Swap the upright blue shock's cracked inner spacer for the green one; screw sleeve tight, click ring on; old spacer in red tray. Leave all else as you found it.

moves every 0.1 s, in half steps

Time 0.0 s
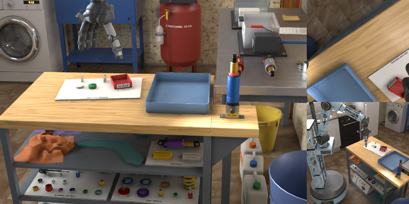C525 R447631651500600501429499571152t500408676i530590678m500590678r470590678e360517589

hold
B500500498
B500500492
B500500483
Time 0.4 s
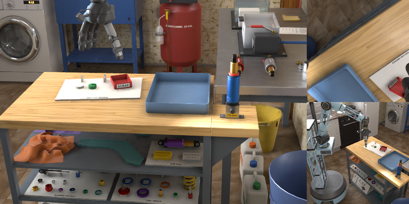C525 R448631650500600500430500571152t500408676i530590678m500590678r470590678e360517589

B500500474
R501500497 B500500466
B500500458
R501500497 B500500451
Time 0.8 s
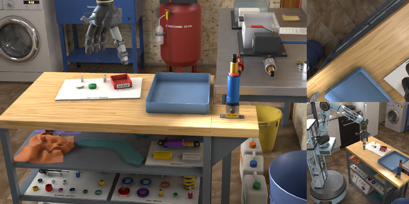C525 R456631635500600500438500578152t500408676i530590678m500590678r470590678e362517584

B500500444
B500500437
B500500431
R501500497 B500500427
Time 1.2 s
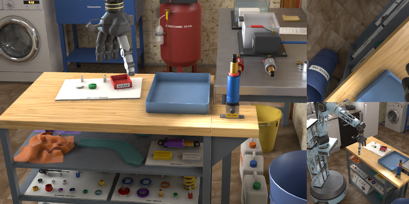C525 R466631608500600501453499588152t500408676i530590678m500590678r470590678e364517575

B500500423
B500500420
B500500417
B500500416
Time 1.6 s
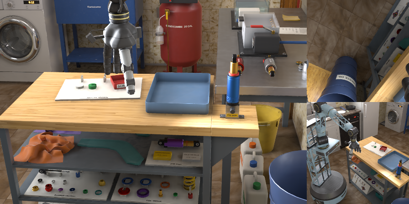C525 R471631572500600501474499596152t500408676i530590678m500590678r470590678e365517563

B500500415
B500500416
B500500417
B500500420
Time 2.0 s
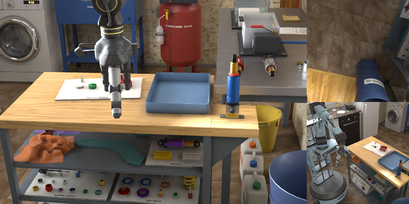C525 R468631535500600501497499600152t500408676i530590678m500590678r470590678e362517551

B500500423
B500500427
B500500431
B500500437
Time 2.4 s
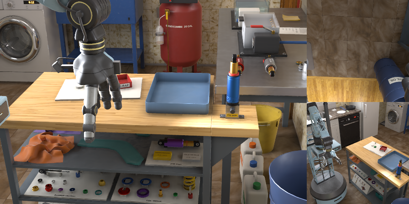C525 R458631504500600501517499599152t500408676i530590678m500590678r470590678e358517540

B500500444
R501500502 B500500451
B500500458
B500500466
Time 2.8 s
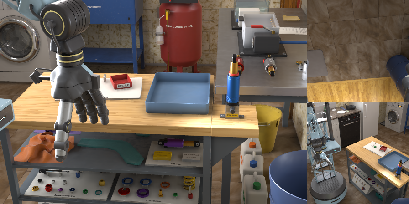C525 R449631485500600501530499595152t500408676i530590678m500590678r470590678e354517534

R501498502 B500500475
B500500484
R502500504 B500500492
B505500502
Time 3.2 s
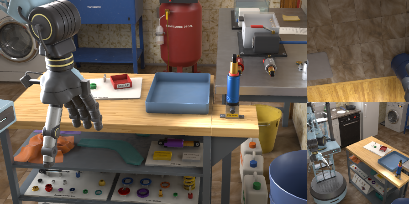C525 R446631480501600501534499594152t500408676i530590678m500590678r470590678e352517532

R501500502 B515500512
B529501524
B541501535
R503502503 B552502544
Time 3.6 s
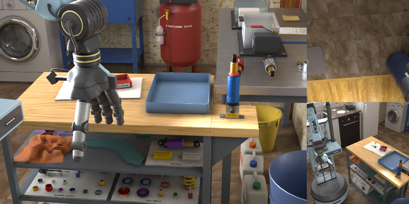C525 R463631486501600501527499596152t500408676i530590678m500590678r470590678e363517531

B560503549
B566503555
R503500501 B569503556
B569504556
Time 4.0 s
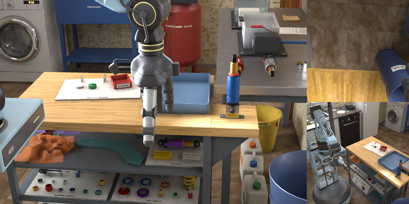C525 R500631503500600501512499599152t500408676i530590678m500590678r470590678e393517533

B566503555
B561503549
B552502542
B542502535
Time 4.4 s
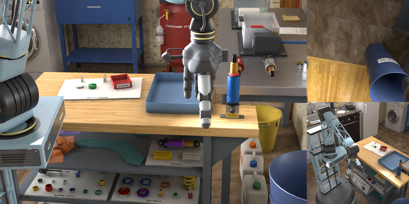C525 R529632523500600500498500600152t500408676i530590678m500590678r470590678e421517538

B529501524
R497498497 B516501512
hold
R496498495
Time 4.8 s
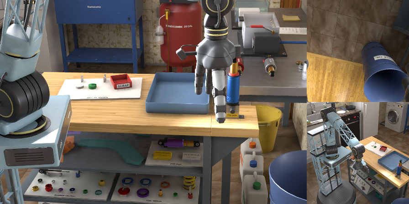C525 R536631528500600500495500600152t500408676i530590678m500590678r470590678e430517540

hold
hold
hold
hold
Ri500501500r500501500 B500500500
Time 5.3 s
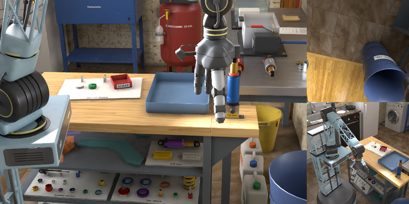C525 R536631528500600501495499600152t500408676i530590678m500590678r470590678e429517540

Ri500507497r500507497
Ri500517491r500517491
Ri500524487r500524487
Ri500522487r500522487
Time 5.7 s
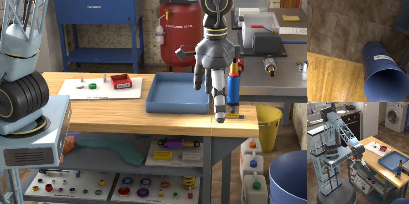C525 R536631528500600501495499600152t500407676i530610668m500590678r470611668e429517540

Ri500517488r500517488
hold
Ri500505495r500505495
Ri500505496r500505496
R502500508t500502500m500498500
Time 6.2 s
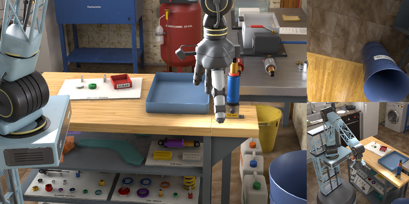C525 R536631528500600501495499600152t500407676i530620661m500590678r470620661e429517540

R510498537t500506500m500495500
R520496572500506500500t500509500m500492500
R530494603499526498500t500510500m500490500
R534494621499548498500t500510499m500490499
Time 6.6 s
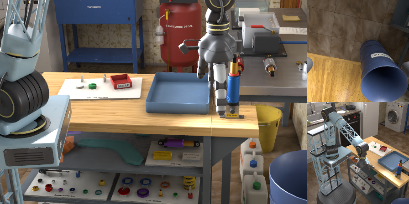C525 R539631540501600500502500600142t500416676i530622659m500581679r470622659e431517543

R535494627498558496500t500509499m500489499
R535494627500560496500t500507500m500490500
R534494625500560496500t500506500m500490500
R535494623500560496500t500506500m500489500
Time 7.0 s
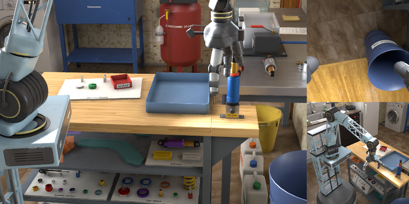C525 R546629566502600499543500590120t500425676i530622659m500569678r470623659e437519550

R536492625498560496500t500507500m500488500
R534492625498562496500t500508500m500488500
R534492625498562496500t500508500m500488500
R536492626498560496500t500509500m500488500
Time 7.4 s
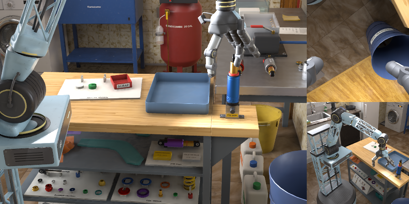C525 R553628591503600496577501564098t500433676i530622659m500554678r470623659e446522559

R537490628498562496500t500509500m500488495
R538490635498564496500t500509499m500489489
R539488641498568496500t500509500m500489485
R540488644497568499500t500509500m500496493
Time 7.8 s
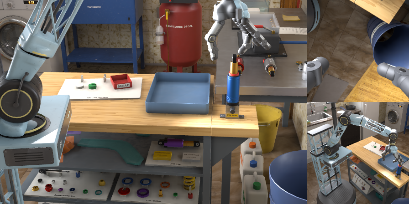C525 R561626618502600493597500524073t500443676i530623659m500539668r470623659e458530573

R541488642497568499500t500510499m500496493
R541490637497564499500t500510494
R537488633497558499500t500511488
R531490616499542498500t500511485
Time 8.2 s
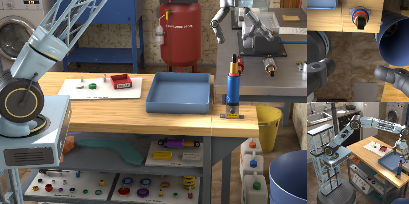C525 R568623646497599490598501479056t500455671i530623659m500535661r470623659e471544592

R527494591t500509494m500497499
R517496556t500506502i500499501m500489496r500499501
R508498523500500500500t500498501i500502498m500501500r500502498
Rt500500495m500503501
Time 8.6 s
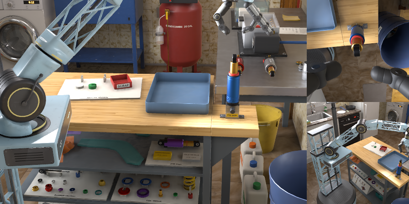C525 R572623660497599490596500470042t500463665i530622660m500528659r470622659e477554602

R500498496t500499494i500503497m500507502
R501498497502500499500i500504497r500503497
Rt500499499
Rt500500499i500502498r500504496
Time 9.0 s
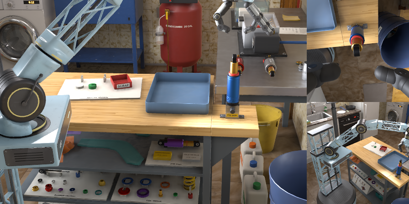C525 R572622659497600490595500470049t500463659i530624658m500535661r470622660e477554602

hold
hold
R497518493504500498500
R494546483506500495500
R492574477509500491500
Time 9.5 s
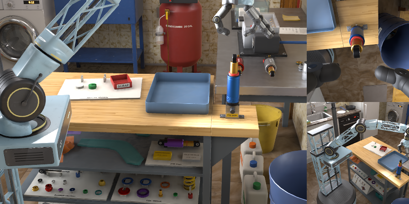C525 R572627658498600492595499470049t500463658i530625657m500535661r470622659e476551600

R491592480513500490500
R494606487511500490500
R497610493e511504486
R500602500e521518497
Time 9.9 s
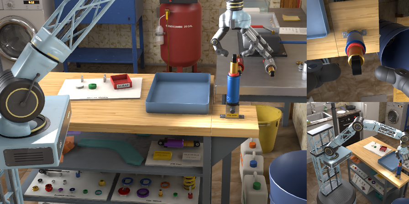C525 R571647655504600498595496470049t500463658i530625657m500535661r470622659e474547595

R501584502
R502560499
R499542498
R500528500
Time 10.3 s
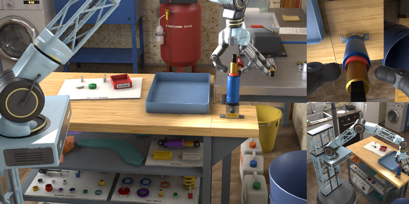C525 R571661655504600499595496470049t500463658i530624657m500535661r470622659e477551596

hold
hold
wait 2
R499498498t500501499m500498499r500503497
Rt500504499m500495499
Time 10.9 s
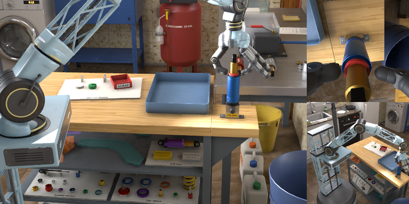C525 R571662655504600499595496470048t500463658i530624657m500535661r470622660e477551596

R499498498t500504500
Rm500495500
Rt500503500m500495500
Rt500506500m500495500
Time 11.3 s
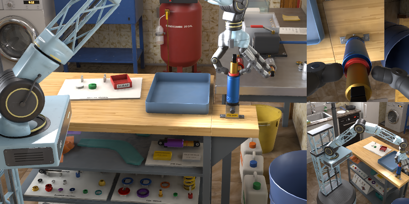C525 R571662655504600499595496470039t500467658i530624657m500529660r470621660e477551596

Rm500495500
Rm500495500
Rt500500499m500497498r500503497
R500498500t500504497i500494505m500490495r500500499
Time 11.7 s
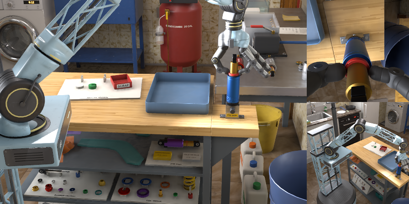C525 R571662655504600499595496470033t500470658i530624657m500526661r470621660e477551596

R500492500t500509495i500493506m500484492r500496503
R500480500i500493506r500494505
R499460498t500509497i500492506m500487495r500495504
R500440500t500510496i500492506m500486494
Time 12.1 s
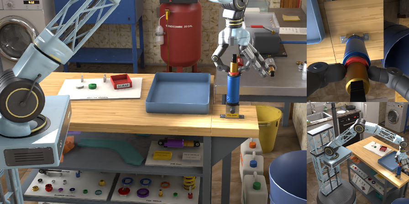C525 R571658655504600499595496470030t500471658i530617664m500524659r470613667e476550595

R500422500t500511496i500492506m500485494r500498501
R500412500t500512495i500492505m500484493r500497502
R499416498i500492505m500483492
R499436498t500512494r500495503
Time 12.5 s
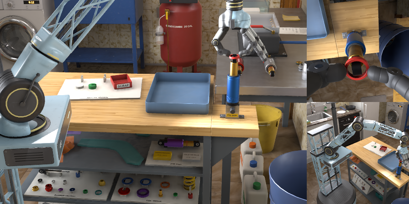C525 R571642655504600499595495470029t500471658i530606671m500524660r470610669e473546594

R500466500i500493504
hold
Rm500482492r500496502
Ri500497501r500496502
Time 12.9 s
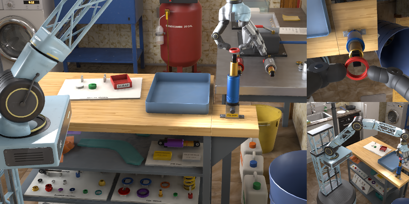C525 R571638655504600499595496470029t500471658i530600674m500524660r470605672e472545594

Rr500495502
R485494505t500510495i500497501m500485493r500495502
R458486515t500509496i500496501m500487494r500495502
R422480527t500508496m500489495r500494502
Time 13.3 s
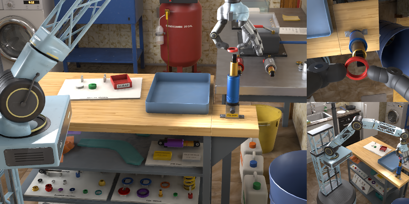C525 R567637656504600499595496470029t500471658i530596675m500524660r470599674e470543594

R391482535t500507497i500498501m500490496
R371496535500504500500t500506497m500491496
R364514530500512500500m500492496
R366534524500526500500m500492497
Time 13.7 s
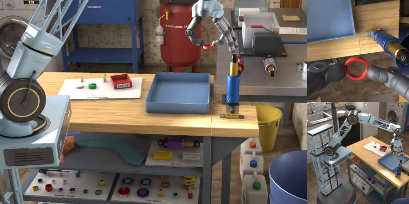C525 R543636663505600499594495467029t500471658i530595676m500524660r470594676e454532593

R369548521499542498500t500505498m500493497
R371558517497554499500
R374562514497558499500
R379568510497558499500
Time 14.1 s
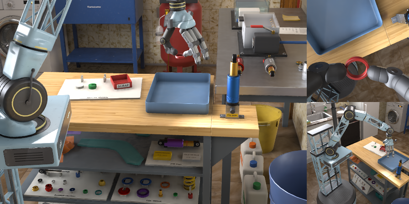C525 R517647667505600496577493437029t500471658i530595676m500524661r470594676e440526595

R380572507497558499500
R383576508497548499500
R384580507497532499500
R385582504500516500500
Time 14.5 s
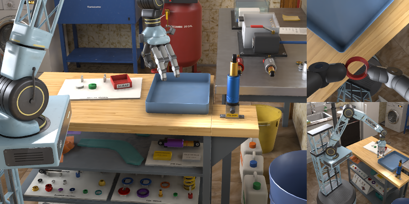C525 R493662668505600492553491415029t500471658i530595676m500524661r470594676e432524600

R386584502500506500500
R388584501e485506525
R391588502
R393590501
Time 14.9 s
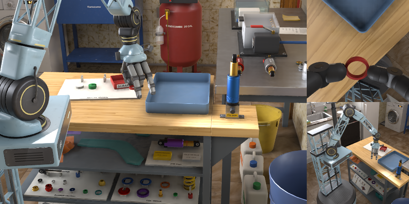C525 R471680669505600492550491414029t500471658i530595676m500524661r470594676e428525606

R392590499
R396588499
R406584497
R427572499
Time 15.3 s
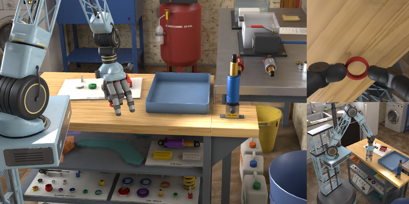C525 R450698668505600492550491414029t500471658i530595676m500524661r470594676e424530617

R455552499
R480534500
R495524498
R499516498
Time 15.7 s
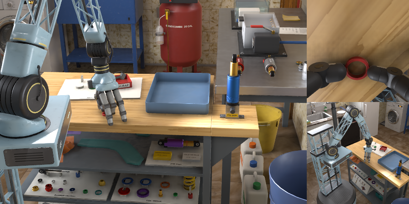C525 R444706668504600492550491414029t500472658i530595676m500524661r470594676e423534624

R500508500
hold
hold
hold
Rt500502500i500499500m500496499
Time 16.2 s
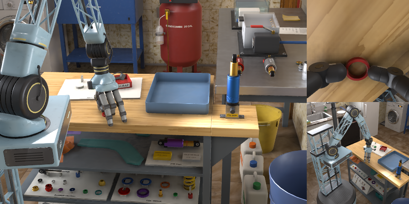C525 R443707668505600492550490414030t500472658i530596676m500525661r470594676e422534625

Rt500500501i500499500m500499500
R501506497501498502500t500499500i500500501m500501500
Ri500500501
R502504499501498502500t500498500m500502501
Rt500498500i500501499m500502500r500502499
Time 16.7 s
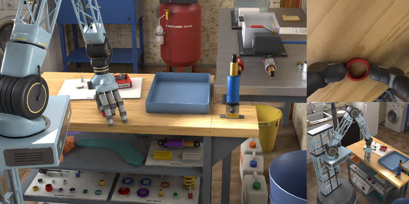C525 R443707668505599491551490415032t500470658i530598675m500526661r470594676e422534625

R502504499503498501500t500494500i500503498m500507500r500506498
R502500499t500492501i500515491m500510500r500518491
R501480497506500504500t500492501i500516490m500507499r500518490
R503460497510504508500t500493502i500520486r500516490
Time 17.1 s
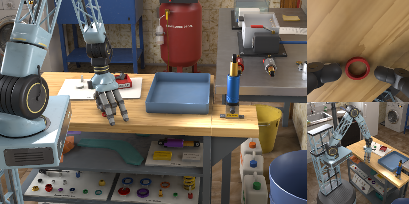C525 R444705668504600494552493415048t500464658i530611667m500535660r470611668e423533624

R503448497512504508500t500497500i500515489r500514489
R501454497510502507500t500501499m500499500r500511491
R498474501506500504500t500502499r500508494
R500490500i500501499r500504497
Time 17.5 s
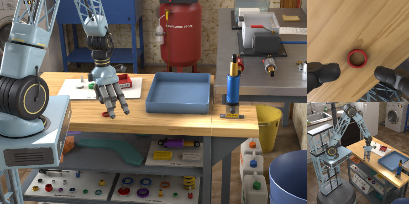C525 R444697668501600500550500414048t500463658i530624658m500534660r470624657e424528613

hold
hold
hold
Rt500498503i500499501m500503503r500499501
Rt500491511i500491507m500515512r500491507
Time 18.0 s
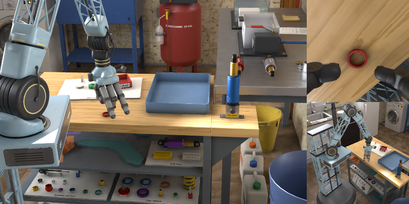C525 R444697668500600500550500414050t500462659i530624658m500536662r470624658e425528613

Rt500468520i500480514m500535519r500479515
Rt500452516i500476516m500542515r500471518
Rt500458509i500475514m500536507r500475514
Rt500472500
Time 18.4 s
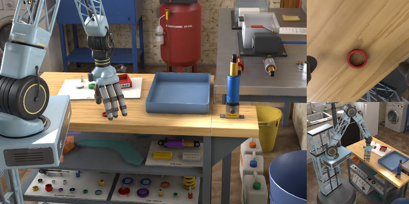C525 R444697668500600500550500414142t500416678i530597675m500582679r470595676e425528613

Rt500486497m500509499
Rt500494498m500506499
Rm500505499
R516492497t500502499i500496500m500498499r500496500
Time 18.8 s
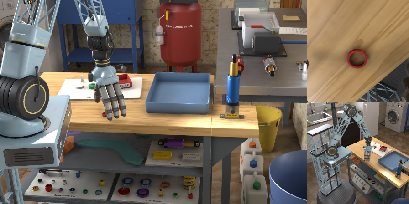C525 R444697668500600500550500414152t500408676i530591678m500590678r470591678e425528613

R546478494t500507500i500492500m500492500r500492500e526494475
R582460491501510502500t500510500i500490500m500489500r500490500e533490461
R610448489501526502500t500510500i500490500m500489500r500490500e529490458
R624440487500540500500t500509500i500490500m500489500r500490500e522490461
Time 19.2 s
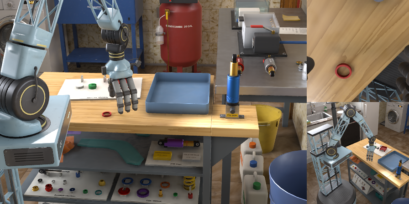C525 R461689667500600500540501408134t500419676i530579678m500576679r470578678e430526606

R630438486500546500500t500508500i500489500m500489500r500490500
R632438485500546500500t500507500i500489500m500489500r500489500
R632438485500546500500t500506500i500489500m500489500r500489500
R630436486499546498500t500507500i500489500m500489500r500489500
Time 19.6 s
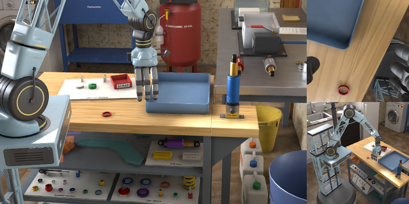C525 R488676664499600500509501400113t500427677i530565678m500563678r470565678e434525601

R630436486499546498500t500508499i500489500m500489500r500489500
R630436486499546498500t500508499i500489500m500489500r500489500
R630438486500546500500t500509499i500488500m500489500r500489500
R630436486500546500500t500509500i500488500m500489500r500488500
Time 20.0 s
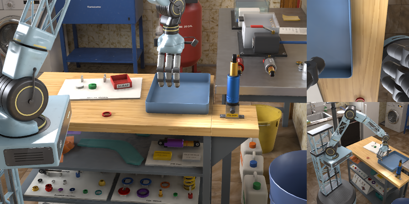C525 R514664661499600500476500403091t500436676i530552678m500550678r470552678e440527600

R630436486499546498500t500510500i500488500m500489500r500488500
R628436487499546498500t500511500i500495500m500495500r500489500
R628436487499546498500t500511500i500495500m500495500r500495500e551530510
R630436486499546498500t500510500i500496500r500496500
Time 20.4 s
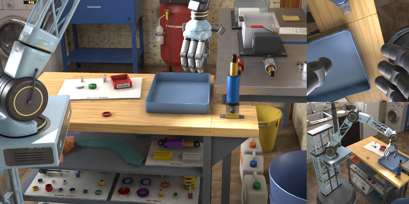C525 R540650658499600500446499416071t500447676i530543678m500542678r470542678e449532602

R628434487499546498500t500510500
R625436489501540497500t500502500i500498500m500498500
R619442491502528499500t500508499i500494499m500494499r500495499
R599462490502518499500t500502500i500499500m500499500r500500499
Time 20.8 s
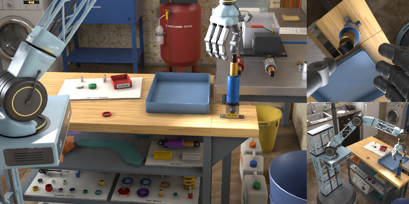C525 R565638656499600500427499431060t500454676i530539678m500538678r470538678e461542605

R564494495499512498500t500501500
R528540498499512498500t500502500r500502500
R507588501501516497500m500502500
R503612501502518499500
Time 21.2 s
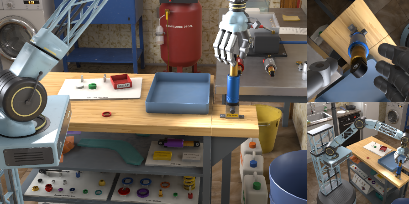C525 R571648655500600500420500439060t500456676i530539678m500540678r470540678e468549608

R500604500500516500500t500502500
R498578501500510500500
R497560499e503516521
R499540498e497512521
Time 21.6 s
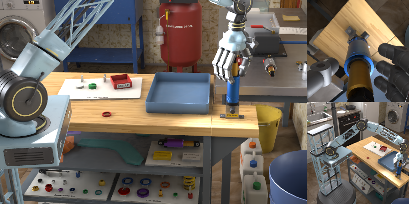C525 R571664655499600500417499444059t500457676i530539678m500540678r470540678e471554612

hold
hold
R499498498
hold
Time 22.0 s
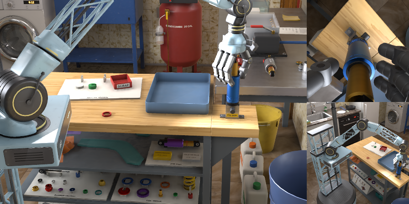C525 R571665655500600500417500444059t500458676i530539678m500540678r470540678e471554613

Rt500502500i500498500m500498500r500499501
Rt500505500i500494500m500494500r500495501
Rt500508500i500491500m500491500r500492500
Rt500511500i500489500m500489500r500489500
Rt500512500i500489500m500488500r500489500
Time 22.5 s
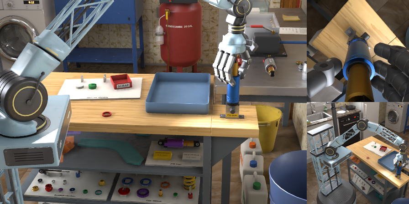C525 R571665655499600500417500444046t500464676i530532678m500534679r470533678e471554613

Rt500512500i500488500m500501500r500488500
Rt500499500i500488500m500501499r500488500
Rt500505498i500499499m500493498r500499499
Rt500511496i500498498m500485497r500498498
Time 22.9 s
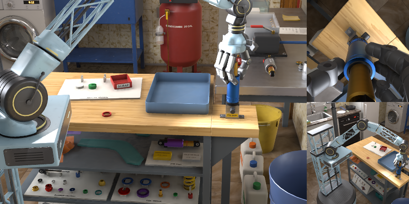C525 R571665655500600500417500444045t500467677i530519678m500535679r470521678e471554613

Rt500521493i500496497m500483496r500496497
Rt500523492i500493497m500483496r500493497
Rm500481495r500494498
R500500500500494500500t500521493i500496499m500478495
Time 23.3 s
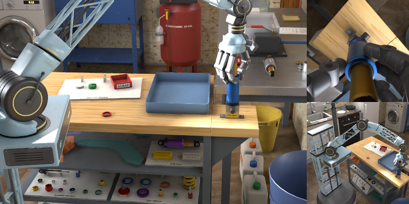C525 R571665655499600500417499444041t500471675i530516675m500536679r470519676e471554614

R501500502500468500500i500497499
R503500505500436500500m500477494
R502500504500414500500
R499500503502404499500
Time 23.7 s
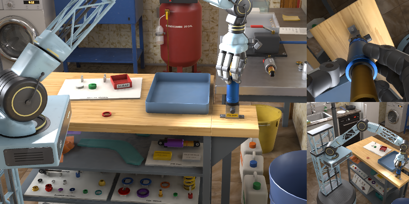C525 R571665656499600499442499419041t500472675i530515675m500536679r470519676e472555611

R496498502502402499500
R496498502502402499500
R496500502502402499500
R496500500502402499500
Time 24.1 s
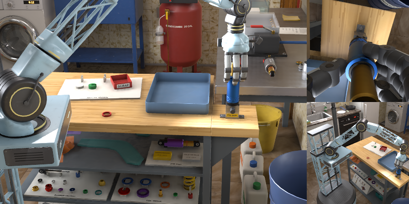C525 R570665656500600499506499400041t500472675i530515675m500536679r470519676e475553606

R495498498503402501500
R495500498501402502500
R497500497501404502500e517500461
R495500498501404502500
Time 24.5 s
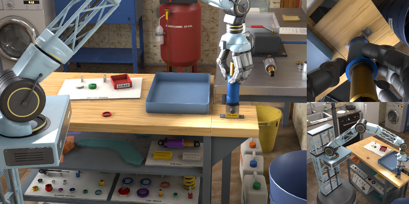C525 R569665656500600499568499427041t500472675i530515675m500536679r470519676e477553600

R497500495501404502500
R497500495501402502500
R497500495501402502500
R497500495501402502500
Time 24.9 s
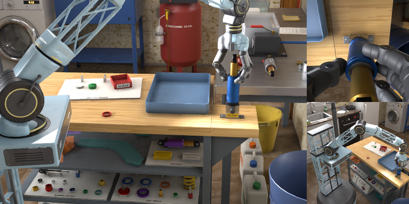C525 R569665655501600499599499486041t500472675i530515675m500536679r470519676e480553593

R499500494501404502500
R502500495500404504500
R502500495500404504500
R502500495499404503500e525514464
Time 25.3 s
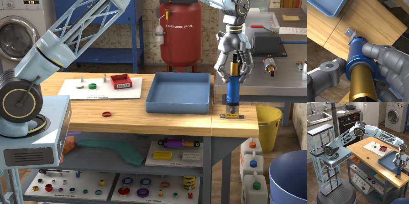C525 R569665655500600500586500551041t500472675i530515675m500536679r470519676e484554587

R501500493499404503500t500519493i500499500m500476494r500495498
R502500495499402503500
R505500496499402503500
R504500498498402501500
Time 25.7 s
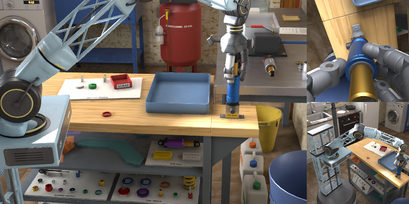C525 R570665654500600501535499594041t500472675i530515675m500536679r470519676e488557580

R505500497498404501500
R504502498496404502500
R505502497496404502500
R506500499498404501500e523526478
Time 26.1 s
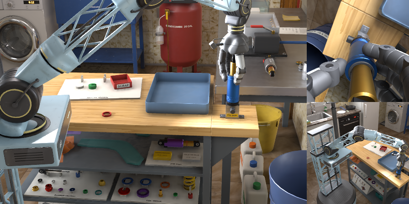C525 R571665654500600501469499595041t500472675i530515675m500536679r470519676e492560575

R504500500498402501500
R505502502498402501500
R504500505497402499500
R502500504497404499500
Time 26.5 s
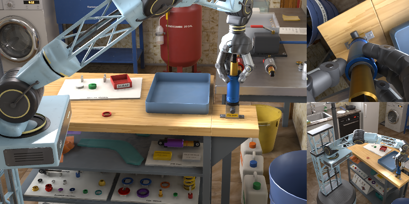C525 R571665654499600501416499554041t500472675i530515675m500536679r470518676e496566571

R502502504499404498500e518524481
R502502504499404498500
R502502504499404498500
R499502507500404500500
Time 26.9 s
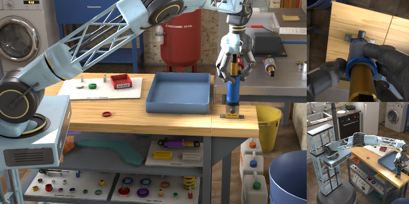C525 R572665655499600500401499490041t500472675i530515675m500536679r470518676e500570567

R499500507500406500500
R500502504499412498500e515522484
R498502505499420498500
R497502503500444500500
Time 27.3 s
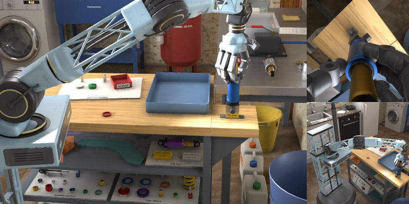C525 R571664655500600499425499434041t500472675i530515675m500536679r470518675e503575565

R499502503502474499500
hold
hold
Rt500512496m500484496r500497499
Rt500503499i500499500m500496499r500499500
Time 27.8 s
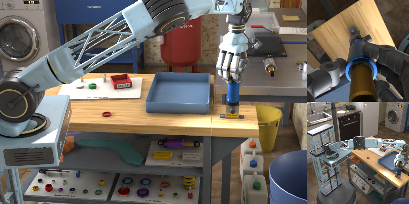C525 R571665656499600500433499426041t500472675i530515675m500536679r470518676e503576564

R498502501502504499500t500499500i500501500m500500501r500501500
Rm500501500
Rt500499500i500502500r500501500
R498500501500508500500m500501500r500501500
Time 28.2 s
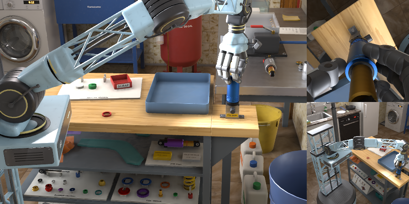C525 R571665656500600500432500426045t500470675i530515675m500539679r470520676e503576564

R497500497500534500500t500496500i500506501m500503500r500504500
R493500494499562498500t500492500i500515502m500506499r500514501
R493500494499582498500t500490500i500524502m500507499r500519502
R497498497500590500500i500519502m500503499r500514502e485478511
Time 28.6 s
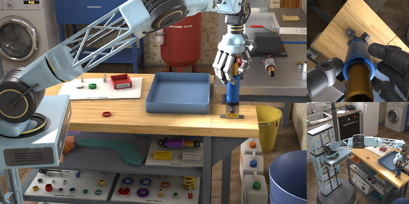C525 R570665655500600500411500455057t500463676i530528677m500543679r470531677e501572566

R500500500502594499500t500496500i500510501m500499499r500506501
R502500499502594499500t500499501m500497500
R499498498499594498500m500496500
R500498500500594500500
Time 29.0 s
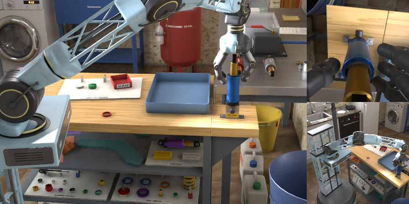C525 R570665655500600500402500519059t500460676i530538678m500542678r470537678e497567569

R500500500500596500500t500501500m500497500e485482520
R499498498500596500500m500497500
R499500498499598498500m500497500
R500498500499598498500
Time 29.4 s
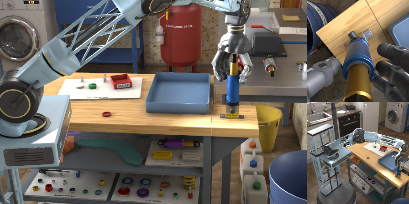C525 R570665655500600500436500577055t500460676i530538678m500539678r470537678e494563574

R500500500500598500500
R502498499502596499500
R500498500502596499500
R497498499500596500500e483486521
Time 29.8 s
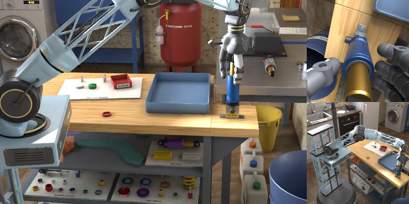C525 R570665655500600500498500600054t500460676i530538678m500538678r470537678e490559579

R500500500500598500500
R500500500500598500500
R500500500499596498500
R498498501499596498500
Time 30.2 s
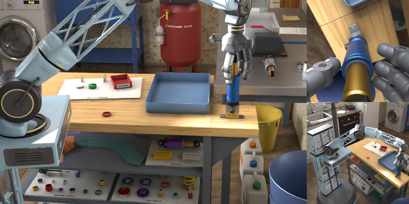C525 R570665655500600500562500579054t500460676i530538678m500538678r470537678e487557584

R499500498500598500500
R499498498502598499500
R502500499500596500500e486494522
R500498500499596498500
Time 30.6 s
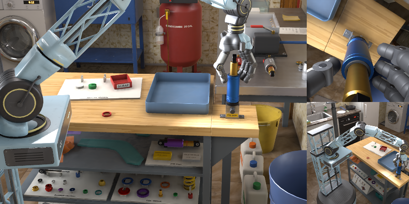C525 R570665655500600500598500522054t500460676i530538678m500538678r470537678e483555590

R500500500499596498500
R497498499500598500500
R499498498500598500500
R500500500500598500500
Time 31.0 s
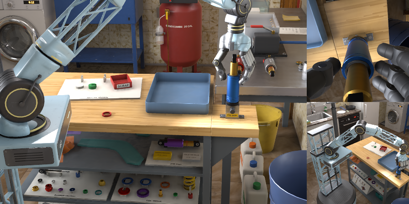C525 R570665655499600500589500455054t500460676i530538678m500538678r470537678e480553595

R500500500499596498500
R500500500499596498500
R500500500499596498500
R500500500500598500500e487500524
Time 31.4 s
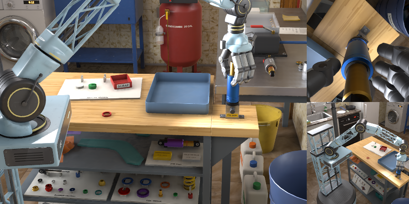C525 R570665655500600500542500409054t500460676i530538678m500538678r470537678e476553602

R500498500502598499500
R501500497500596500500
R498500501500596500500
R501500502499596498500
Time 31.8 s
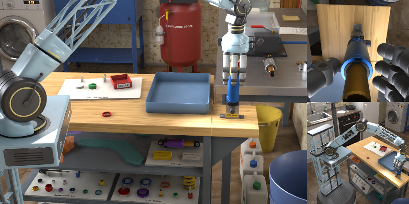C525 R570665655499600500475500403054t500460676i530538678m500538678r470537678e473553607

R500498500499598498500
R499498498500592500500
R500500500500582500500
R501500497500558500500
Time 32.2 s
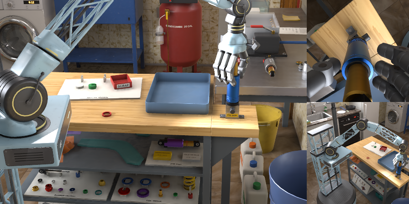C525 R570665655500600500422500438054t500460676i530538678m500538678r470537678e470554613

R500500500500528500500
hold
hold
hold
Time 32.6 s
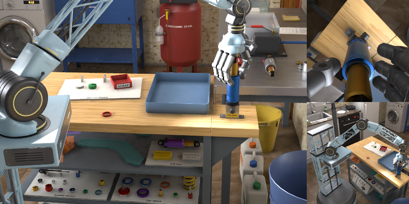C525 R570665655500600500415500448054t500460676i530538678m500538678r470537678e470554614

Rt500503500i500499501m500498500r500499501
Rt500506500i500495501m500494500r500495501
R500500500500498500500t500509500i500492500m500491500r500492500
Rt500506500i500489500m500489500r500494500
R500500500500498500500t500501500i500494500m500499500r500494500
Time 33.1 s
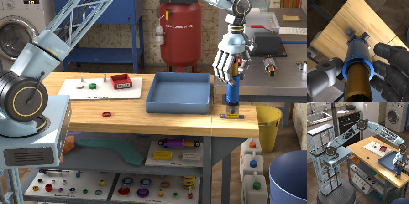C525 R570665655500600500415500447044t500466677i530531678m500533679r470531678e470554614

Ri500495500m500500499r500495500
R500500500500498500500t500510497i500498499m500494498r500496499
R500500500500492500500t500519495i500494498m500489498r500494498
R501498502500468500500t500525492i500491497m500485497r500491497
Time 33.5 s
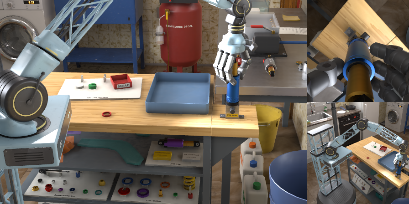C525 R570665655500600500417500445043t500468676i530526677m500534678r470526677e470554614

R503498505500440500500t500522492m500484496
R502500504500418500500t500520493i500493498m500478494r500494498
R499500503500408500500t500516495i500497500m500477495e516496468
R498498501500402500500t500514496i500499500m500478496
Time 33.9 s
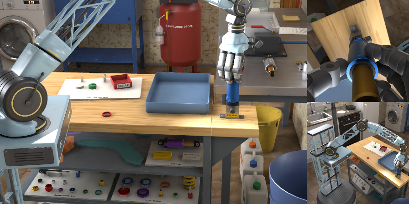C525 R571665656499600499454499411041t500473675i530518675m500537679r470520676e473554610

R498500501502402499500i500501500m500480496r500498500
R496500500502402499500t500513496m500482496
R496500500502402499500t500512496i500502500m500483496r500499500
R497500499501402502500t500510497i500502501m500484497r500501500
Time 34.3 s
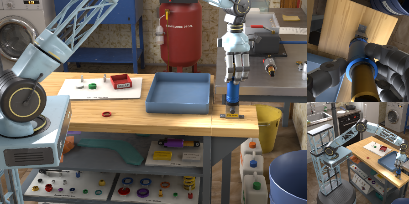C525 R570665656500600499521499402042t500472675i530519675m500537679r470520676e475553604

R497500499501404502500t500509497i500502501
R497500497501404502500m500482496
R497500497501402502500m500481495
R498500496501402502500m500480495
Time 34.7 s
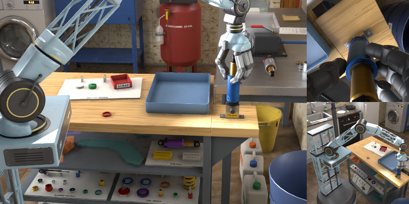C525 R569665656500600499578500437042t500471675i530520676m500536679r470521676e478553598

R498500496501402502500t500511497e520502462
R498500496501402502500t500513497i500499500m500481496r500499500
R500500496501404502500t500513496
R500500496501404502500
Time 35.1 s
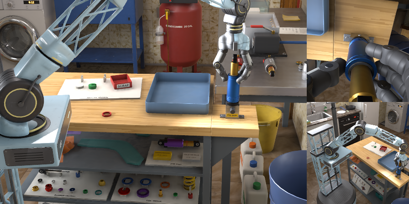C525 R569664655500600500600500500042t500471676i530520676m500536679r470521676e481553592

R500500496501402502500t500512496m500482496
R500500496501402502500i500501500m500484497
R501500497501402502500t500511497
R503500497499402503500t500510497
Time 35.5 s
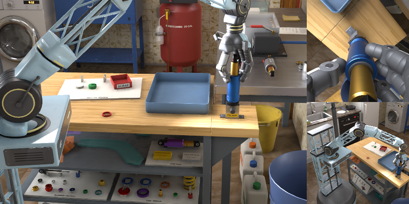C525 R570664654500600500577500563042t500471676i530520676m500536679r470521676e485555585

R503500497498402501500i500501500m500482496e523518469
R503502497498404501500
R503502497499404503500
R504500498499402503500
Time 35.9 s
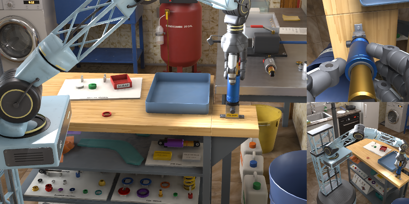C525 R570664654500600500520500598042t500471676i530521676m500536679r470521676e489558579

R503502501498402501500
R504500500500402500500
R503500501498404501500
R504502500498404501500
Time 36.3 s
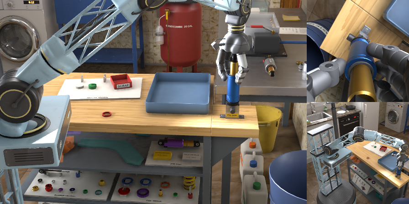C525 R571664654500600500454500589042t500471676i530521676m500536679r470520676e493561575

R503500503498402501500e522526477
R503500503498402501500
R501502502500402500500
R499500503500404500500
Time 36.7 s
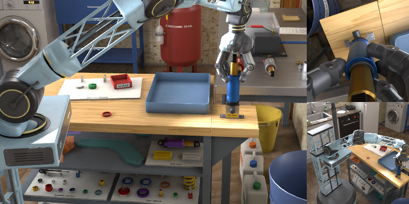C525 R571664654500600500408500540042t500471676i530521676m500536679r470520676e497566570

R500502504500404500500
R502502504498406501500
R500502504500406500500e518526483
R497502503500406500500
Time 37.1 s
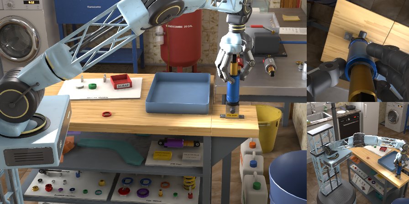C525 R571664655499600500403499475042t500471676i530521676m500536679r470520676e500571567

R497502503500412500500
R497502503500420500500
R499502503500442500500
R498502501500470500500
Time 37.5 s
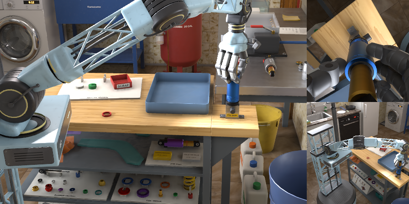C525 R571664655500600500430500428042t500471676i530521676m500536679r470520676e502575564

hold
hold
hold
Rt500505499m500492499
R500502500500502500500t500499500m500500501
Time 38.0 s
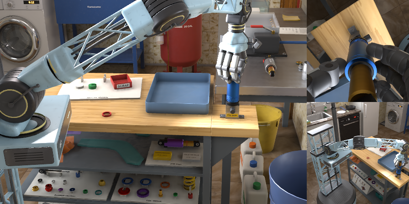C525 R571664656500600500433500426042t500470676i530521676m500536679r470520676e503575564

R500502500500504500500i500501500m500501500r500501500
R498502501500508500500t500499500e500502496
R497500497502534499500i500502500m500501499r500502500e497494497
R495500494502564499500t500499500i500503500m500501500r500503500
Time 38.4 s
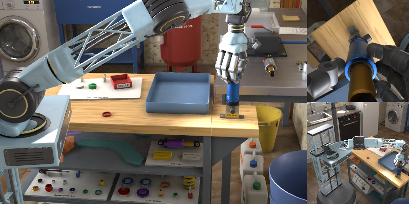C525 R571664656500600500427500432046t500468676i530522676m500538679r470521676e502575564

R495498494499584498500t500495500i500507501m500505500r500507501
R497498499499590498500t500490499i500514501m500507499r500513501
R500500500500592500500t500490499i500513501m500505499r500513501
R500500500502594499500t500494500i500509501m500501500r500510501e487480515
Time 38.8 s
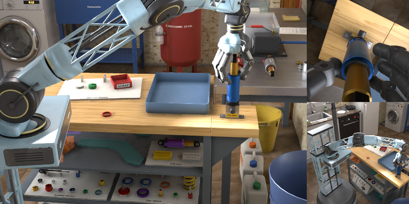C525 R570664655500600500401500486059t500461676i530533677m500543678r470532677e499569567

R501498497500594500500t500499500m500498500
R500498500500596500500m500497500
R500498500499596498500i500501500m500497499
R499500498499596498500m500497500
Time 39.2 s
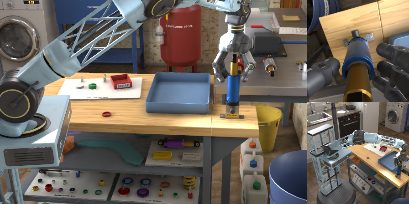C525 R570664655500600500414500551058t500459676i530537678m500541678r470537678e496565571

R497500499500596500500m500497500
R500498500502598499500e484482518
R500498500502598499500m500498500
R500498500499598498500
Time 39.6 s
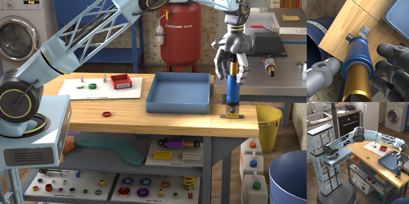C525 R570664655500600500465500594056t500459676i530537678m500538678r470537678e492561576

R500500500500598500500
R500500500500596500500
R501498497500596500500
R499498498499598498500
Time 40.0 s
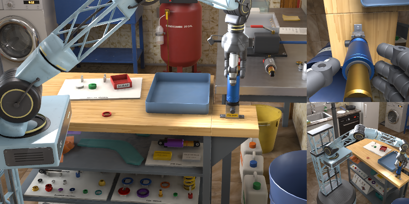C525 R570664655500600500532500595055t500459676i530537678m500538678r470537678e488558582

R498500501499598498500e484488523
R500500500502596499500
R501498497502596499500
R500500500500598500500
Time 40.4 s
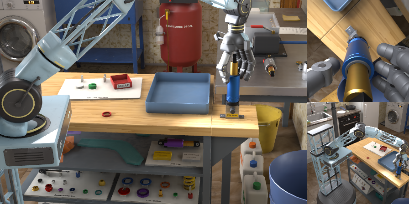C525 R570664655500600500585500553055t500459676i530537678m500538678r470537678e485555586

R498500501500598500500
R500500500499598498500
R499498498499596498500
R498498501500596500500
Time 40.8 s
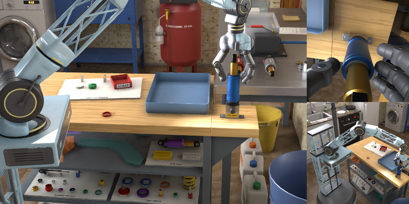C525 R570664655500600500599500487055t500459676i530537678m500538678r470537678e481554593

R500500500500596500500
R502500499500598500500
R500498500499598498500
R499500498499598498500e484496523
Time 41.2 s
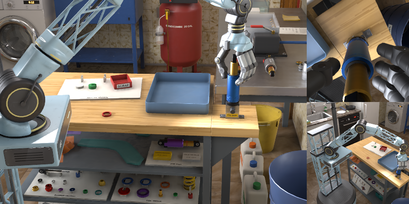C525 R570664655500600500569500428055t500460676i530537678m500538678r470537678e478553599

R498500501499596498500
R500500500502596499500
R500498500500596500500
R499498498500598500500
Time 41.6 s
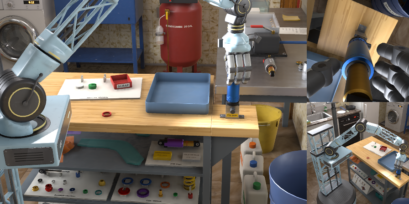C525 R570664655500600500508500400055t500460676i530537678m500538678r470537678e475553604

R500500500499598498500
R500500500499598498500
R500500500500596500500
R502500499500590500500
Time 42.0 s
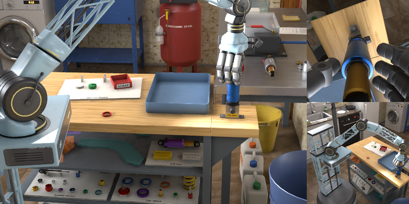C525 R570664655500600500443500418055t500460676i530537678m500538678r470537678e471553610

R500500500500582500500
R500498500500558500500
R499498498500528500500
R501500497
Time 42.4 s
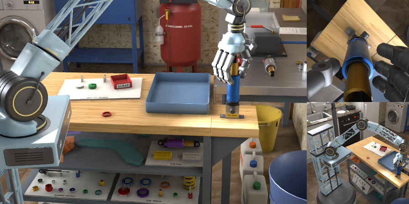C525 R570664655500600500414500448055t500460676i530537678m500538678r470537678e470554614

hold
hold
Rt500502500i500498500m500498500r500498500
Rt500505500i500495500m500495500r500495500
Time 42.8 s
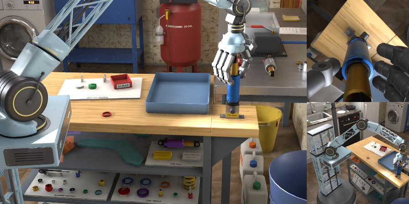C525 R570664655500600500415500448053t500460676i530537678m500537678r470536678e470554614

Rt500509500i500491500m500491500r500492500
R500500500500498500500t500511500i500489500m500489500r500490500
Rt500512500i500489500m500488500r500489500
R500500500500498500500t500499500i500488500m500501500r500489500
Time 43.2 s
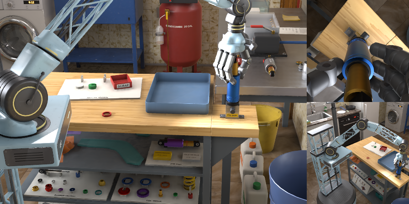C525 R570664655500600500415500447042t500466677i530525678m500532679r470525678e470554614

Rt500502499i500501500m500497499r500501500
R500500500500494500500t500510497i500500499m500492497r500500499
R502500504500468500500t500519494i500497498m500488497r500497498
R505500506500440500500t500524492i500492497m500485496r500492497
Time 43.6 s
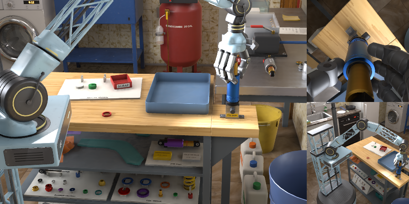C525 R571664655500600500423500436042t500469675i530521677m500534679r470522677e470554613

R503500505500416500500m500483496
R500498504500406500500i500494499m500479495r500495499
R496498502500400500500i500496499m500475494r500496499
R496498502502400499500t500519494r500496499
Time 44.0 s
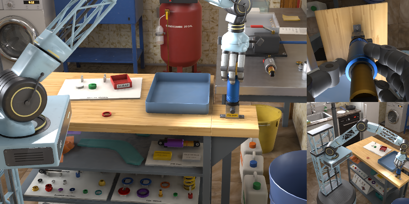C525 R571664656500600499478499402041t500472675i530517676m500536679r470518676e473554609

R496498500502400499500
R494500501503400501500
R495500498501398502500
R497500497501398502500
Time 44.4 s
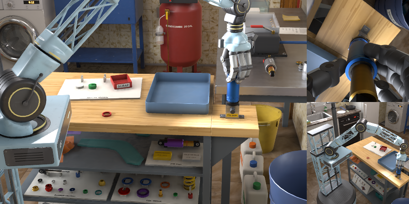C525 R570664656500600499547499412041t500472675i530516675m500536679r470518676e475553603

R497500497500400500500
R497500497503402501500
R496500495501404502500
R497500495501404502500
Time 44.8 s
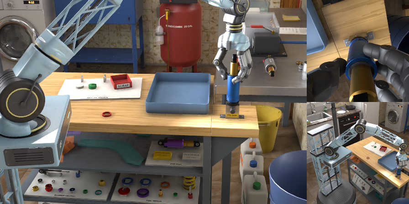C525 R569664655500600499592499461041t500472675i530516675m500536679r470518676e478552597

R497500495501404502500
R499500494501404502500
R499500494499404503500
R500500496499404503500
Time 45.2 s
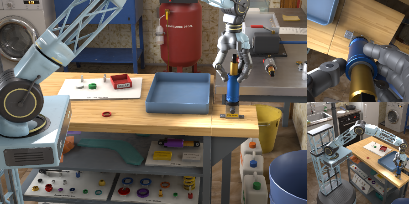C525 R569664655501600500596499527041t500472675i530516675m500536679r470518676e481553591

R502500495499404503500e523512465
R502500495499404503500
R502500495499404503500
R503500497499404503500
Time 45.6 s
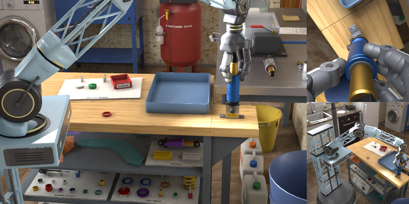C525 R569664654501600500558500581041t500472675i530516675m500536679r470518676e485555585

R505500496499404503500
R505502496499404503500
R504502498498404501500
R504500498498404501500
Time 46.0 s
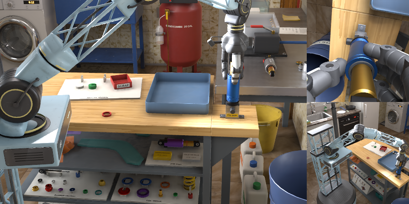C525 R570664654500600501495499600041t500472675i530516675m500536679r470518676e489557579

R504502500498404501500e524524476
R504502500498404501500
R504502500498404501500
R503502503498404501500
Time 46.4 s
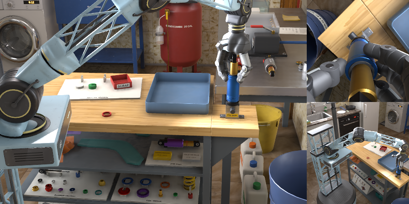C525 R571664654500600501434499575041t500472675i530516675m500536679r470518675e493562574

R503502503498404501500
R502502504497404499500
R502502504499404498500e518524483
R502502504499404498500
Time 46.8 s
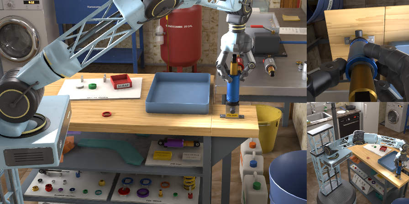C525 R571664655500600500402499518041t500472675i530516675m500536679r470518675e497566570

R502502504500404500500
R501502506500404500500
R498502505500404500500
R498502505499404498500e517524484
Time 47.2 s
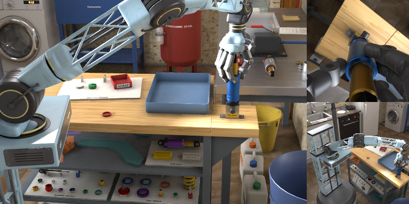C525 R571664655499600500412499452041t500472675i530516675m500536679r470518675e500571567

R498500505499416498500
R499492503500450500500
R499486503500482500500
R499486503
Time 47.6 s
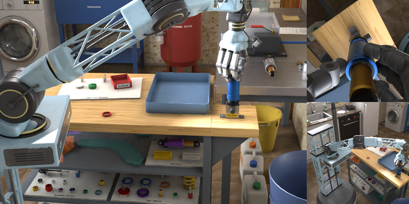C525 R571662656499600500431499428041t500472675i530516675m500536679r470518676e502574565

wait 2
Rm500474493
hold
R500478500500502500500
R500450500500506500500
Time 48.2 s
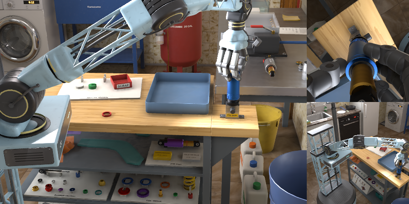C525 R571661656499600500430499428041t500472675i530516675m500536679r470518676e501573566

R498408501502512499500
R498376501500520500500
R500354500499524498500e468454517
R498348501500526500500
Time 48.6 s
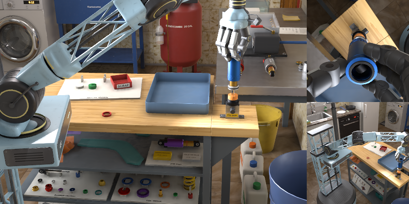C525 R571638656500600500422500437041t500472675i530516675m500536679r470518676e496565568

R490360498500524500500
R478378499500522500500
R445422499500518500500
R408470496500516500500
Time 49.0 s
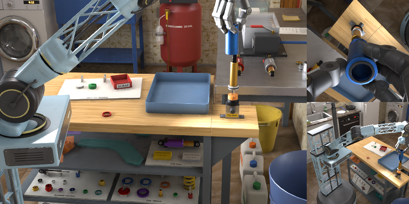C525 R566614656500600500413500450041t500472675i530516675m500536679r470518676e489556570

R380510494498514501500e445434444
R367532498498514501500
R364550501499516503500
R362562502501518502500
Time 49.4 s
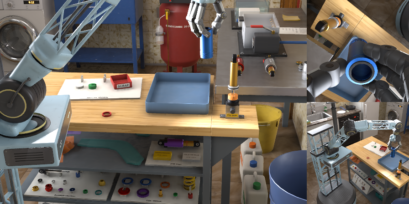C525 R541619656501600499409500459041t500472675i530516675m500536679r470518676e477542560

R365570503501516502500
R369576503501516502500
R375582505501514502500
R376586504501512502500
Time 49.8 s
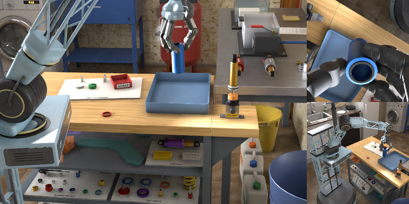C525 R515634657501600500405501470041t500472675i530516675m500536679r470518676e465533557

R380592507e477486508
R383594508502504504500
R387598508
R391600508501500502500
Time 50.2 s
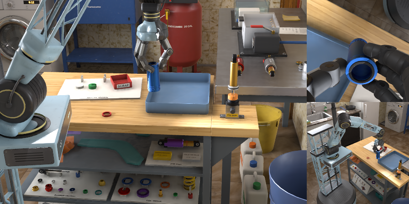C525 R491653658500600500403500474041t500472675i530516675m500536679r470518676e461530560

R395602511
R401602510
R416592508
R443572504
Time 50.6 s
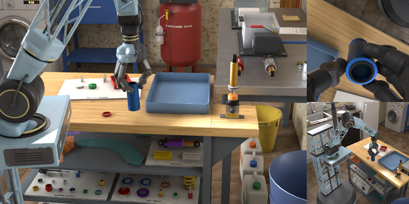C525 R471674660500600500404500474041t500472675i530516675m500536679r470518676e462532571

R470550503
R489534501
R497524499
R500512500
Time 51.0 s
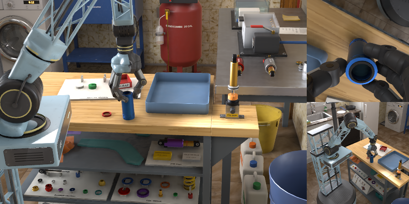C525 R467682661499600500404499474041t500472675i530516675m500536679r470517675e465535576

hold
hold
R500506500t500516494m500478494r500498500
Rt500510499i500506502m500481497r500506502
Rt500487507i500539509m500503503r500542508
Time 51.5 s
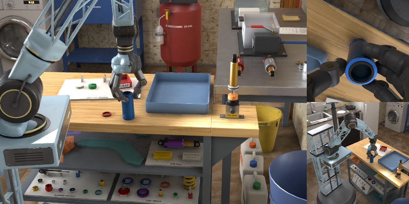C525 R467683661499600500404499474041t500472675i530517675m500536679r470518676e465535576

Rt500457507i500571503m500530505r500575501
Rt500445501i500594482m500543502r500587486
Rt500451496i500565481m500548496r500562480
Rt500469493i500534484
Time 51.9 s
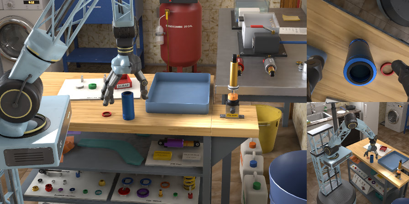C525 R467683661499600500404499474127t500425681i530607670m500574683r470605671e466535576

Ri500516489m500516495r500516489
Rt500492497i500511491m500506498r500512491
R500496500m500501499r500509493
R500472500t500501499m500496500
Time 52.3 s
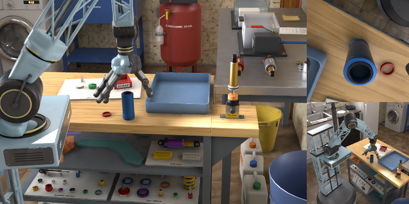C525 R467683661499600500404499474152t500410677i530622659m500590678r470623658e465535576

R504444498t500506499m500492500
R534432489503502501500t500509499m500490500r500501499
R576442478507504501500t500510499m500489500
R613468468515510504500t500509500m500489500e499494436
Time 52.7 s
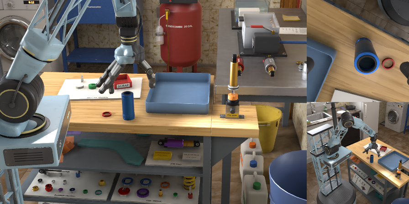C525 R474672659499600502403500475137t500418676i530622659m500578678r470625657e461531567

R629490465522516505500t500508500m500489500e506500438
R637504463527520505500t500507500m500489500e528518427
R643510462530520504500t500506500m500489500e550538413
R647514461532520503500t500507500m500489500e561552403
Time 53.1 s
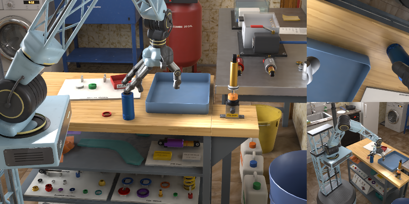C525 R501671652497598519401499487115t500427676i530622659m500565678r470625657e467535553

R648514463534522502500t500507500m500489500e563562403
R648518467533522500500t500508500m500489500
R649520469532522498500t500509500m500488500
R647520474534520497500t500509500m500488500
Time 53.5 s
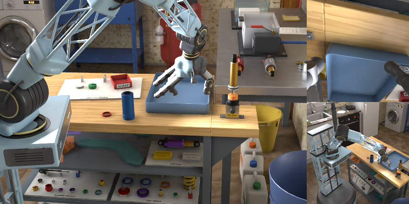C525 R531674646500591541400499501094t500435676i530622659m500552678r470625657e480549534

R647520479534522497500t500509500m500488500
R646524488527518496500t500509500m500495500
R641526501518512496500t500509500m500495500
R612526523509506496500t500509500m500496500
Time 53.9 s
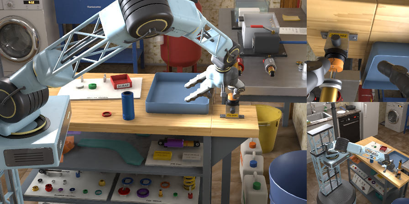C525 R560678643506582556401499513074t500445676i530622659m500542678r470625657e493569522

R569524541t500509500
R529520553t500511500
R512516554t500500499m500497499
R505512540t500506499i500500499m500489498r500497503
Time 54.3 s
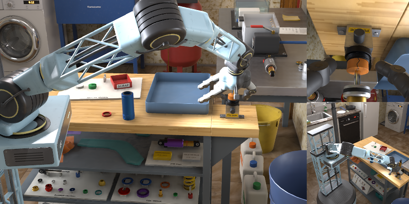C525 R570683651507582557401499514061t500454676i530622659m500538678r470625657e500577529

Rt500502500i500502498m500501500r500500499
Rt500505500i500503497m500503501
Rm500501500r500501499
Rt500503500m500502500r500505496
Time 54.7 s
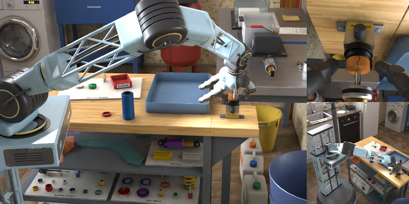C525 R571683653508582557401500514057t500457676i530621661m500537678r470621660e501577531

Rm500498500r500504496
R497496497t500505500m500496501
R494494496t500505500m500495500
R496494495t500505500m500495500
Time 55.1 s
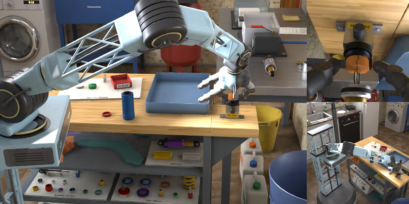C525 R570683653508582557401500514050t500461676i530621660m500534678r470625657e500576531

Rt500505500m500494500
Rt500506500m500495500
Rt500506500m500495500
Rt500506500m500495500
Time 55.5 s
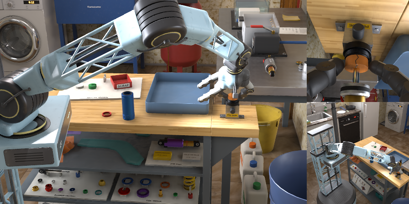C525 R570682653508582557401500514038t500467676i530621660m500528678r470625657e500576531

Rt500506500m500495500
Rt500501500m500499500
R498500496t500505498i500502498m500492497r500497503
R495498480t500509497i500498501m500486495r500494505
R491498462500502500500t500512496i500494504m500482494r500493506
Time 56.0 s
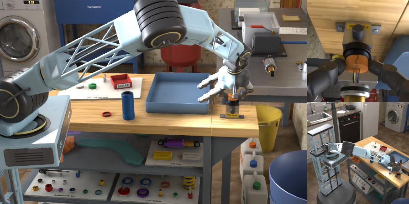C525 R569683652508582557401500514033t500469676i530619662m500525678r470623659e500576529

R485496448498506501500i500493505r500492506
R473498451495512503500t500513496i500495503m500483494r500492506
R454498482488522503500i500498501r500492506e458422528
R438496513485532505500t500512497i500501499r500492505e452402577
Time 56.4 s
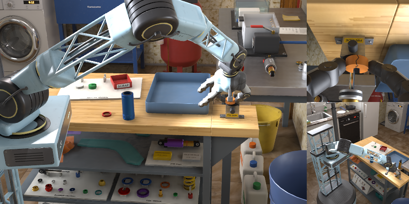C525 R564682643512584554403500522032t500470676i530605672m500525678r470613666e494567527

R431494536482540504500i500503498r500492505e445394609
R432494538481542507500r500492505e442404622
R433494540482542508500r500492505e442420623
R432496544483542510500r500492505e447436619
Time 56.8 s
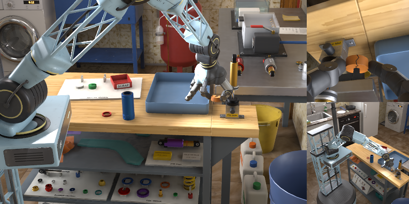C525 R551682650521590539413499549032t500470676i530604673m500525678r470604672e483548549

R431496547483542510500r500492504e455454607
R430494550482546513500e466470593
R429496551483548515500e479488578
R428496555484550514500i500503498r500498501e488498569
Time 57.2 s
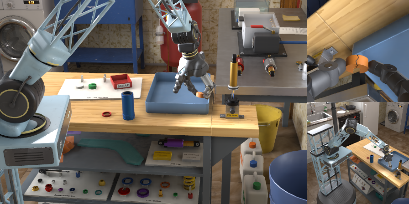C525 R537681660522595521432499573032t500470676i530605672m500525678r470596676e475541568

R429498557491550509500e479494574
R428498560497550503500
R425498561501550502500
R426498563500550500500
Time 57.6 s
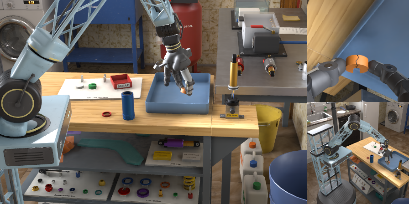C525 R522681671523597510461500592032t500470676i530604673m500525678r470595676e469539584

R428498564500552500500
R427500567500552500500
R427500571500554500500
R424500575500558500500
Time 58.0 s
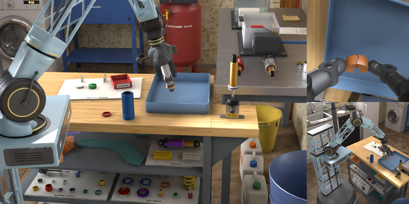C525 R507681684525597501497500600032t500470676i530604673m500525678r470595676e460539601

R420500585500554500500
R411500594500542500500
R406500603500526500500
R402500607
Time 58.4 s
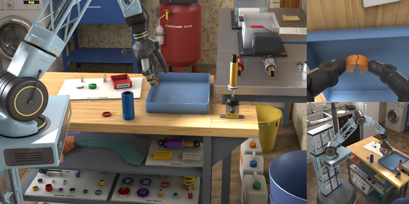C525 R490681703524597493527500596032t500470676i530605673m500525678r470595676e452543618

R404502608e474534572
R404502608e473538570
R404502606e468540570
R401500605502500499500e462542570
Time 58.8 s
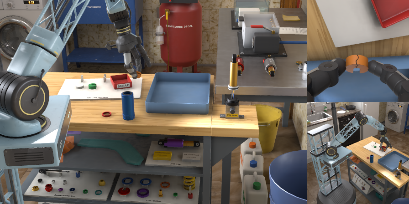C525 R470682725523597492528501596032t500470676i530605672m500525678r470595676e446551633

R399500602
R398500600
R405500590
R423500571e451532551
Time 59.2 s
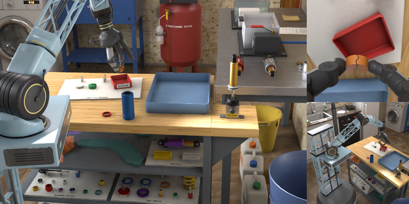C525 R450682744524597492529501596032t500470676i530605672m500525678r470595676e437560647

R447500547e463520535
R472498522e481508516
hold
hold
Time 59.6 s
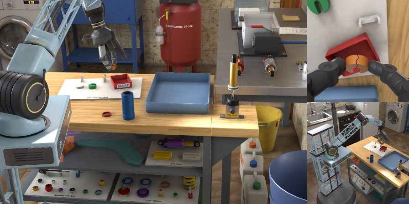C525 R443682751524597492529500596032t500470676i530605672m500525678r470595676e432563652

R502498499
R502500499
R516510491503500501500
R533524480504500505500
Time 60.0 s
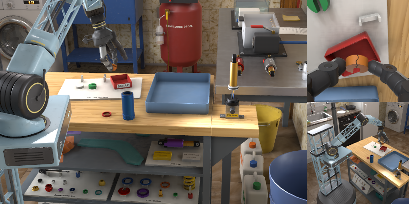C525 R445683750524597494528499596032t500470676i530605672m500525678r470595676e433563651

R545542473507500506500
R543554474507500506500
R527552483506500504500
R512542492
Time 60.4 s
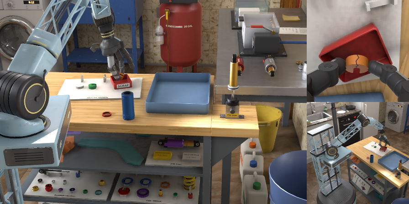C525 R452693746520598498528496596032t500470676i530605672m500525678r470595676e439563649

R502532499
R499528498
R499520498
hold
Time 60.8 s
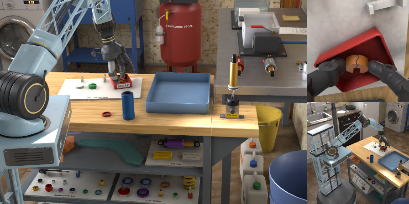C525 R452698746520598498529496596032t500470676i530605672m500525678r470595676e440565650

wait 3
Rt500510497m500485495
Rt500504499i500501499m500494498
R500500500500498500500t500499500i500501500m500500501
Ri500501500m500501500
Rt500499500
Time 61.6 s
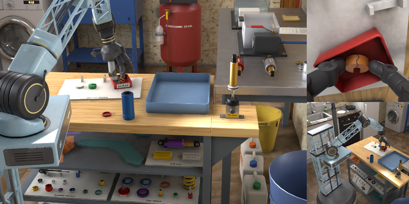C525 R452698746520598498528496596035t500468676i530604673m500527679r470595676e440566650

R500494500t500499500m500500499
R499474498t500497500i500501499m500502500r500502499
R497454499500502500500t500493500i500506496m500507500r500508496
R482448499t500491500i500508495m500510500r500517491
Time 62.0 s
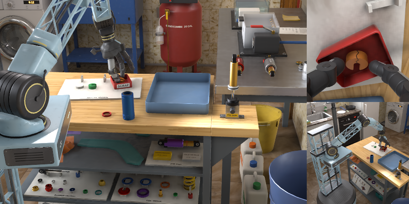C525 R452694746520598498528496596040t500466676i530604673m500529678r470597675e439563649

R460456499500502500500t500494500i500515489m500508500r500520488
R423470500497506499500t500498500i500510492r500516489
R394480500496510495500i500508494r500512491
R373486501492514493500i500509492r500509492e429498528
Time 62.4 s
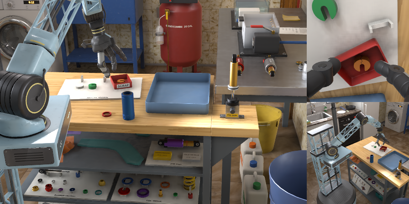C525 R439687746521598496532497595053t500461676i530617664m500537678r470618663e431559649

R368488501492516493500i500508493r500507494
R371486502493514494500
R377484502494510496500i500503497
R399484500497506497500
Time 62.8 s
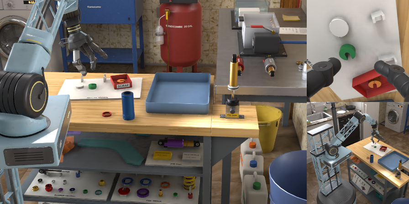C525 R413684746525596489541500591053t500461676i530620661m500537678r470624657e417560654

R431488499i500503497
R464494499i500503497
Ri500503497
Ri500503497
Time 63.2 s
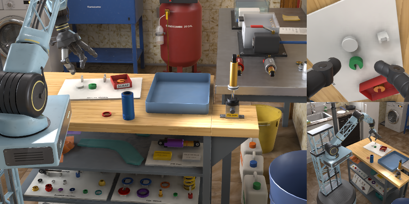C525 R403683746525596489542500591053t500461676i530617663m500537678r470624657e412560656

hold
hold
R516508492496498491500t500501500i500509492m500499500
R534520484493494481500i500511490
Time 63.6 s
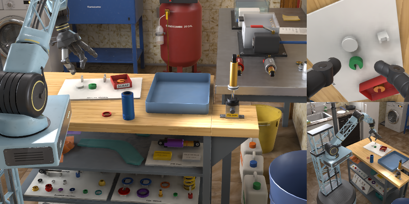C525 R404683745527596488541500591053t500461676i530616664m500537678r470624657e411560656

R550534475490490469500i500510491
R559542471488488464500i500505496
R554546473489490466500i500505496
R542546481491492471500
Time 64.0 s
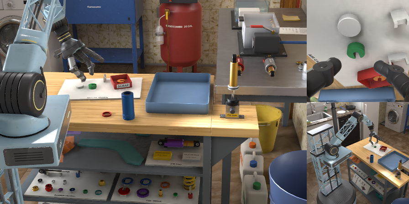C525 R415691740547586484535499594052t500461676i530623658m500536678r470624657e405564660

R523538487495494480500i500501498
R506532493i500501499e490524516
R502528499i500502498e499520512
R502526499i500504496e501518511
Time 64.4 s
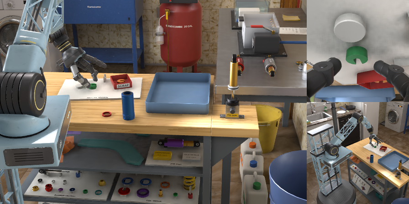C525 R418698739555582483532498595052t500461676i530622659m500536678r470624657e402568663

R500516500e499510507
R497508499e500506504
Ri500503497e501502502
Ri500503497
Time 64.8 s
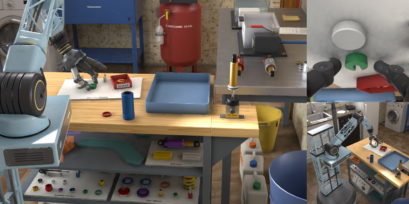C525 R418701739555582483532498595052t500461676i530621660m500536678r470624657e402570664

hold
R502500499t500504500m500496500
R505504497t500505500m500495500
R505506497t500505500m500495500
Rt500505500m500495500
Rt500505500m500495500
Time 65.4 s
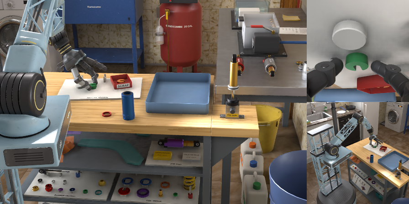C525 R418701738555582483532498595043t500464676i530621660m500531678r470624657e403570664

Rt500505500m500495500
Rt500505500m500495500
R504506500t500506500m500495500
Rm500495500
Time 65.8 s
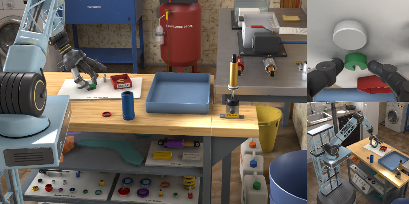C525 R418701738555582482532499595037t500465676i530621660m500525678r470624657e403570664

Rm500495500
R504498500t500504499i500503497m500496499
R504484500t500509497i500501499m500490496r500495504
R511460495t500513496i500497503m500484493r500493506
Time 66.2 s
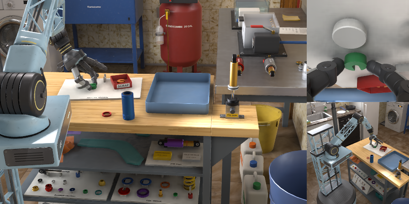C525 R419700738555582482532499595033t500467676i530620661m500524678r470624658e403569663

R523430483504500505500t500509497i500493505m500488495r500493506
R550424459505500511500t500505499i500492506m500492498r500492506
R585436432506500517500i500493505r500492506
R610458414506500522500t500506499i500492505m500489497r500492506
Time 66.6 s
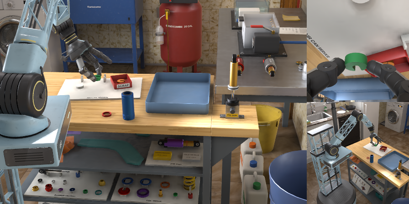C525 R428687731550585486532497595033t500468676i530612667m500524678r470614665e410555652

R623470408506500522500t500508498i500493504m500487496r500492505
R623478408507492519500t500509498i500493504m500486495r500492505e584434404
R621484409504478514500t500511497i500493504m500484494r500492505
R621488409502464508500t500512497i500493504m500483494r500492505
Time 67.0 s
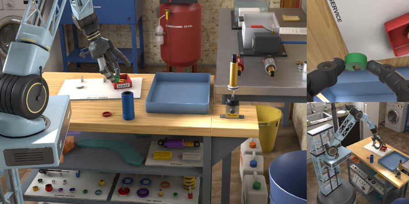C525 R452682713540592492525497597032t500468676i530604672m500523678r470605671e426541632

R621492409499456503500
R619492410498454501500i500496502
R620494412498454501500m500483494
R614496419500456500500
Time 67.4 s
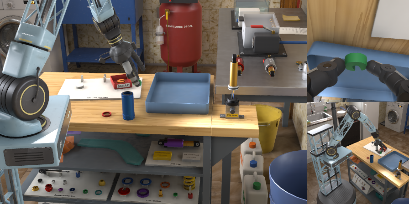C525 R477681696539592505494498600032t500468676i530598675m500523678r470599675e435532614

R605498427500460500500
R597496433500464500500
R591498438500468500500i500498500
R581498443500472500500
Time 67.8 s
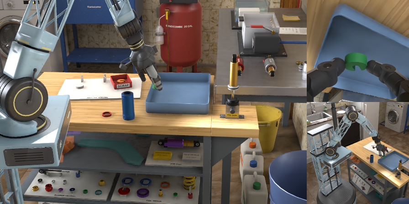C525 R497680682536592515467497595032t500468676i530597676m500523678r470599675e443529601

R575500448500472500500
R574498450500472500500i500499501e538502449
R578500449500472500500e537504452
R580500450500472500500e541508450
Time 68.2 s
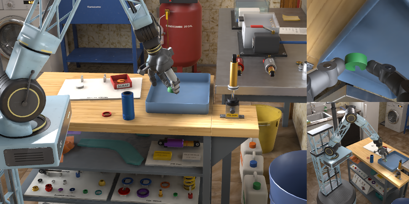C525 R512680672532592522449497586032t500468676i530595676m500523678r470599675e451529590

R580500450500472500500e547512445
R578500451501472497500e551514439
R575500452503470497500e553518434
R575502452503470497500e554522431
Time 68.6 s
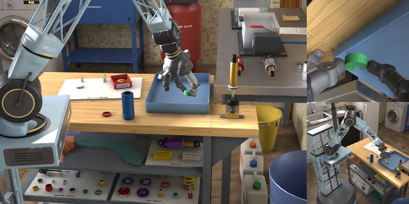C525 R528680662529592528433498575032t500468676i530595677m500523678r470599675e461532578

R575504452505472496500e556528426
R574502455508474494500e554532418
R570502457510474493500e556536410
R573502458511472490500e558544405
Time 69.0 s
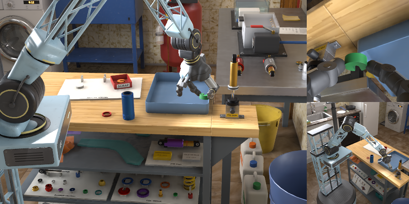C525 R543680653526589537421497561032t500468676i530595677m500523678r470599675e472538562

R575502457512472492500e560554397
R579502457512474492500e561564393
R579502457513476494500e558572396
R574504466513482494500e546568415
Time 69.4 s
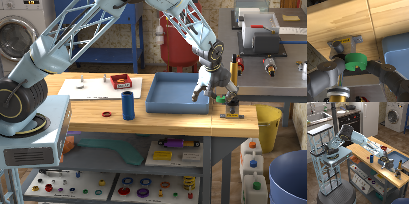C525 R558681645522585548411498545032t500468676i530595677m500523678r470599675e484550542

R566502476511492495500e535558438
R541500490506498495500e522534466
R518500496t500508498i500499500m500488496e509514487
R502500499t500504499m500493498e502500499
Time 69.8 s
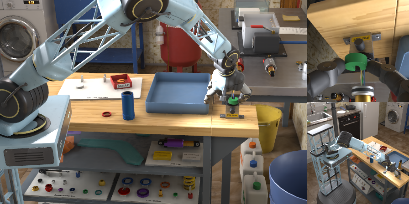C525 R568681642522581553409498541032t500468676i530594677m500523678r470599675e489558534

Ri500501499r500501499e498498501
Ri500503499
R500500509
R503502525501500502500i500502499r500499500
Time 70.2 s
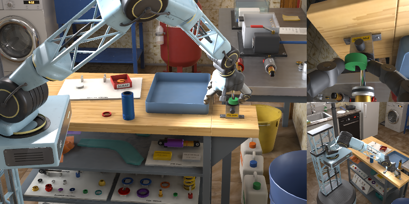C525 R568681642523581553409498542033t500467676i530596676m500524678r470600674e489558534

R504502538502500504500
R504502538
R503500531
R503500530
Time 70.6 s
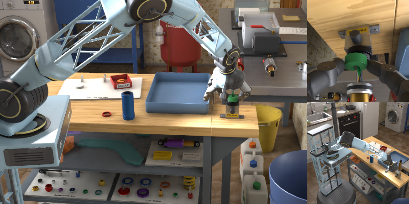C525 R569681649521581554409496542033t500467676i530597675m500524678r470598675e491560539

R504502527
R503502525
R503502516
R502502508
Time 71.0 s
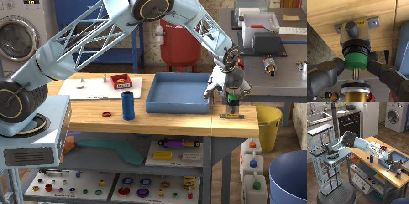C525 R569682654521581554409496542033t500467676i530597675m500524678r470598675e492561543

hold
Rt500506499m500490497r500499501
Rt500507498i500499500m500488496r500498501
Rt500508498m500489496
Rt500500502i500498501m500497500r500497501
Rt500479506i500498501m500517505r500497501
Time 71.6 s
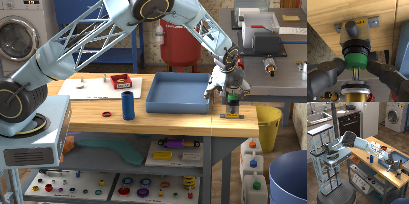C525 R569682654522581554409496542033t500467676i530596676m500524678r470596676e492561543

Rt500455505i500496502m500543506r500496502
Rt500446499i500496502m500559501r500496502
Rt500457495m500542499
Ri500498501m500528494
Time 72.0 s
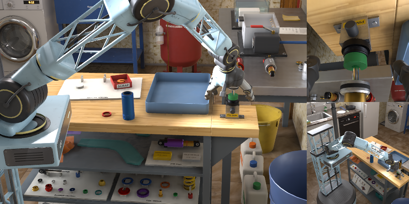C525 R569682654522581554409496542134t500419680i530592678m500576683r470592678e493561543

Rm500514495
Rt500494497
hold
Rt500498499
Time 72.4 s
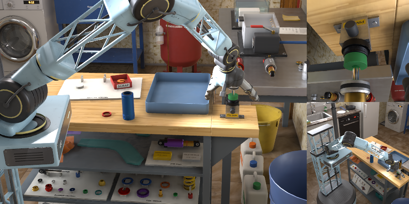C525 R569682654522581554409496542152t500408676i530591678m500590678r470591678e493561543

R497498497t500500499i500498500m500498500r500498500
R488492479t500504500i500495500m500495500r500495500
R475484456t500508500i500492500m500492500r500492500
R452478454t500510500i500490500m500490500r500490500
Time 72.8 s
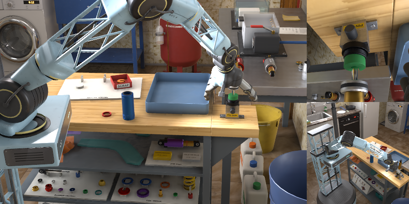C525 R567680650522581554409497542150t500412676i530585678m500585678r470586679e490559540

R429478471498500501500t500511500i500490500m500490500r500490500
R398480499491496504500t500509500i500490500m500489500r500490500e441430525
R375480516482494508500t500507500i500490500m500489500r500490500e429416561
R361478524474492510500t500506500i500489500m500489500r500490500
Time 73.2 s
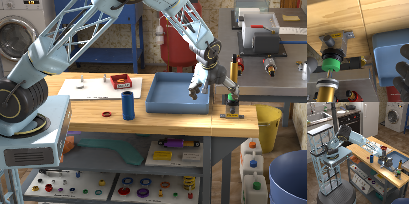C525 R548676648519585550409497540125t500423676i530573678m500571678r470573679e479545542

R358476526470492512500t500506500i500489500m500489500r500490500
R359478523468490512500t500507500i500489500m500489500r500490500
R359478523468490512500t500508500i500489500m500489500r500489500
R359480523469490510500t500509500i500489500m500488500r500489500
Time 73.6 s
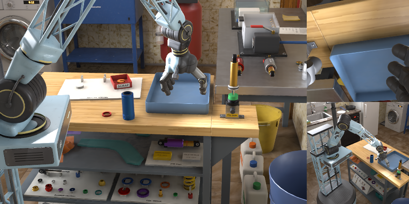C525 R520672652510594533406498535105t500430677i530559678m500558678r470560679e462531558

R357480524469490510500t500509500i500489500m500488500r500489500
R358480522468490508500t500510500i500488500m500488500r500489500
R359480519468490508500t500510499i500488500m500489500r500489500
R356482518468492508500t500510499i500495500m500495500r500489500
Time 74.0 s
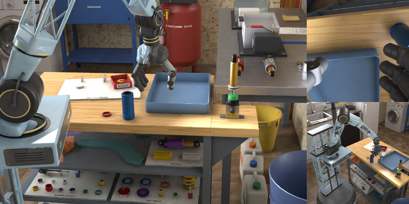C525 R491669656504599513404500529080t500440677i530546678m500544678r470547679e447523570

R360484516473492508500t500510500i500495500m500495500r500495500
R383486514481494507500t500510500i500496500r500495500
R414488509t500511500
R452494505t500501500i500498500
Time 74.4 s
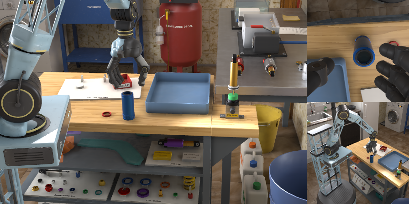C525 R467666658501600500403501525065t500451676i530541678m500540678r470540679e437520576

R479498503t500507499i500494499m500495499r500495499
Rt500502500i500499500m500500499r500500499
Rt500505500m500501500
Ri500502500r500502500
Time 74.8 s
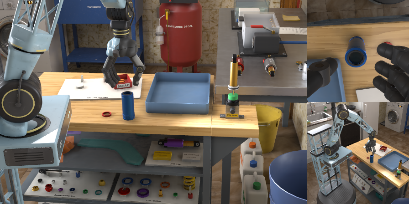C525 R465666658500600500403500525059t500456676i530538678m500538678r470539678e436519576

R502510504
R505534511
R507556515t500501500
R505564511
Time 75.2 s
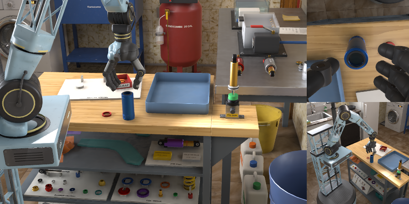C525 R466672660499600500403500525059t500458676i530539678m500540678r470539678e442522580

R502558504
R498550501
R500538500
R500520500
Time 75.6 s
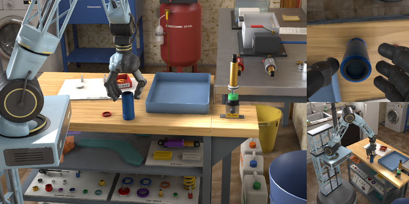C525 R466682661499600500403500525058t500458676i530539678m500540678r470540678e449527585

R499506498
hold
hold
Rt500502500i500499500m500499500r500499500
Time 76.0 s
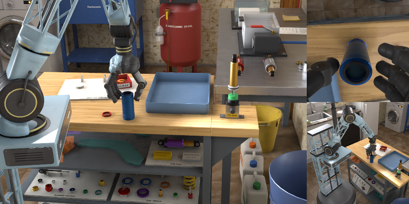C525 R466683661500600500403500525058t500458676i530539678m500540678r470540678e449527586

Rt500505500i500495500m500495500r500495500
R500498500500502500500t500508500i500492500m500492500r500492500
Rt500511500i500489500m500489500r500490500
R500500500500502500500t500502499i500499500m500499500r500501500
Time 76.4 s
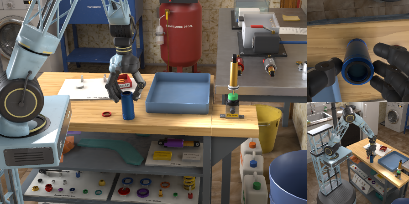C525 R466683661500600500403500526044t500465676i530531678m500533678r470531678e449527586

Rt500508498i500498499m500497499r500498499
R500500500500502500500t500515495i500495498m500493497r500495498
Rt500521493i500491497m500489497r500490497
Rt500518494m500487497r500492498
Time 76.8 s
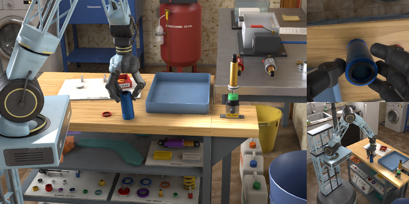C525 R466683661500600500404500527042t500472674i530525676m500537678r470526676e449527586

R500498500t500517495i500493499m500481496r500492499
R499488498t500514496i500495500m500478495
R502472499500496500500i500496500m500476495r500496500
R517448499t500515496i500496500m500474494r500497500
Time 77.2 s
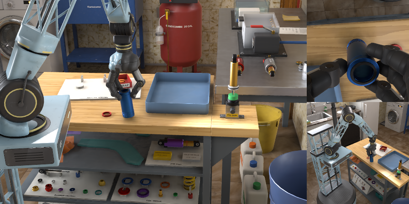C525 R466680661500600500403500526041t500473674i530521676m500537679r470521675e447526585

R537428498
R566416496
R591410496t500514496i500499500m500481496r500499500
R606412495t500512497i500501500m500483497r500501501
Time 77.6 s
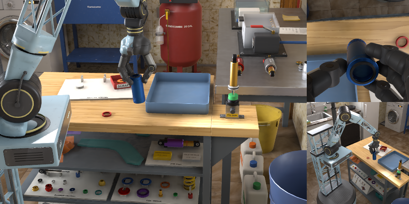C525 R480663660500600500403500525041t500472675i530519676m500537679r470520676e444523576

R610414495t500510497
R610414495t500509498i500501500m500484497r500502501
R610416495499498498500t500507498i500501500r500502500
R610418495499490498500t500505499i500502501m500485497
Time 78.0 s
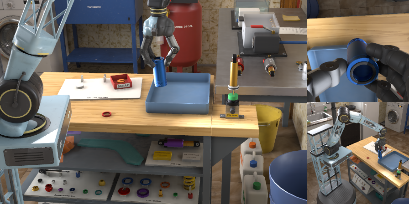C525 R503645659500600500403500524042t500472675i530521676m500537679r470522676e447523572

R613420496500478500500i500503501r500502501
R615422496500462500500t500504499m500485497r500502501
R616426495500450500500m500484496
R618428494499444498500m500485496r500501500
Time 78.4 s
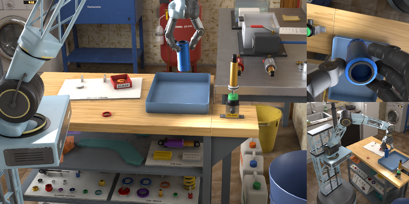C525 R526630658499600500400499496042t500470676i530523677m500535679r470524677e457528569

R618430494499444498500i500501500m500485496
R621434495499442498500t500508498
R623440494500442500500t500510498i500499500m500485497r500499500
R627448494500448500500t500511497r500499499
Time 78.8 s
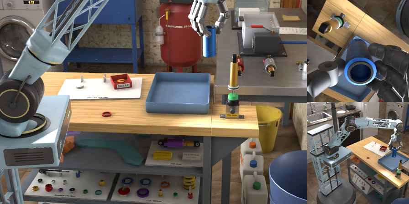C525 R550617656499600500409499458042t500469676i530523677m500535679r470524677e472539569

R625458493499456498500i500498499m500484496r500498499
R603474494501474497500
R575488496501490497500i500499500m500484496
R540496497
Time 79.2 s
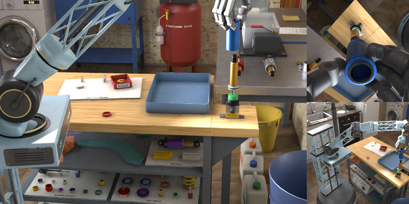C525 R570612655499600501417500444042t500470676i530522676m500535679r470522676e484552575

R514500502499500498500
Rt500509498
Ri500501500m500485497
hold
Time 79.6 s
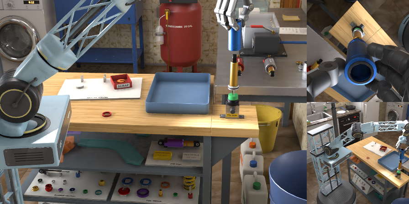C525 R570612655500600500417500444042t500469676i530522677m500535679r470522676e485553577

R502514499498500501500t500508498r500501500
R504542505496500506500m500486497
R507578506495500509500
R507604506m500485496
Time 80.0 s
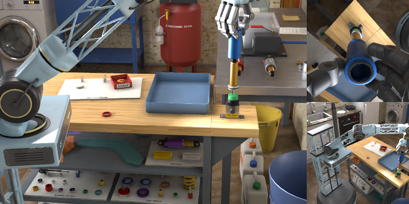C525 R571623656496600498417495444042t500469676i530523677m500535679r470523676e488557578

R502614499
R499614498500500500500
R499598498
R498570501
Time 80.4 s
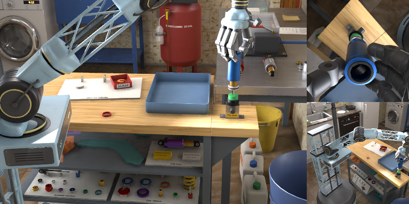C525 R571645656495600497417494444042t500469676i530523677m500535679r470523676e492561577

R498546501
R500538500
R502544499
R499550498
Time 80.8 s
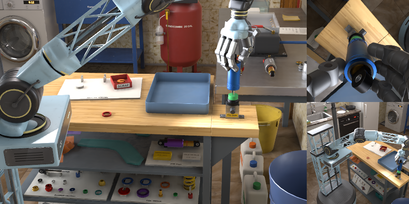C525 R571653656495600497417495444042t500469676i530523677m500535679r470523676e494564576

R499548498
R500540500
R500534500
R498532501
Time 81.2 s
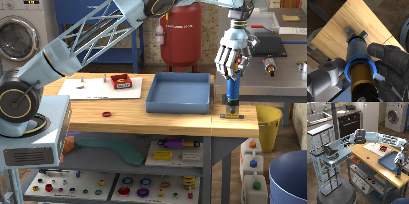C525 R571662656495600497417495444042t500469676i530523677m500535679r470523676e496566576

R500526500502516499500
R499514498501544497500
R497502495502570495500
R497502495501586493500t500509498m500484496r500499500
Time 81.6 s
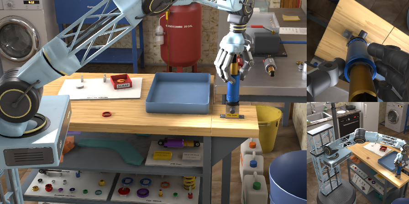C525 R571664655497600500403497475042t500469676i530523677m500534679r470523676e495565576

R497502495501594493500
R498502496500596496500i500499500
R500502496500596496500m500485497
R500502496499596498500m500487497
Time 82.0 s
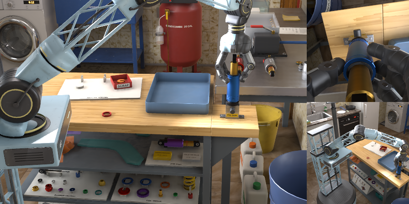C525 R571664655500600500408500540042t500469676i530522677m500534678r470522676e490559580

R497500495499596498500
R498502496500598500500
R497500495500598500500
R498500496499596498500t500509498i500501501r500501501
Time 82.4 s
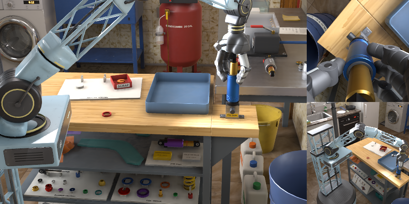C525 R570664654500600501454499589042t500469676i530522677m500534678r470522676e486556584

R497502497499596498500m500487498
R497500497499596498500t500508498i500501500m500487498
R497500497500598500500
R497502499500598500500t500507498i500501500m500488498
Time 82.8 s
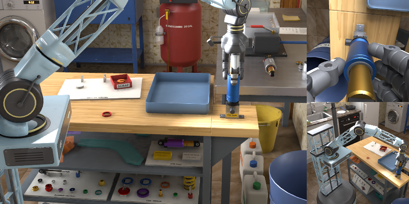C525 R570665654500600501520499598042t500469677i530523677m500535679r470524677e482553590

R496502500500596500500t500506498r500501500
R496500500498596501500
R496500500498596501500
R496500502498596501500t500507498m500487497
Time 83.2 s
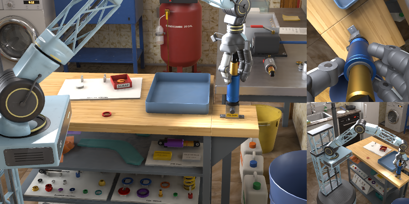C525 R570665654500600500577499564043t500469676i530523677m500535679r470524677e478552596

R496500502500596500500t500508498m500485497r500499500
R497500503500598500500t500509498i500499500
R497500503500598500500
R497500503500596500500m500487498
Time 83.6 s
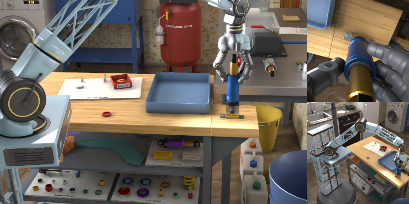C525 R569665655501600500600499501042t500469676i530523677m500535678r470524677e475552602

R499500503500596500500t500508498
R501500502501596502500
R502500504501596502500t500506499i500501500m500487498r500501500
R501500502500596500500m500488498
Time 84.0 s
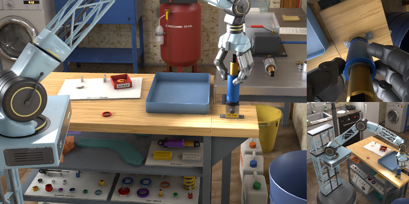C525 R570665655500600500579500439042t500469677i530523677m500535679r470524677e472552608

R501500502500596500500i500502500
R501500502500598500500t500506498
R503500503500598500500m500489498r500501500
R503500503500596500500
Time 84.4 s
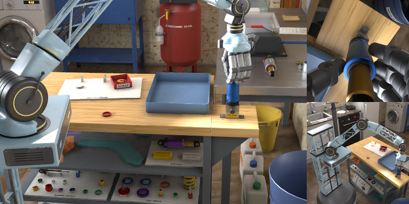C525 R570665656500600500523500403043t500469677i530524677m500535679r470525677e469554615

R503500501500596500500t500507498m500486497
R504500498502596499500t500508498i500499500r500499500
R503500501502596499500t500509497
R504500498500596500500
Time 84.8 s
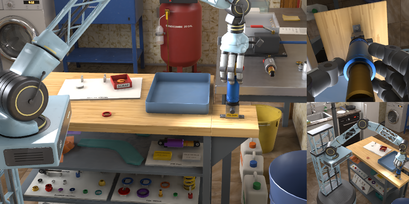C525 R571665656500600500457500410042t500469676i530524677m500534679r470524677e467556620

R504500498500598500500
R504500498500594500500m500487498
R503498497502586499500
R504500498502566499500
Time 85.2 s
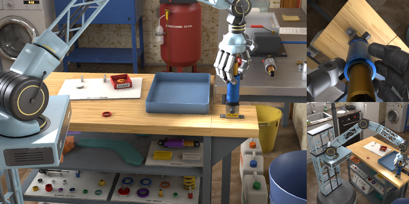C525 R571665655500600500412500452042t500469676i530524677m500535679r470524677e465559626

R501498497500536500500
R500500500500512500500t500508498m500486497
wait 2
Rt500505499m500492498
Rt500501500m500499500
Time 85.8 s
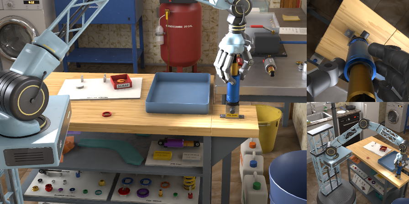C525 R571665655499600500408499461043t500469676i530524677m500535679r470524677e465560627

R502500499499498498500t500499500i500501500m500501500r500501500
R500500500499492498500
R497500497500466500500t500499500i500502500m500501500r500502500
R494500496500438500500t500499500i500502500r500502500
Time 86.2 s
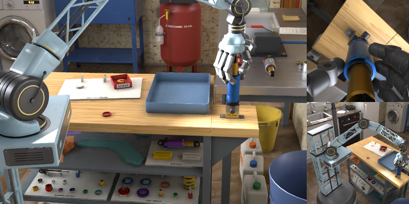C525 R571665655500600500415500447046t500467676i530525677m500537679r470525677e465559626

R496500495500416500500t500496500i500505500m500504500r500505500
R497500499500406500500t500492499i500511500m500506499r500510500
R497500499500402500500t500491499i500511500m500504499r500510500
R499498498500402500500m500501499
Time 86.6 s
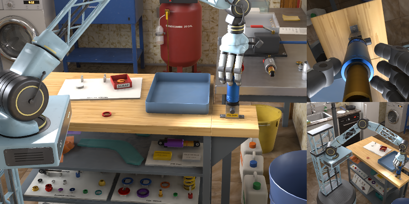C525 R570665655500600500465500406058t500460676i530535677m500541678r470534677e466556621

R500498500501402502500t500498500i500504501m500498500r500504501
R502500499501402502500t500501500m500497500
R500500500500402500500m500497500
R497498499500402500500
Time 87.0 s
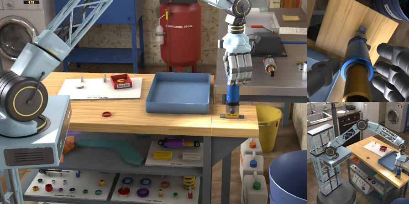C525 R570665655500600500532499405056t500459676i530538678m500539678r470537678e470554615

R500498500500404500500
R502500499501404502500
R500500500501402502500
R499498498500402500500
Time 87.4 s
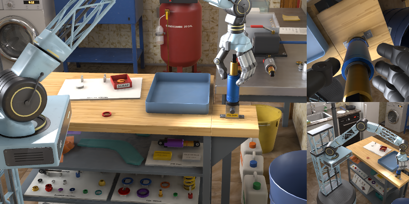C525 R570665655500600500585500447055t500460676i530538678m500538678r470537678e473553608

R499500498500402500500
R500500500500402500500
R500500500501402502500
R500498500501404502500
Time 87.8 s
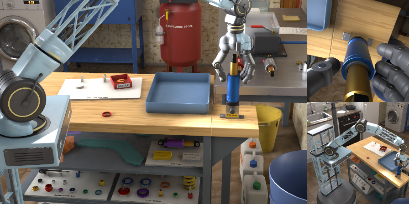C525 R570665655500600500599500513055t500460676i530538678m500538678r470537678e476553602

R499498498500404500500
R500500500500402500500
R500500500500402500500
R502500499501402502500
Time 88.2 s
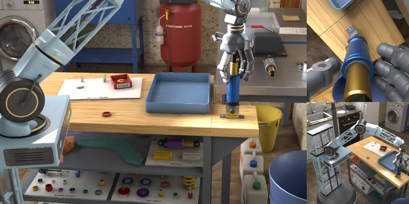C525 R570665655500600500569500573055t500460676i530538678m500538678r470537678e479553597

R500500500501402502500
R500500500500404500500
R500500500500404500500
R499498498498402501500
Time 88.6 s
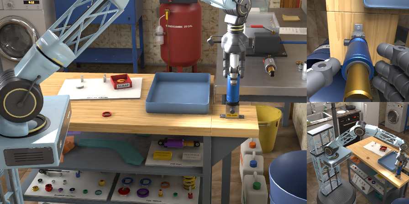C525 R570665655500600500508500600055t500460676i530538678m500538678r470537678e482554591

R499500498498402501500
R500500500500402500500
R500500500500402500500
R500500500500402500500
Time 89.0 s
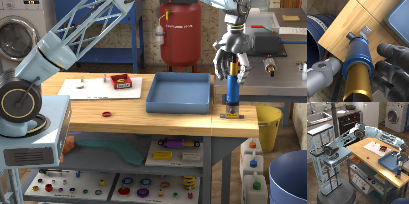C525 R570664655500600500442500582055t500460676i530538678m500538678r470537678e486556585

R500500500501404502500
R500498500501404502500
R501498497498402501500
R500500500498402501500
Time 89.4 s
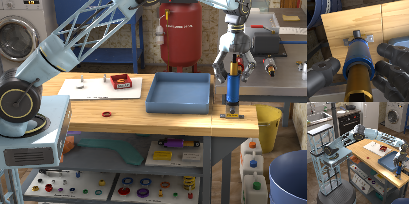C525 R570664655500600500404500527055t500460676i530538678m500538678r470537678e490559580

R499502503500402500500
R500500500500404500500
R497500499500404500500
R500500500501410502500
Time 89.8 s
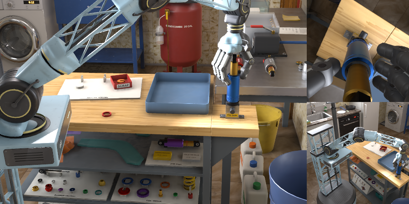C525 R570664655500600500408500461055t500460676i530538678m500538678r470537678e493562575

R500500500501420502500
R502498499500448500500
R498500501500476500500
hold
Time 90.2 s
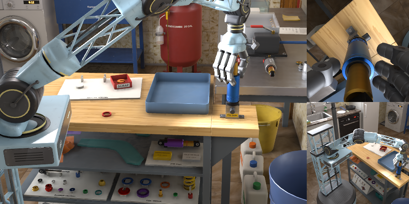C525 R570664655500600500425500434055t500460676i530538678m500538678r470537678e495564572

hold
hold
Rt500503500i500497500m500497500r500497500
R500500500500502500500t500506500i500493500m500493500r500493500
Rt500509500i500490500m500490500r500490500
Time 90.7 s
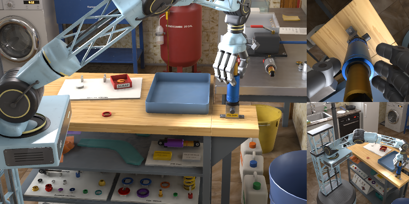C525 R570664655500600500425500434051t500462676i530535678m500536678r470535678e495564572

R500498500500502500500t500511500i500494500m500494500r500494500
Rt500501500i500494500m500500499r500494500
R500500500500502500500t500504499i500498499m500496499r500498499
Rt500511496i500495498m500490497r500495498
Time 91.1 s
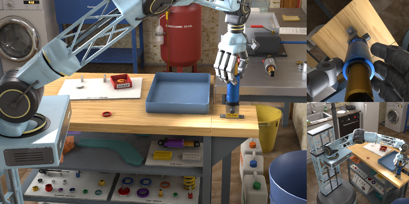C525 R570664655500600500424500435045t500465676i530527678m500534678r470527678e495564572

R499500498500508500500t500520493i500492497m500486497r500492497
R502498499500532500500t500522492i500492497m500485496r500492497
R505498502500560500500t500520493i500493498m500483496r500493498
R505498502499584498500t500518494i500495499m500480495r500495499
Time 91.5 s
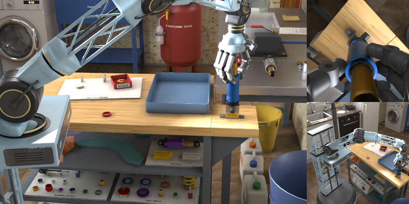C525 R571664655499600500412500452042t500471674i530520675m500537679r470520675e494564574

R504498498499594498500m500476495r500496500
R500498496501598497500t500517495
R500498496501598497500t500518494r500496499e483482515
R500498496501598497500
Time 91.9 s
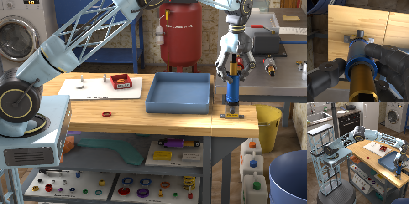C525 R571664655499600500402499517042t500471675i530518675m500536679r470518676e491560578

R500498496499598498500
R498498496499598498500t500516495i500498500r500498500
R498498496499598498500i500499500m500477495
R498498496499598498500t500515496m500478495r500499500
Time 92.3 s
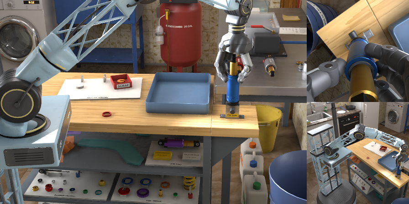C525 R571665654499600500435499576042t500471675i530518675m500536679r470518676e488557583

R497498497499598498500m500480496
R497498497499598498500t500514496m500481496
R497498497499598498500t500513496i500500501m500482497
R497498499499600498500t500512497i500501501m500484497r500500499
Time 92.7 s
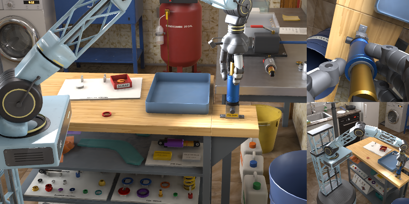C525 R570665654500600501498499600042t500471676i530518676m500536679r470518676e483554588

R496498500497600499500t500511497m500483497
R496498502498598501500t500510497r500501500
R496498502500598500500m500484497
R498498501499598498500t500509497i500501500
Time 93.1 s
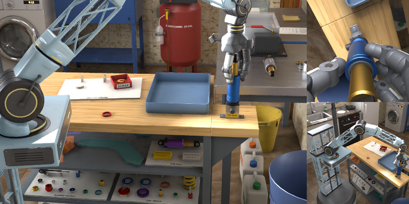C525 R570665654500600501562500578043t500470676i530519676m500536679r470519676e480553594

R496498502497598499500
R497498503498598501500t500508497m500483496
R496498502500598500500i500501500m500482496
R498498501500598500500
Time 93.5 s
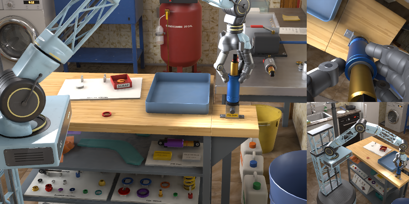C525 R570665655500600500598500521043t500470676i530520676m500536679r470519676e476552601

R499498503500598500500t500511497i500499500
R500498504500598500500t500512496
R499498503500598500500t500513496i500498499m500482496r500499500
R501498502500598500500
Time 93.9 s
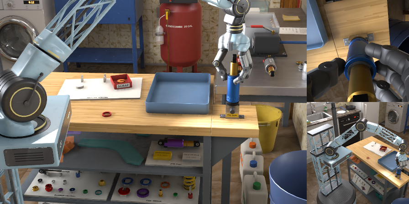C525 R569665655500600500589500454042t500470676i530519676m500535679r470519676e473552607

R503498501500598500500i500499500
R503498503500598500500
R503498501500598500500
R503498501500598500500
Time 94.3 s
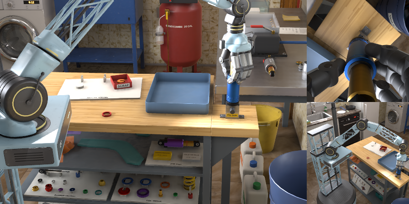C525 R570665656500600500540500408042t500470676i530519676m500535679r470519676e470554613

R503498501502598499500t500512497
R503498501502598499500
R502496499500598500500
R502498499500598500500
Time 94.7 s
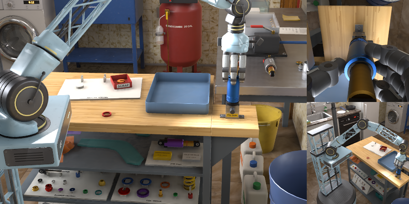C525 R571665656500600500473500404042t500469676i530519676m500535679r470519676e468556619

R504498498500600500500t500510497i500501500m500484497
R503498497500598500500m500486497r500501500
R503498497500592500500t500509497m500485497
R501496497500580500500i500501500m500483496
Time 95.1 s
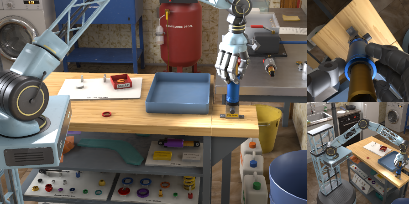C525 R571665655499600500419499442043t500470676i530519676m500536679r470519676e466559625

R501496497499552498500
R502498499499524498500t500510497
hold
R500496500502500499500t500511497i500499500r500499500
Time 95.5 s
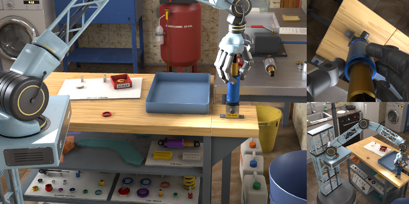C525 R571665655500600499407500463043t500469676i530520676m500535679r470520676e465560627

Rm500482496
hold
hold
hold
R499494498t500510497i500501500m500484496
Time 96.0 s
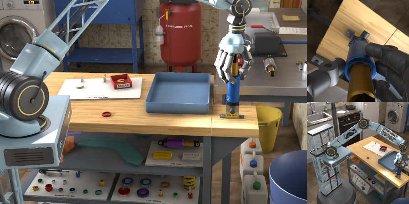C525 R571665655500600500407500463043t500469676i530519676m500535679r470519676e465559627

hold
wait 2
Rt500506498m500490498r500501500
Rt500501500m500498500r500501500
R500496500500498500500t500499500m500501500
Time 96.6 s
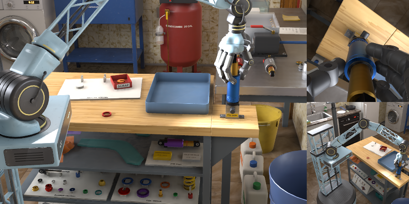C525 R571665655500600500407500463044t500469676i530520676m500536679r470520676e464559627

R500496500500492500500i500501500
R497498497500466500500t500499500i500502500m500500499r500501500
R494498496500436500500t500499500m500501500r500502500
R494500496500414500500t500496500i500505500m500504500r500505500
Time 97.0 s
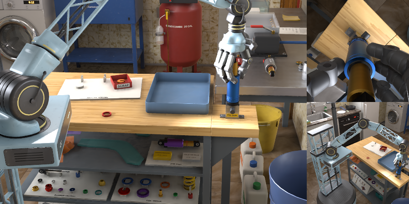C525 R571664655500600500418500443047t500467676i530521676m500537679r470521676e465558624

R497502497500406500500t500492499i500512501m500506499r500513501
R498500501500404500500t500490499i500514501m500505499r500515501
R500498500500402500500t500491499i500511501m500502499r500512501
R500500500500402500500t500497500i500507501m500499500r500507501
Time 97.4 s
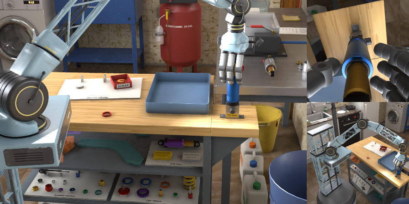C525 R570664655500600500471500404061t500458676i530534677m500542678r470534677e467555619

R500500500500402500500t500501500m500498500
R499498498500402500500t500503501m500497500
R500498500501402502500t500503500m500497500
R500500500501402502500m500497500
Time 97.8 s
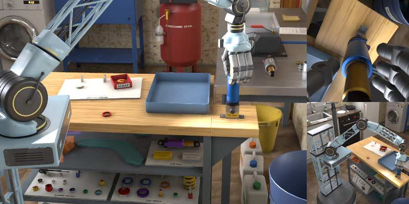C525 R570664655500600500539500408057t500459676i530537678m500540678r470537678e470553612

R502502499500402500500
R499500498500402500500
R499500498500402500500
R500500500500402500500
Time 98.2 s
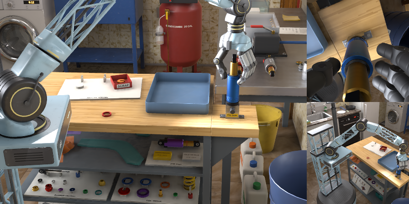C525 R570664655500600500588500453055t500460676i530537678m500538678r470537678e473553606

R500500500500402500500
R500498500501402502500
R501498497501402502500
R499500498500404500500
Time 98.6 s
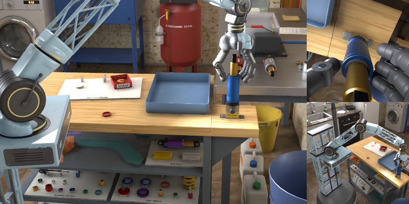C525 R571664655500600500598500520055t500460676i530537678m500538678r470537678e477553600

R498500501500404500500
R498500501498402501500
R502500499498402501500
R502500499500402500500
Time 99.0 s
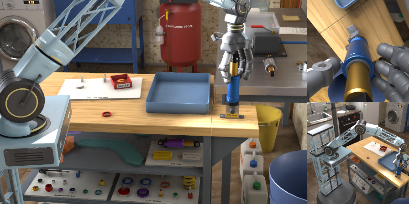C525 R570664655500600500563500578055t500460676i530537678m500538678r470537678e480553595

R500500500501402502500
R499500498501402502500
R500500500500402500500
R500500500500402500500
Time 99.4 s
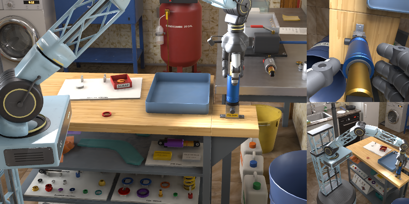C525 R570664655500600500499500600055t500460676i530537678m500538678r470537678e483554589

R500500500498402501500
R500500500498402501500
R498500501500402500500
R499500498501402502500
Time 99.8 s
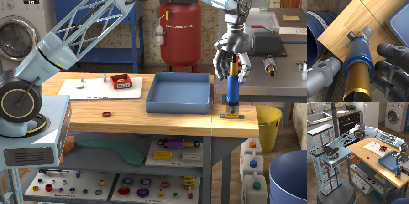C525 R570664655500600500436500577055t500460676i530537678m500538678r470537678e487557584

R501500497501402502500
R500500500500402500500
R498500501500402500500
R498500501498402501500
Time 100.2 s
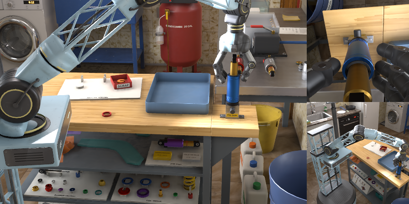C525 R570664655500600500402500518055t500460676i530537678m500538678r470537678e490559578

R502500499498402501500
R500500500500404500500
R500500500501410502500
R500500500501420502500
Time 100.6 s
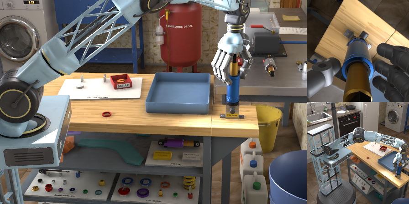C525 R570664655500600500412500453055t500460676i530537678m500538678r470537678e494563573

R500500500500448500500
R500502500500476500500
hold
R500500500
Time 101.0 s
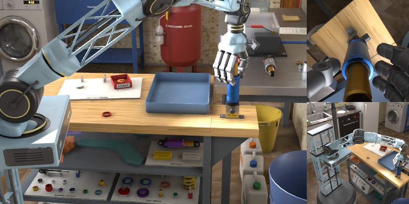C525 R570664655500600500425500433055t500460676i530537678m500538678r470537678e495565572

hold
hold
hold
R500502500
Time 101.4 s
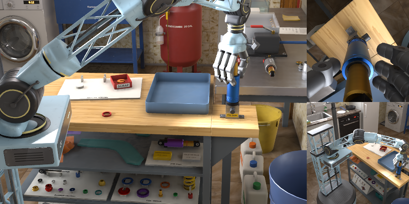C525 R570664655500600500425500434055t500460676i530537678m500538678r470537678e495564572

hold
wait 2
Ri500499500m500498500r500499500
R500500500500502500500t500504500i500495500m500495500r500496500
Rt500508500i500492500m500492500r500492500
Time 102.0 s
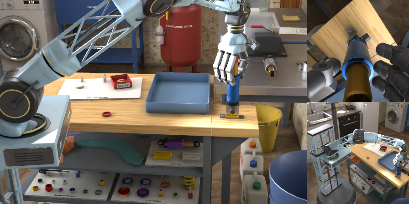C525 R570665655500600500425500434050t500461676i530535678m500535678r470535678e495565572

R500500500500502500500t500511500i500489500m500490500r500490500
R499500498500502500500t500512500i500489500m500488500r500489500
Rt500499500i500488500m500500499r500489500
R499500498500502500500t500502499i500493500m500497499r500493500
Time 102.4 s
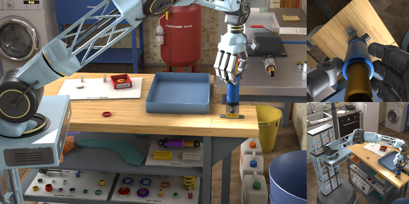C525 R570664655500600500424500435044t500465677i530522678m500533679r470523678e495564572

R500502500500506500500t500510497i500499499m500492497r500500499
R505500502500532500500t500520494i500497497m500488497r500498498
R508500503500562500500t500525492i500494497m500484496r500495497
R507500501500584500500t500522493
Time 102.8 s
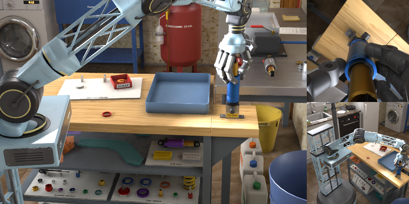C525 R571665655499600500409499459041t500471675i530517676m500536679r470519676e495564574

R504498498501592497500t500520493m500478494r500494498
R502498495501598497500i500496499m500475494r500495499
R500498496501598497500
R500498496499598498500r500497499
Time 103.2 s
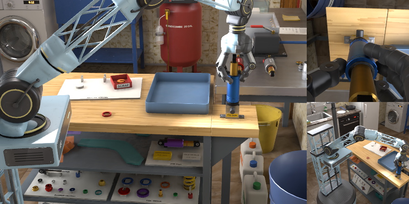C525 R572665655499600500403499525041t500472675i530516676m500536679r470518676e491561578

R499498494499598498500
R497498495499598498500
R497498495499598498500
R497498495499598498500
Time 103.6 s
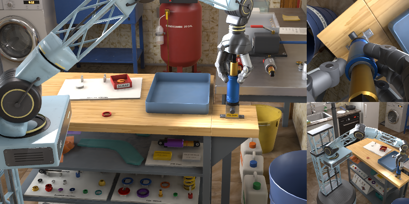C525 R571665654499600500441499581041t500472675i530516676m500536679r470518675e487557583

R497498497499600498500
R497498497499600498500
R497498497499598498500
R495496498497598499500
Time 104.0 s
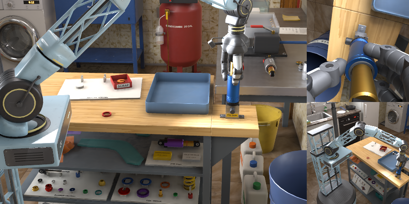C525 R570665654500600501506499600041t500472675i530516676m500536679r470518676e483554588

R495496498497598499500
R494498501497598499500
R496498500497598499500
R496498500498598501500
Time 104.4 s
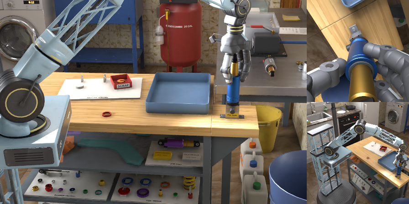C525 R570665654500600501568499573041t500472675i530516676m500536679r470518676e479552594

R496498502498598501500
R495498503498598501500
R495498504498598501500
R497498503498598501500
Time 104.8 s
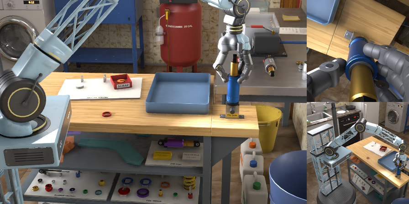C525 R569665655500600501599500513041t500472675i530516676m500536679r470518676e475552601

R498496505500598500500
R498496505500598500500
R500496504500598500500
R502498504499598503500
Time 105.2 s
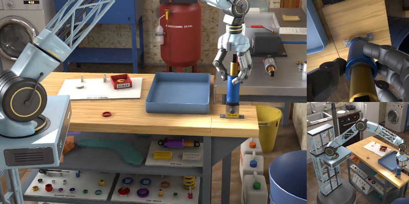C525 R569665655501600500585500447041t500472675i530516676m500536679r470518676e472552607

R502498504501598502500
R502498504500598500500
R502496504500598500500
R503496503500598500500
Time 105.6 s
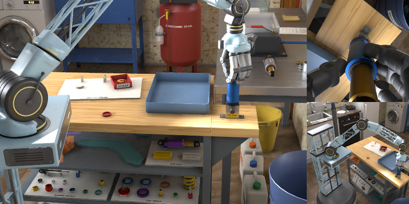C525 R570665656500600500532500405041t500472675i530516676m500536679r470518676e470554614

R504496500500598500500
R504496500500598500500
R504496500502598499500
R504496498502600499500
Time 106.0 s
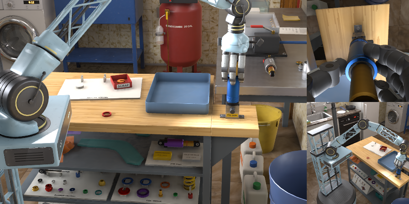C525 R571665656500600500465500406041t500472675i530516676m500536679r470518676e467556620

R503496497502600499500i500496498m500474493
R503498497502600499500
R503498497502592499500
R501498497500584500500i500501500r500494498
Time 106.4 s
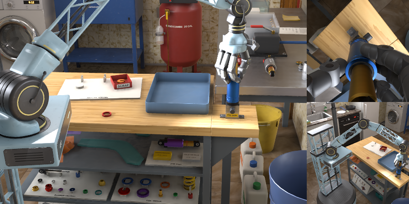C525 R572665656500600500416500446041t500472675i530511673m500536679r470520676e465559625

R501498497500556500500
R499498498500526500500
hold
R501498502500504500500
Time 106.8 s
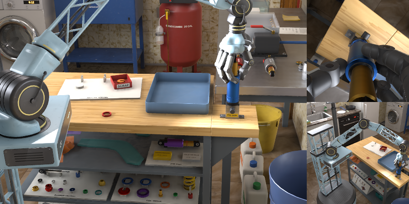C525 R572665655500600500408500461041t500472675i530514674m500536679r470521676e465560627

hold
hold
Rt500514496i500502502m500479495r500496499
Rt500499504i500523508m500492501r500513505
Rt500472509i500563507m500516505r500550507
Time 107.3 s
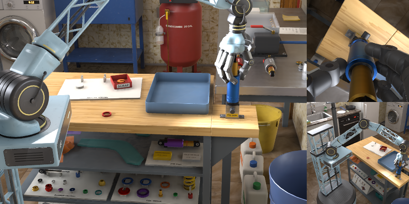C525 R572665655500600500408500461043t500470677i530526680m500536680r470527679e465560627

R498500501t500447504i500589492m500542502r500583494
Rt500442498i500586476m500550498r500587476
Rt500459494m500538495r500558474
Rt500477493m500520495r500528482
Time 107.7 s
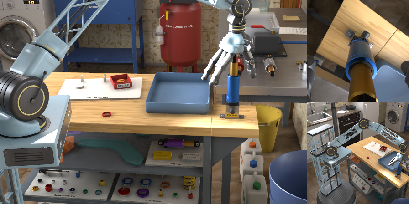C525 R571665655500600500407500462148t500414679i530619662m500586680r470619662e465560627

Ri500509492r500511492
Rt500494497
Rt500497498m500501499
R499486498t500501499m500497499
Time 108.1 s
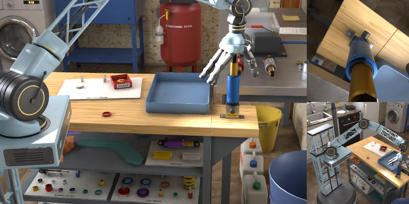C525 R571665655500600500407500463152t500408676i530624657m500590678r470624658e465560627

R499454498500498500500t500505500m500494500
R500416500500496500500t500508500m500491500
R500382500500496500500t500510500m500490500
R497380499500496500500t500510500m500490500
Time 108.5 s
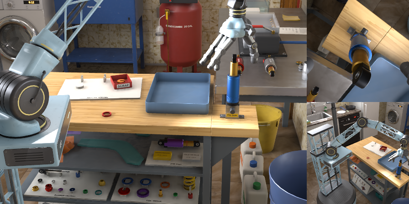C525 R572647656500600500408500460137t500418676i530625657m500579679r470624658e462555625

R495402498500496500500t500509499m500490499
R478446501500488500500t500507499m500490499
R443494506501470502500t500506500m500489500
R404528511499448503500t500506500m500489500
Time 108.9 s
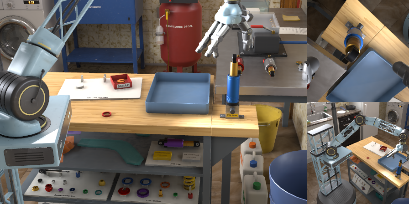C525 R564639656500600500415500448117t500426676i530625657m500566678r470624658e457549621

R378546512498430501500t500507500m500489500
R367554513498420501500t500508500m500489500
R364558515498420501500t500509500m500489500
R364558515498422501500t500509500m500488499
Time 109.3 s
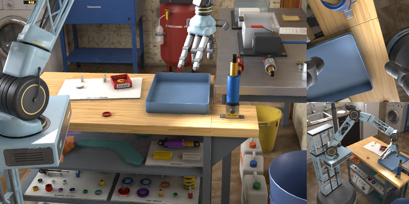C525 R538650659500600499454500411095t500434676i530625657m500553678r470624658e441536616

R366558516498426501500t500509500m500488494
R366558516497428503500t500509500m500488489
R365560514497432503500t500509500m500489485
R366562516498434501500t500509500m500496493
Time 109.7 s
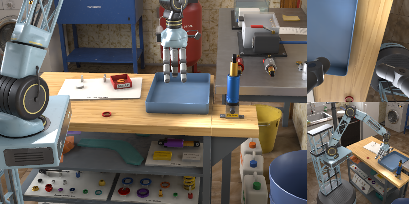C525 R510662662500600498503498400069t500444676i530625657m500537665r470624658e430528611

R366560516498438501500t500509498m500496492
R366560516498440501500t500510493m500498496
R367562517498442501500t500511489
R366562516498444501500t500511485m500500499
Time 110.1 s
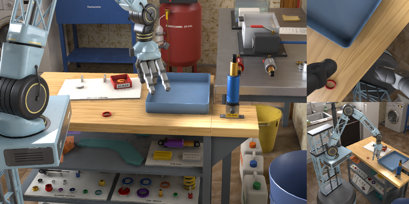C525 R483674665502600497544497410054t500457669i530625657m500534660r470624658e422525609

R366560516498448501500t500510492i500499501m500496499r500501499
R366562516500452500500t500498501i500500501m500501500
R369562517500458500500t500499500m500501500
R379556514500470500500t500501496m500501500
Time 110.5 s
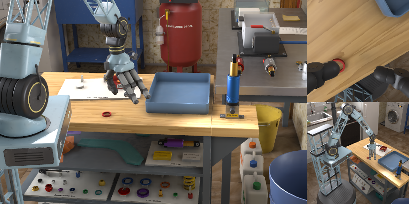C525 R457687668503600497571496429050t500461663i530624657m500534660r470623659e416525611

R402544512500488500500t500505499i500497503m500492498r500499500
R434530509500502500500t500500498i500501499m500501500r500502498
R469514503501506502500t500500498r500504497
Rt500499498r500505496
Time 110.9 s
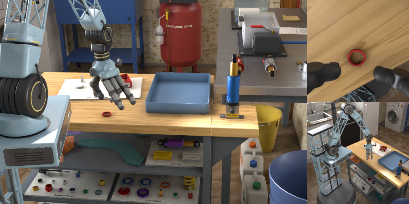C525 R445692670503600497571496430047t500463659i530624658m500533660r470623659e411526616

Rt500500498
hold
R499500498
R497522495
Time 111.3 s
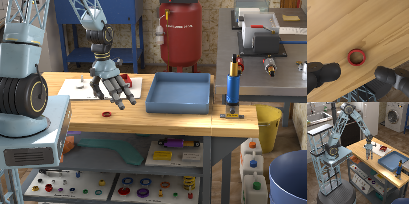C525 R445692670503600498571496430048t500463658i530625657m500535660r470625657e411526615

R493550490
R491564491
R495558494
R497544495
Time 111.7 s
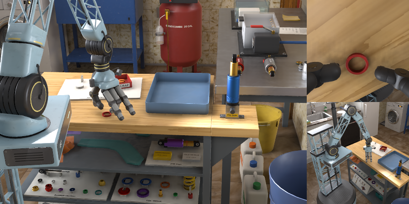C525 R443704668503600497571496430048t500463658i530625657m500535660r470625657e414531623

R499536498
R500520500
R499508498
hold
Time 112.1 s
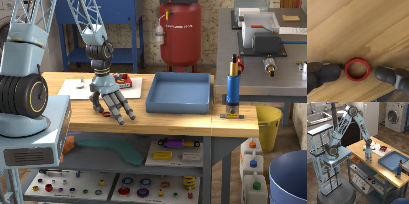C525 R443708668503600498571497430048t500463658i530625657m500535660r470625657e416534627

hold
Rm500499500
Rt500504500m500495500
hold
Rm500495500
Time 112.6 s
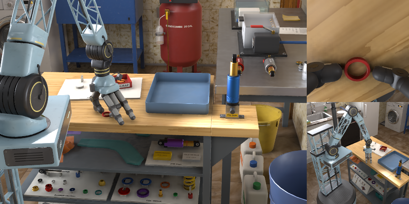C525 R443708668502600498571497430041t500466657i530625657m500531660r470625657e416534626

Rt500504500m500495500
Rt500506500m500495500
Rm500496500
Rt500501500m500499500
Ri500499501m500497499r500499501
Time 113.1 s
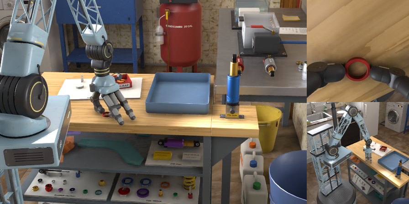C525 R443708668503600498571497430034t500470658i530625657m500527660r470625657e416534626

Rt500501499i500494505m500495498r500495505
R500500500i500493506r500493506
R500492500t500503499i500493506m500495498r500491508
R500482500i500492506r500493506
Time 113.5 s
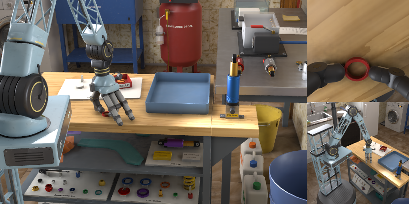C525 R443707668503600498571496430033t500469657i530618663m500526659r470616665e416533626

R506466499i500492506r500495504
R516452497m500495499
R547436492i500493504r500498501
R581426485
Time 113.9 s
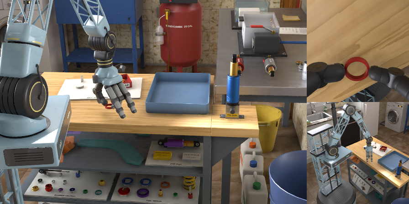C525 R449696667503600498571496430033t500469657i530608669m500526660r470611668e414529619

R611418482t500504499i500496503
R621418481i500494503m500495498r500496502
R623418481i500495503r500495503
R623420481i500499500r500494504
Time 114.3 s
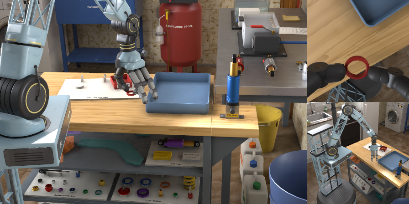C525 R474680663503600498571497430031t500470657i530602673m500525660r470607670e420524607

R626420482i500498501m500495498r500494503
R627422483500500500500r500496502
R629424483501500502500
R631428483503500503500i500498501r500497501
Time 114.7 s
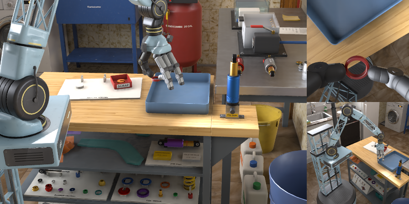C525 R499664660501600498571498430031t500470658i530601674m500525660r470602673e427523602

R632428485503500503500
R632430485
R632434485
R633438487
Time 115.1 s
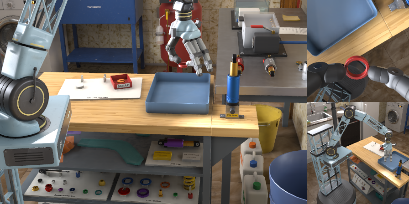C525 R526650657500600500571500430031t500470658i530600674m500525660r470599674e437527601

R635442488
R637444492
R641452495500500500500
R642460496
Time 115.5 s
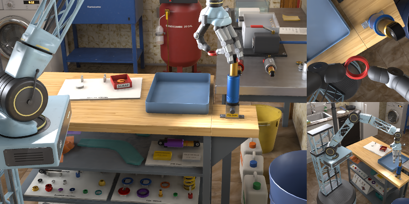C525 R554639655499600500571500430031t500470658i530600674m500525660r470599674e452535604

R623474498
R594486503
R553496504
R521500503
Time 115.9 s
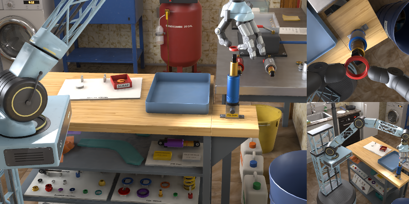C525 R571636655499600500571500430031t500470658i530600674m500525660r470599674e467547607

hold
hold
hold
hold
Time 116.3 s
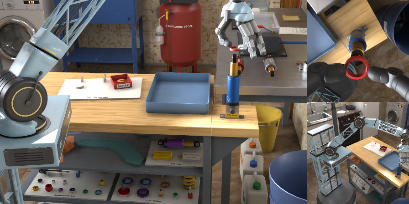C525 R571636655500600500571500430031t500470658i530600674m500525660r470599674e467547607

R499520498497500499500
R499540498495500498500
R500556500495500498500
R501552502
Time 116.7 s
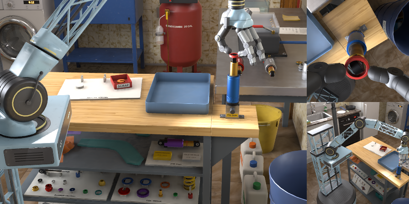C525 R571644655501600497571497430031t500470658i530600674m500525660r470599674e467549609

R499544498
R500536500
R500538500
R500544500
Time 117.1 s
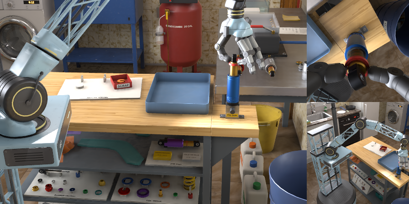C525 R571653655501600497571497430031t500470658i530600674m500525660r470599674e468550610

R500550500
R500548500
R500538500
R500524500
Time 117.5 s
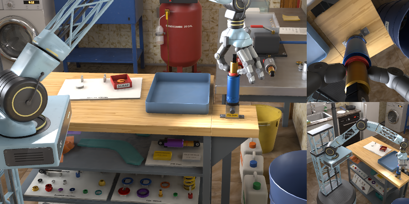C525 R571661655501600497571497430031t500470657i530600674m500525659r470599674e470553611

R500514500
R500512500
R500504500
R500496500
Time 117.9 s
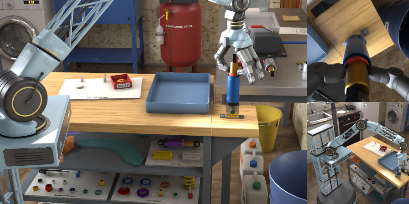C525 R571661655501600497571497430031t500470657i530600674m500525659r470599674e470553611

R500490500
R500484500
R500480500
R500480500
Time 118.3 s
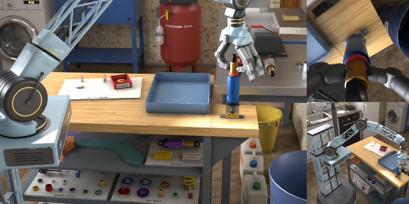C525 R571659655501600497571497430026t500472657i530600674m500522659r470599674e470552611

R500488500t500503500m500497500
hold
Rm500496499
Rt500503499m500495498
hold
Rt500502499m500498499
Rt500499500m500501500
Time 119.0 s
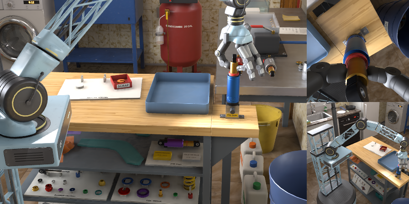C525 R571658655501600497571497430025t500473658i530600674m500522659r470599674e470552611

hold
R500498500500498500500m500501500
Rt500498500m500501500
R499500498500498500500m500502500
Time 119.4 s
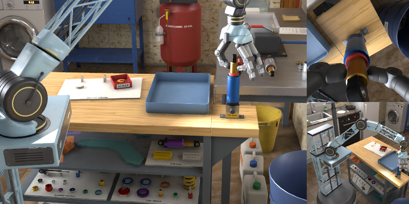C525 R571657655501600497572497431028t500472658i530600674m500523660r470599674e470552611

R499486498t500495500i500502499m500506500r500502499
R499462498500502500500t500492501i500513492m500509500r500513493
R500424500503504501500t500489505i500516490m500512503r500519489
R500390500505502502500t500490507i500516489m500510506r500519488
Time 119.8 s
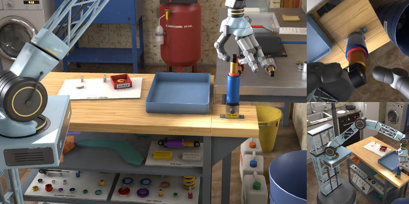C525 R571647655501600498571498430047t500464660i530613666m500533661r470614666e468550610

R507364506505500502500t500495504i500513490m500507506r500512490
R515354513i500509493r500507494
R522370523i500506495m500501501r500505496
R526402528
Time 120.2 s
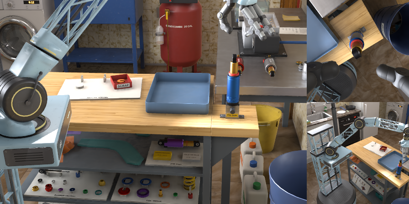C525 R574620658501600500571500430055t500460664i530624658m500539666r470624657e468548607

R522442523r500501499
R512476512t500499500i500503497
R503496503
Rr500503497
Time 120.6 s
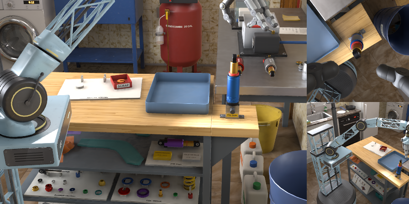C525 R576615660500600500571500430056t500460664i530622660m500538666r470622659e472553609

hold
hold
Ri500504496
hold
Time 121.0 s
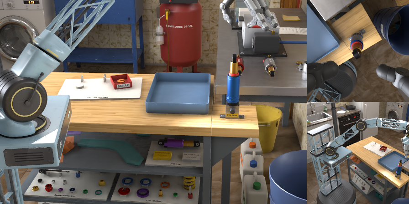C525 R576615660500600500571500430056t500459664i530622659m500538666r470622659e472553609

hold
Ri500503497
hold
Ri500503497
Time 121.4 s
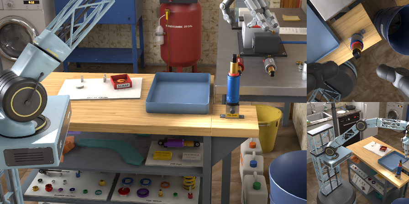C525 R576615660500600500571500430056t500459664i530621660m500538666r470622659e472553609

hold
hold
hold
Ri500503497
hold
hold
Ri500503497
hold
Ri500503497
Ri500503497
Ri500503497
Ri500507494
hold
Ri500507494
done
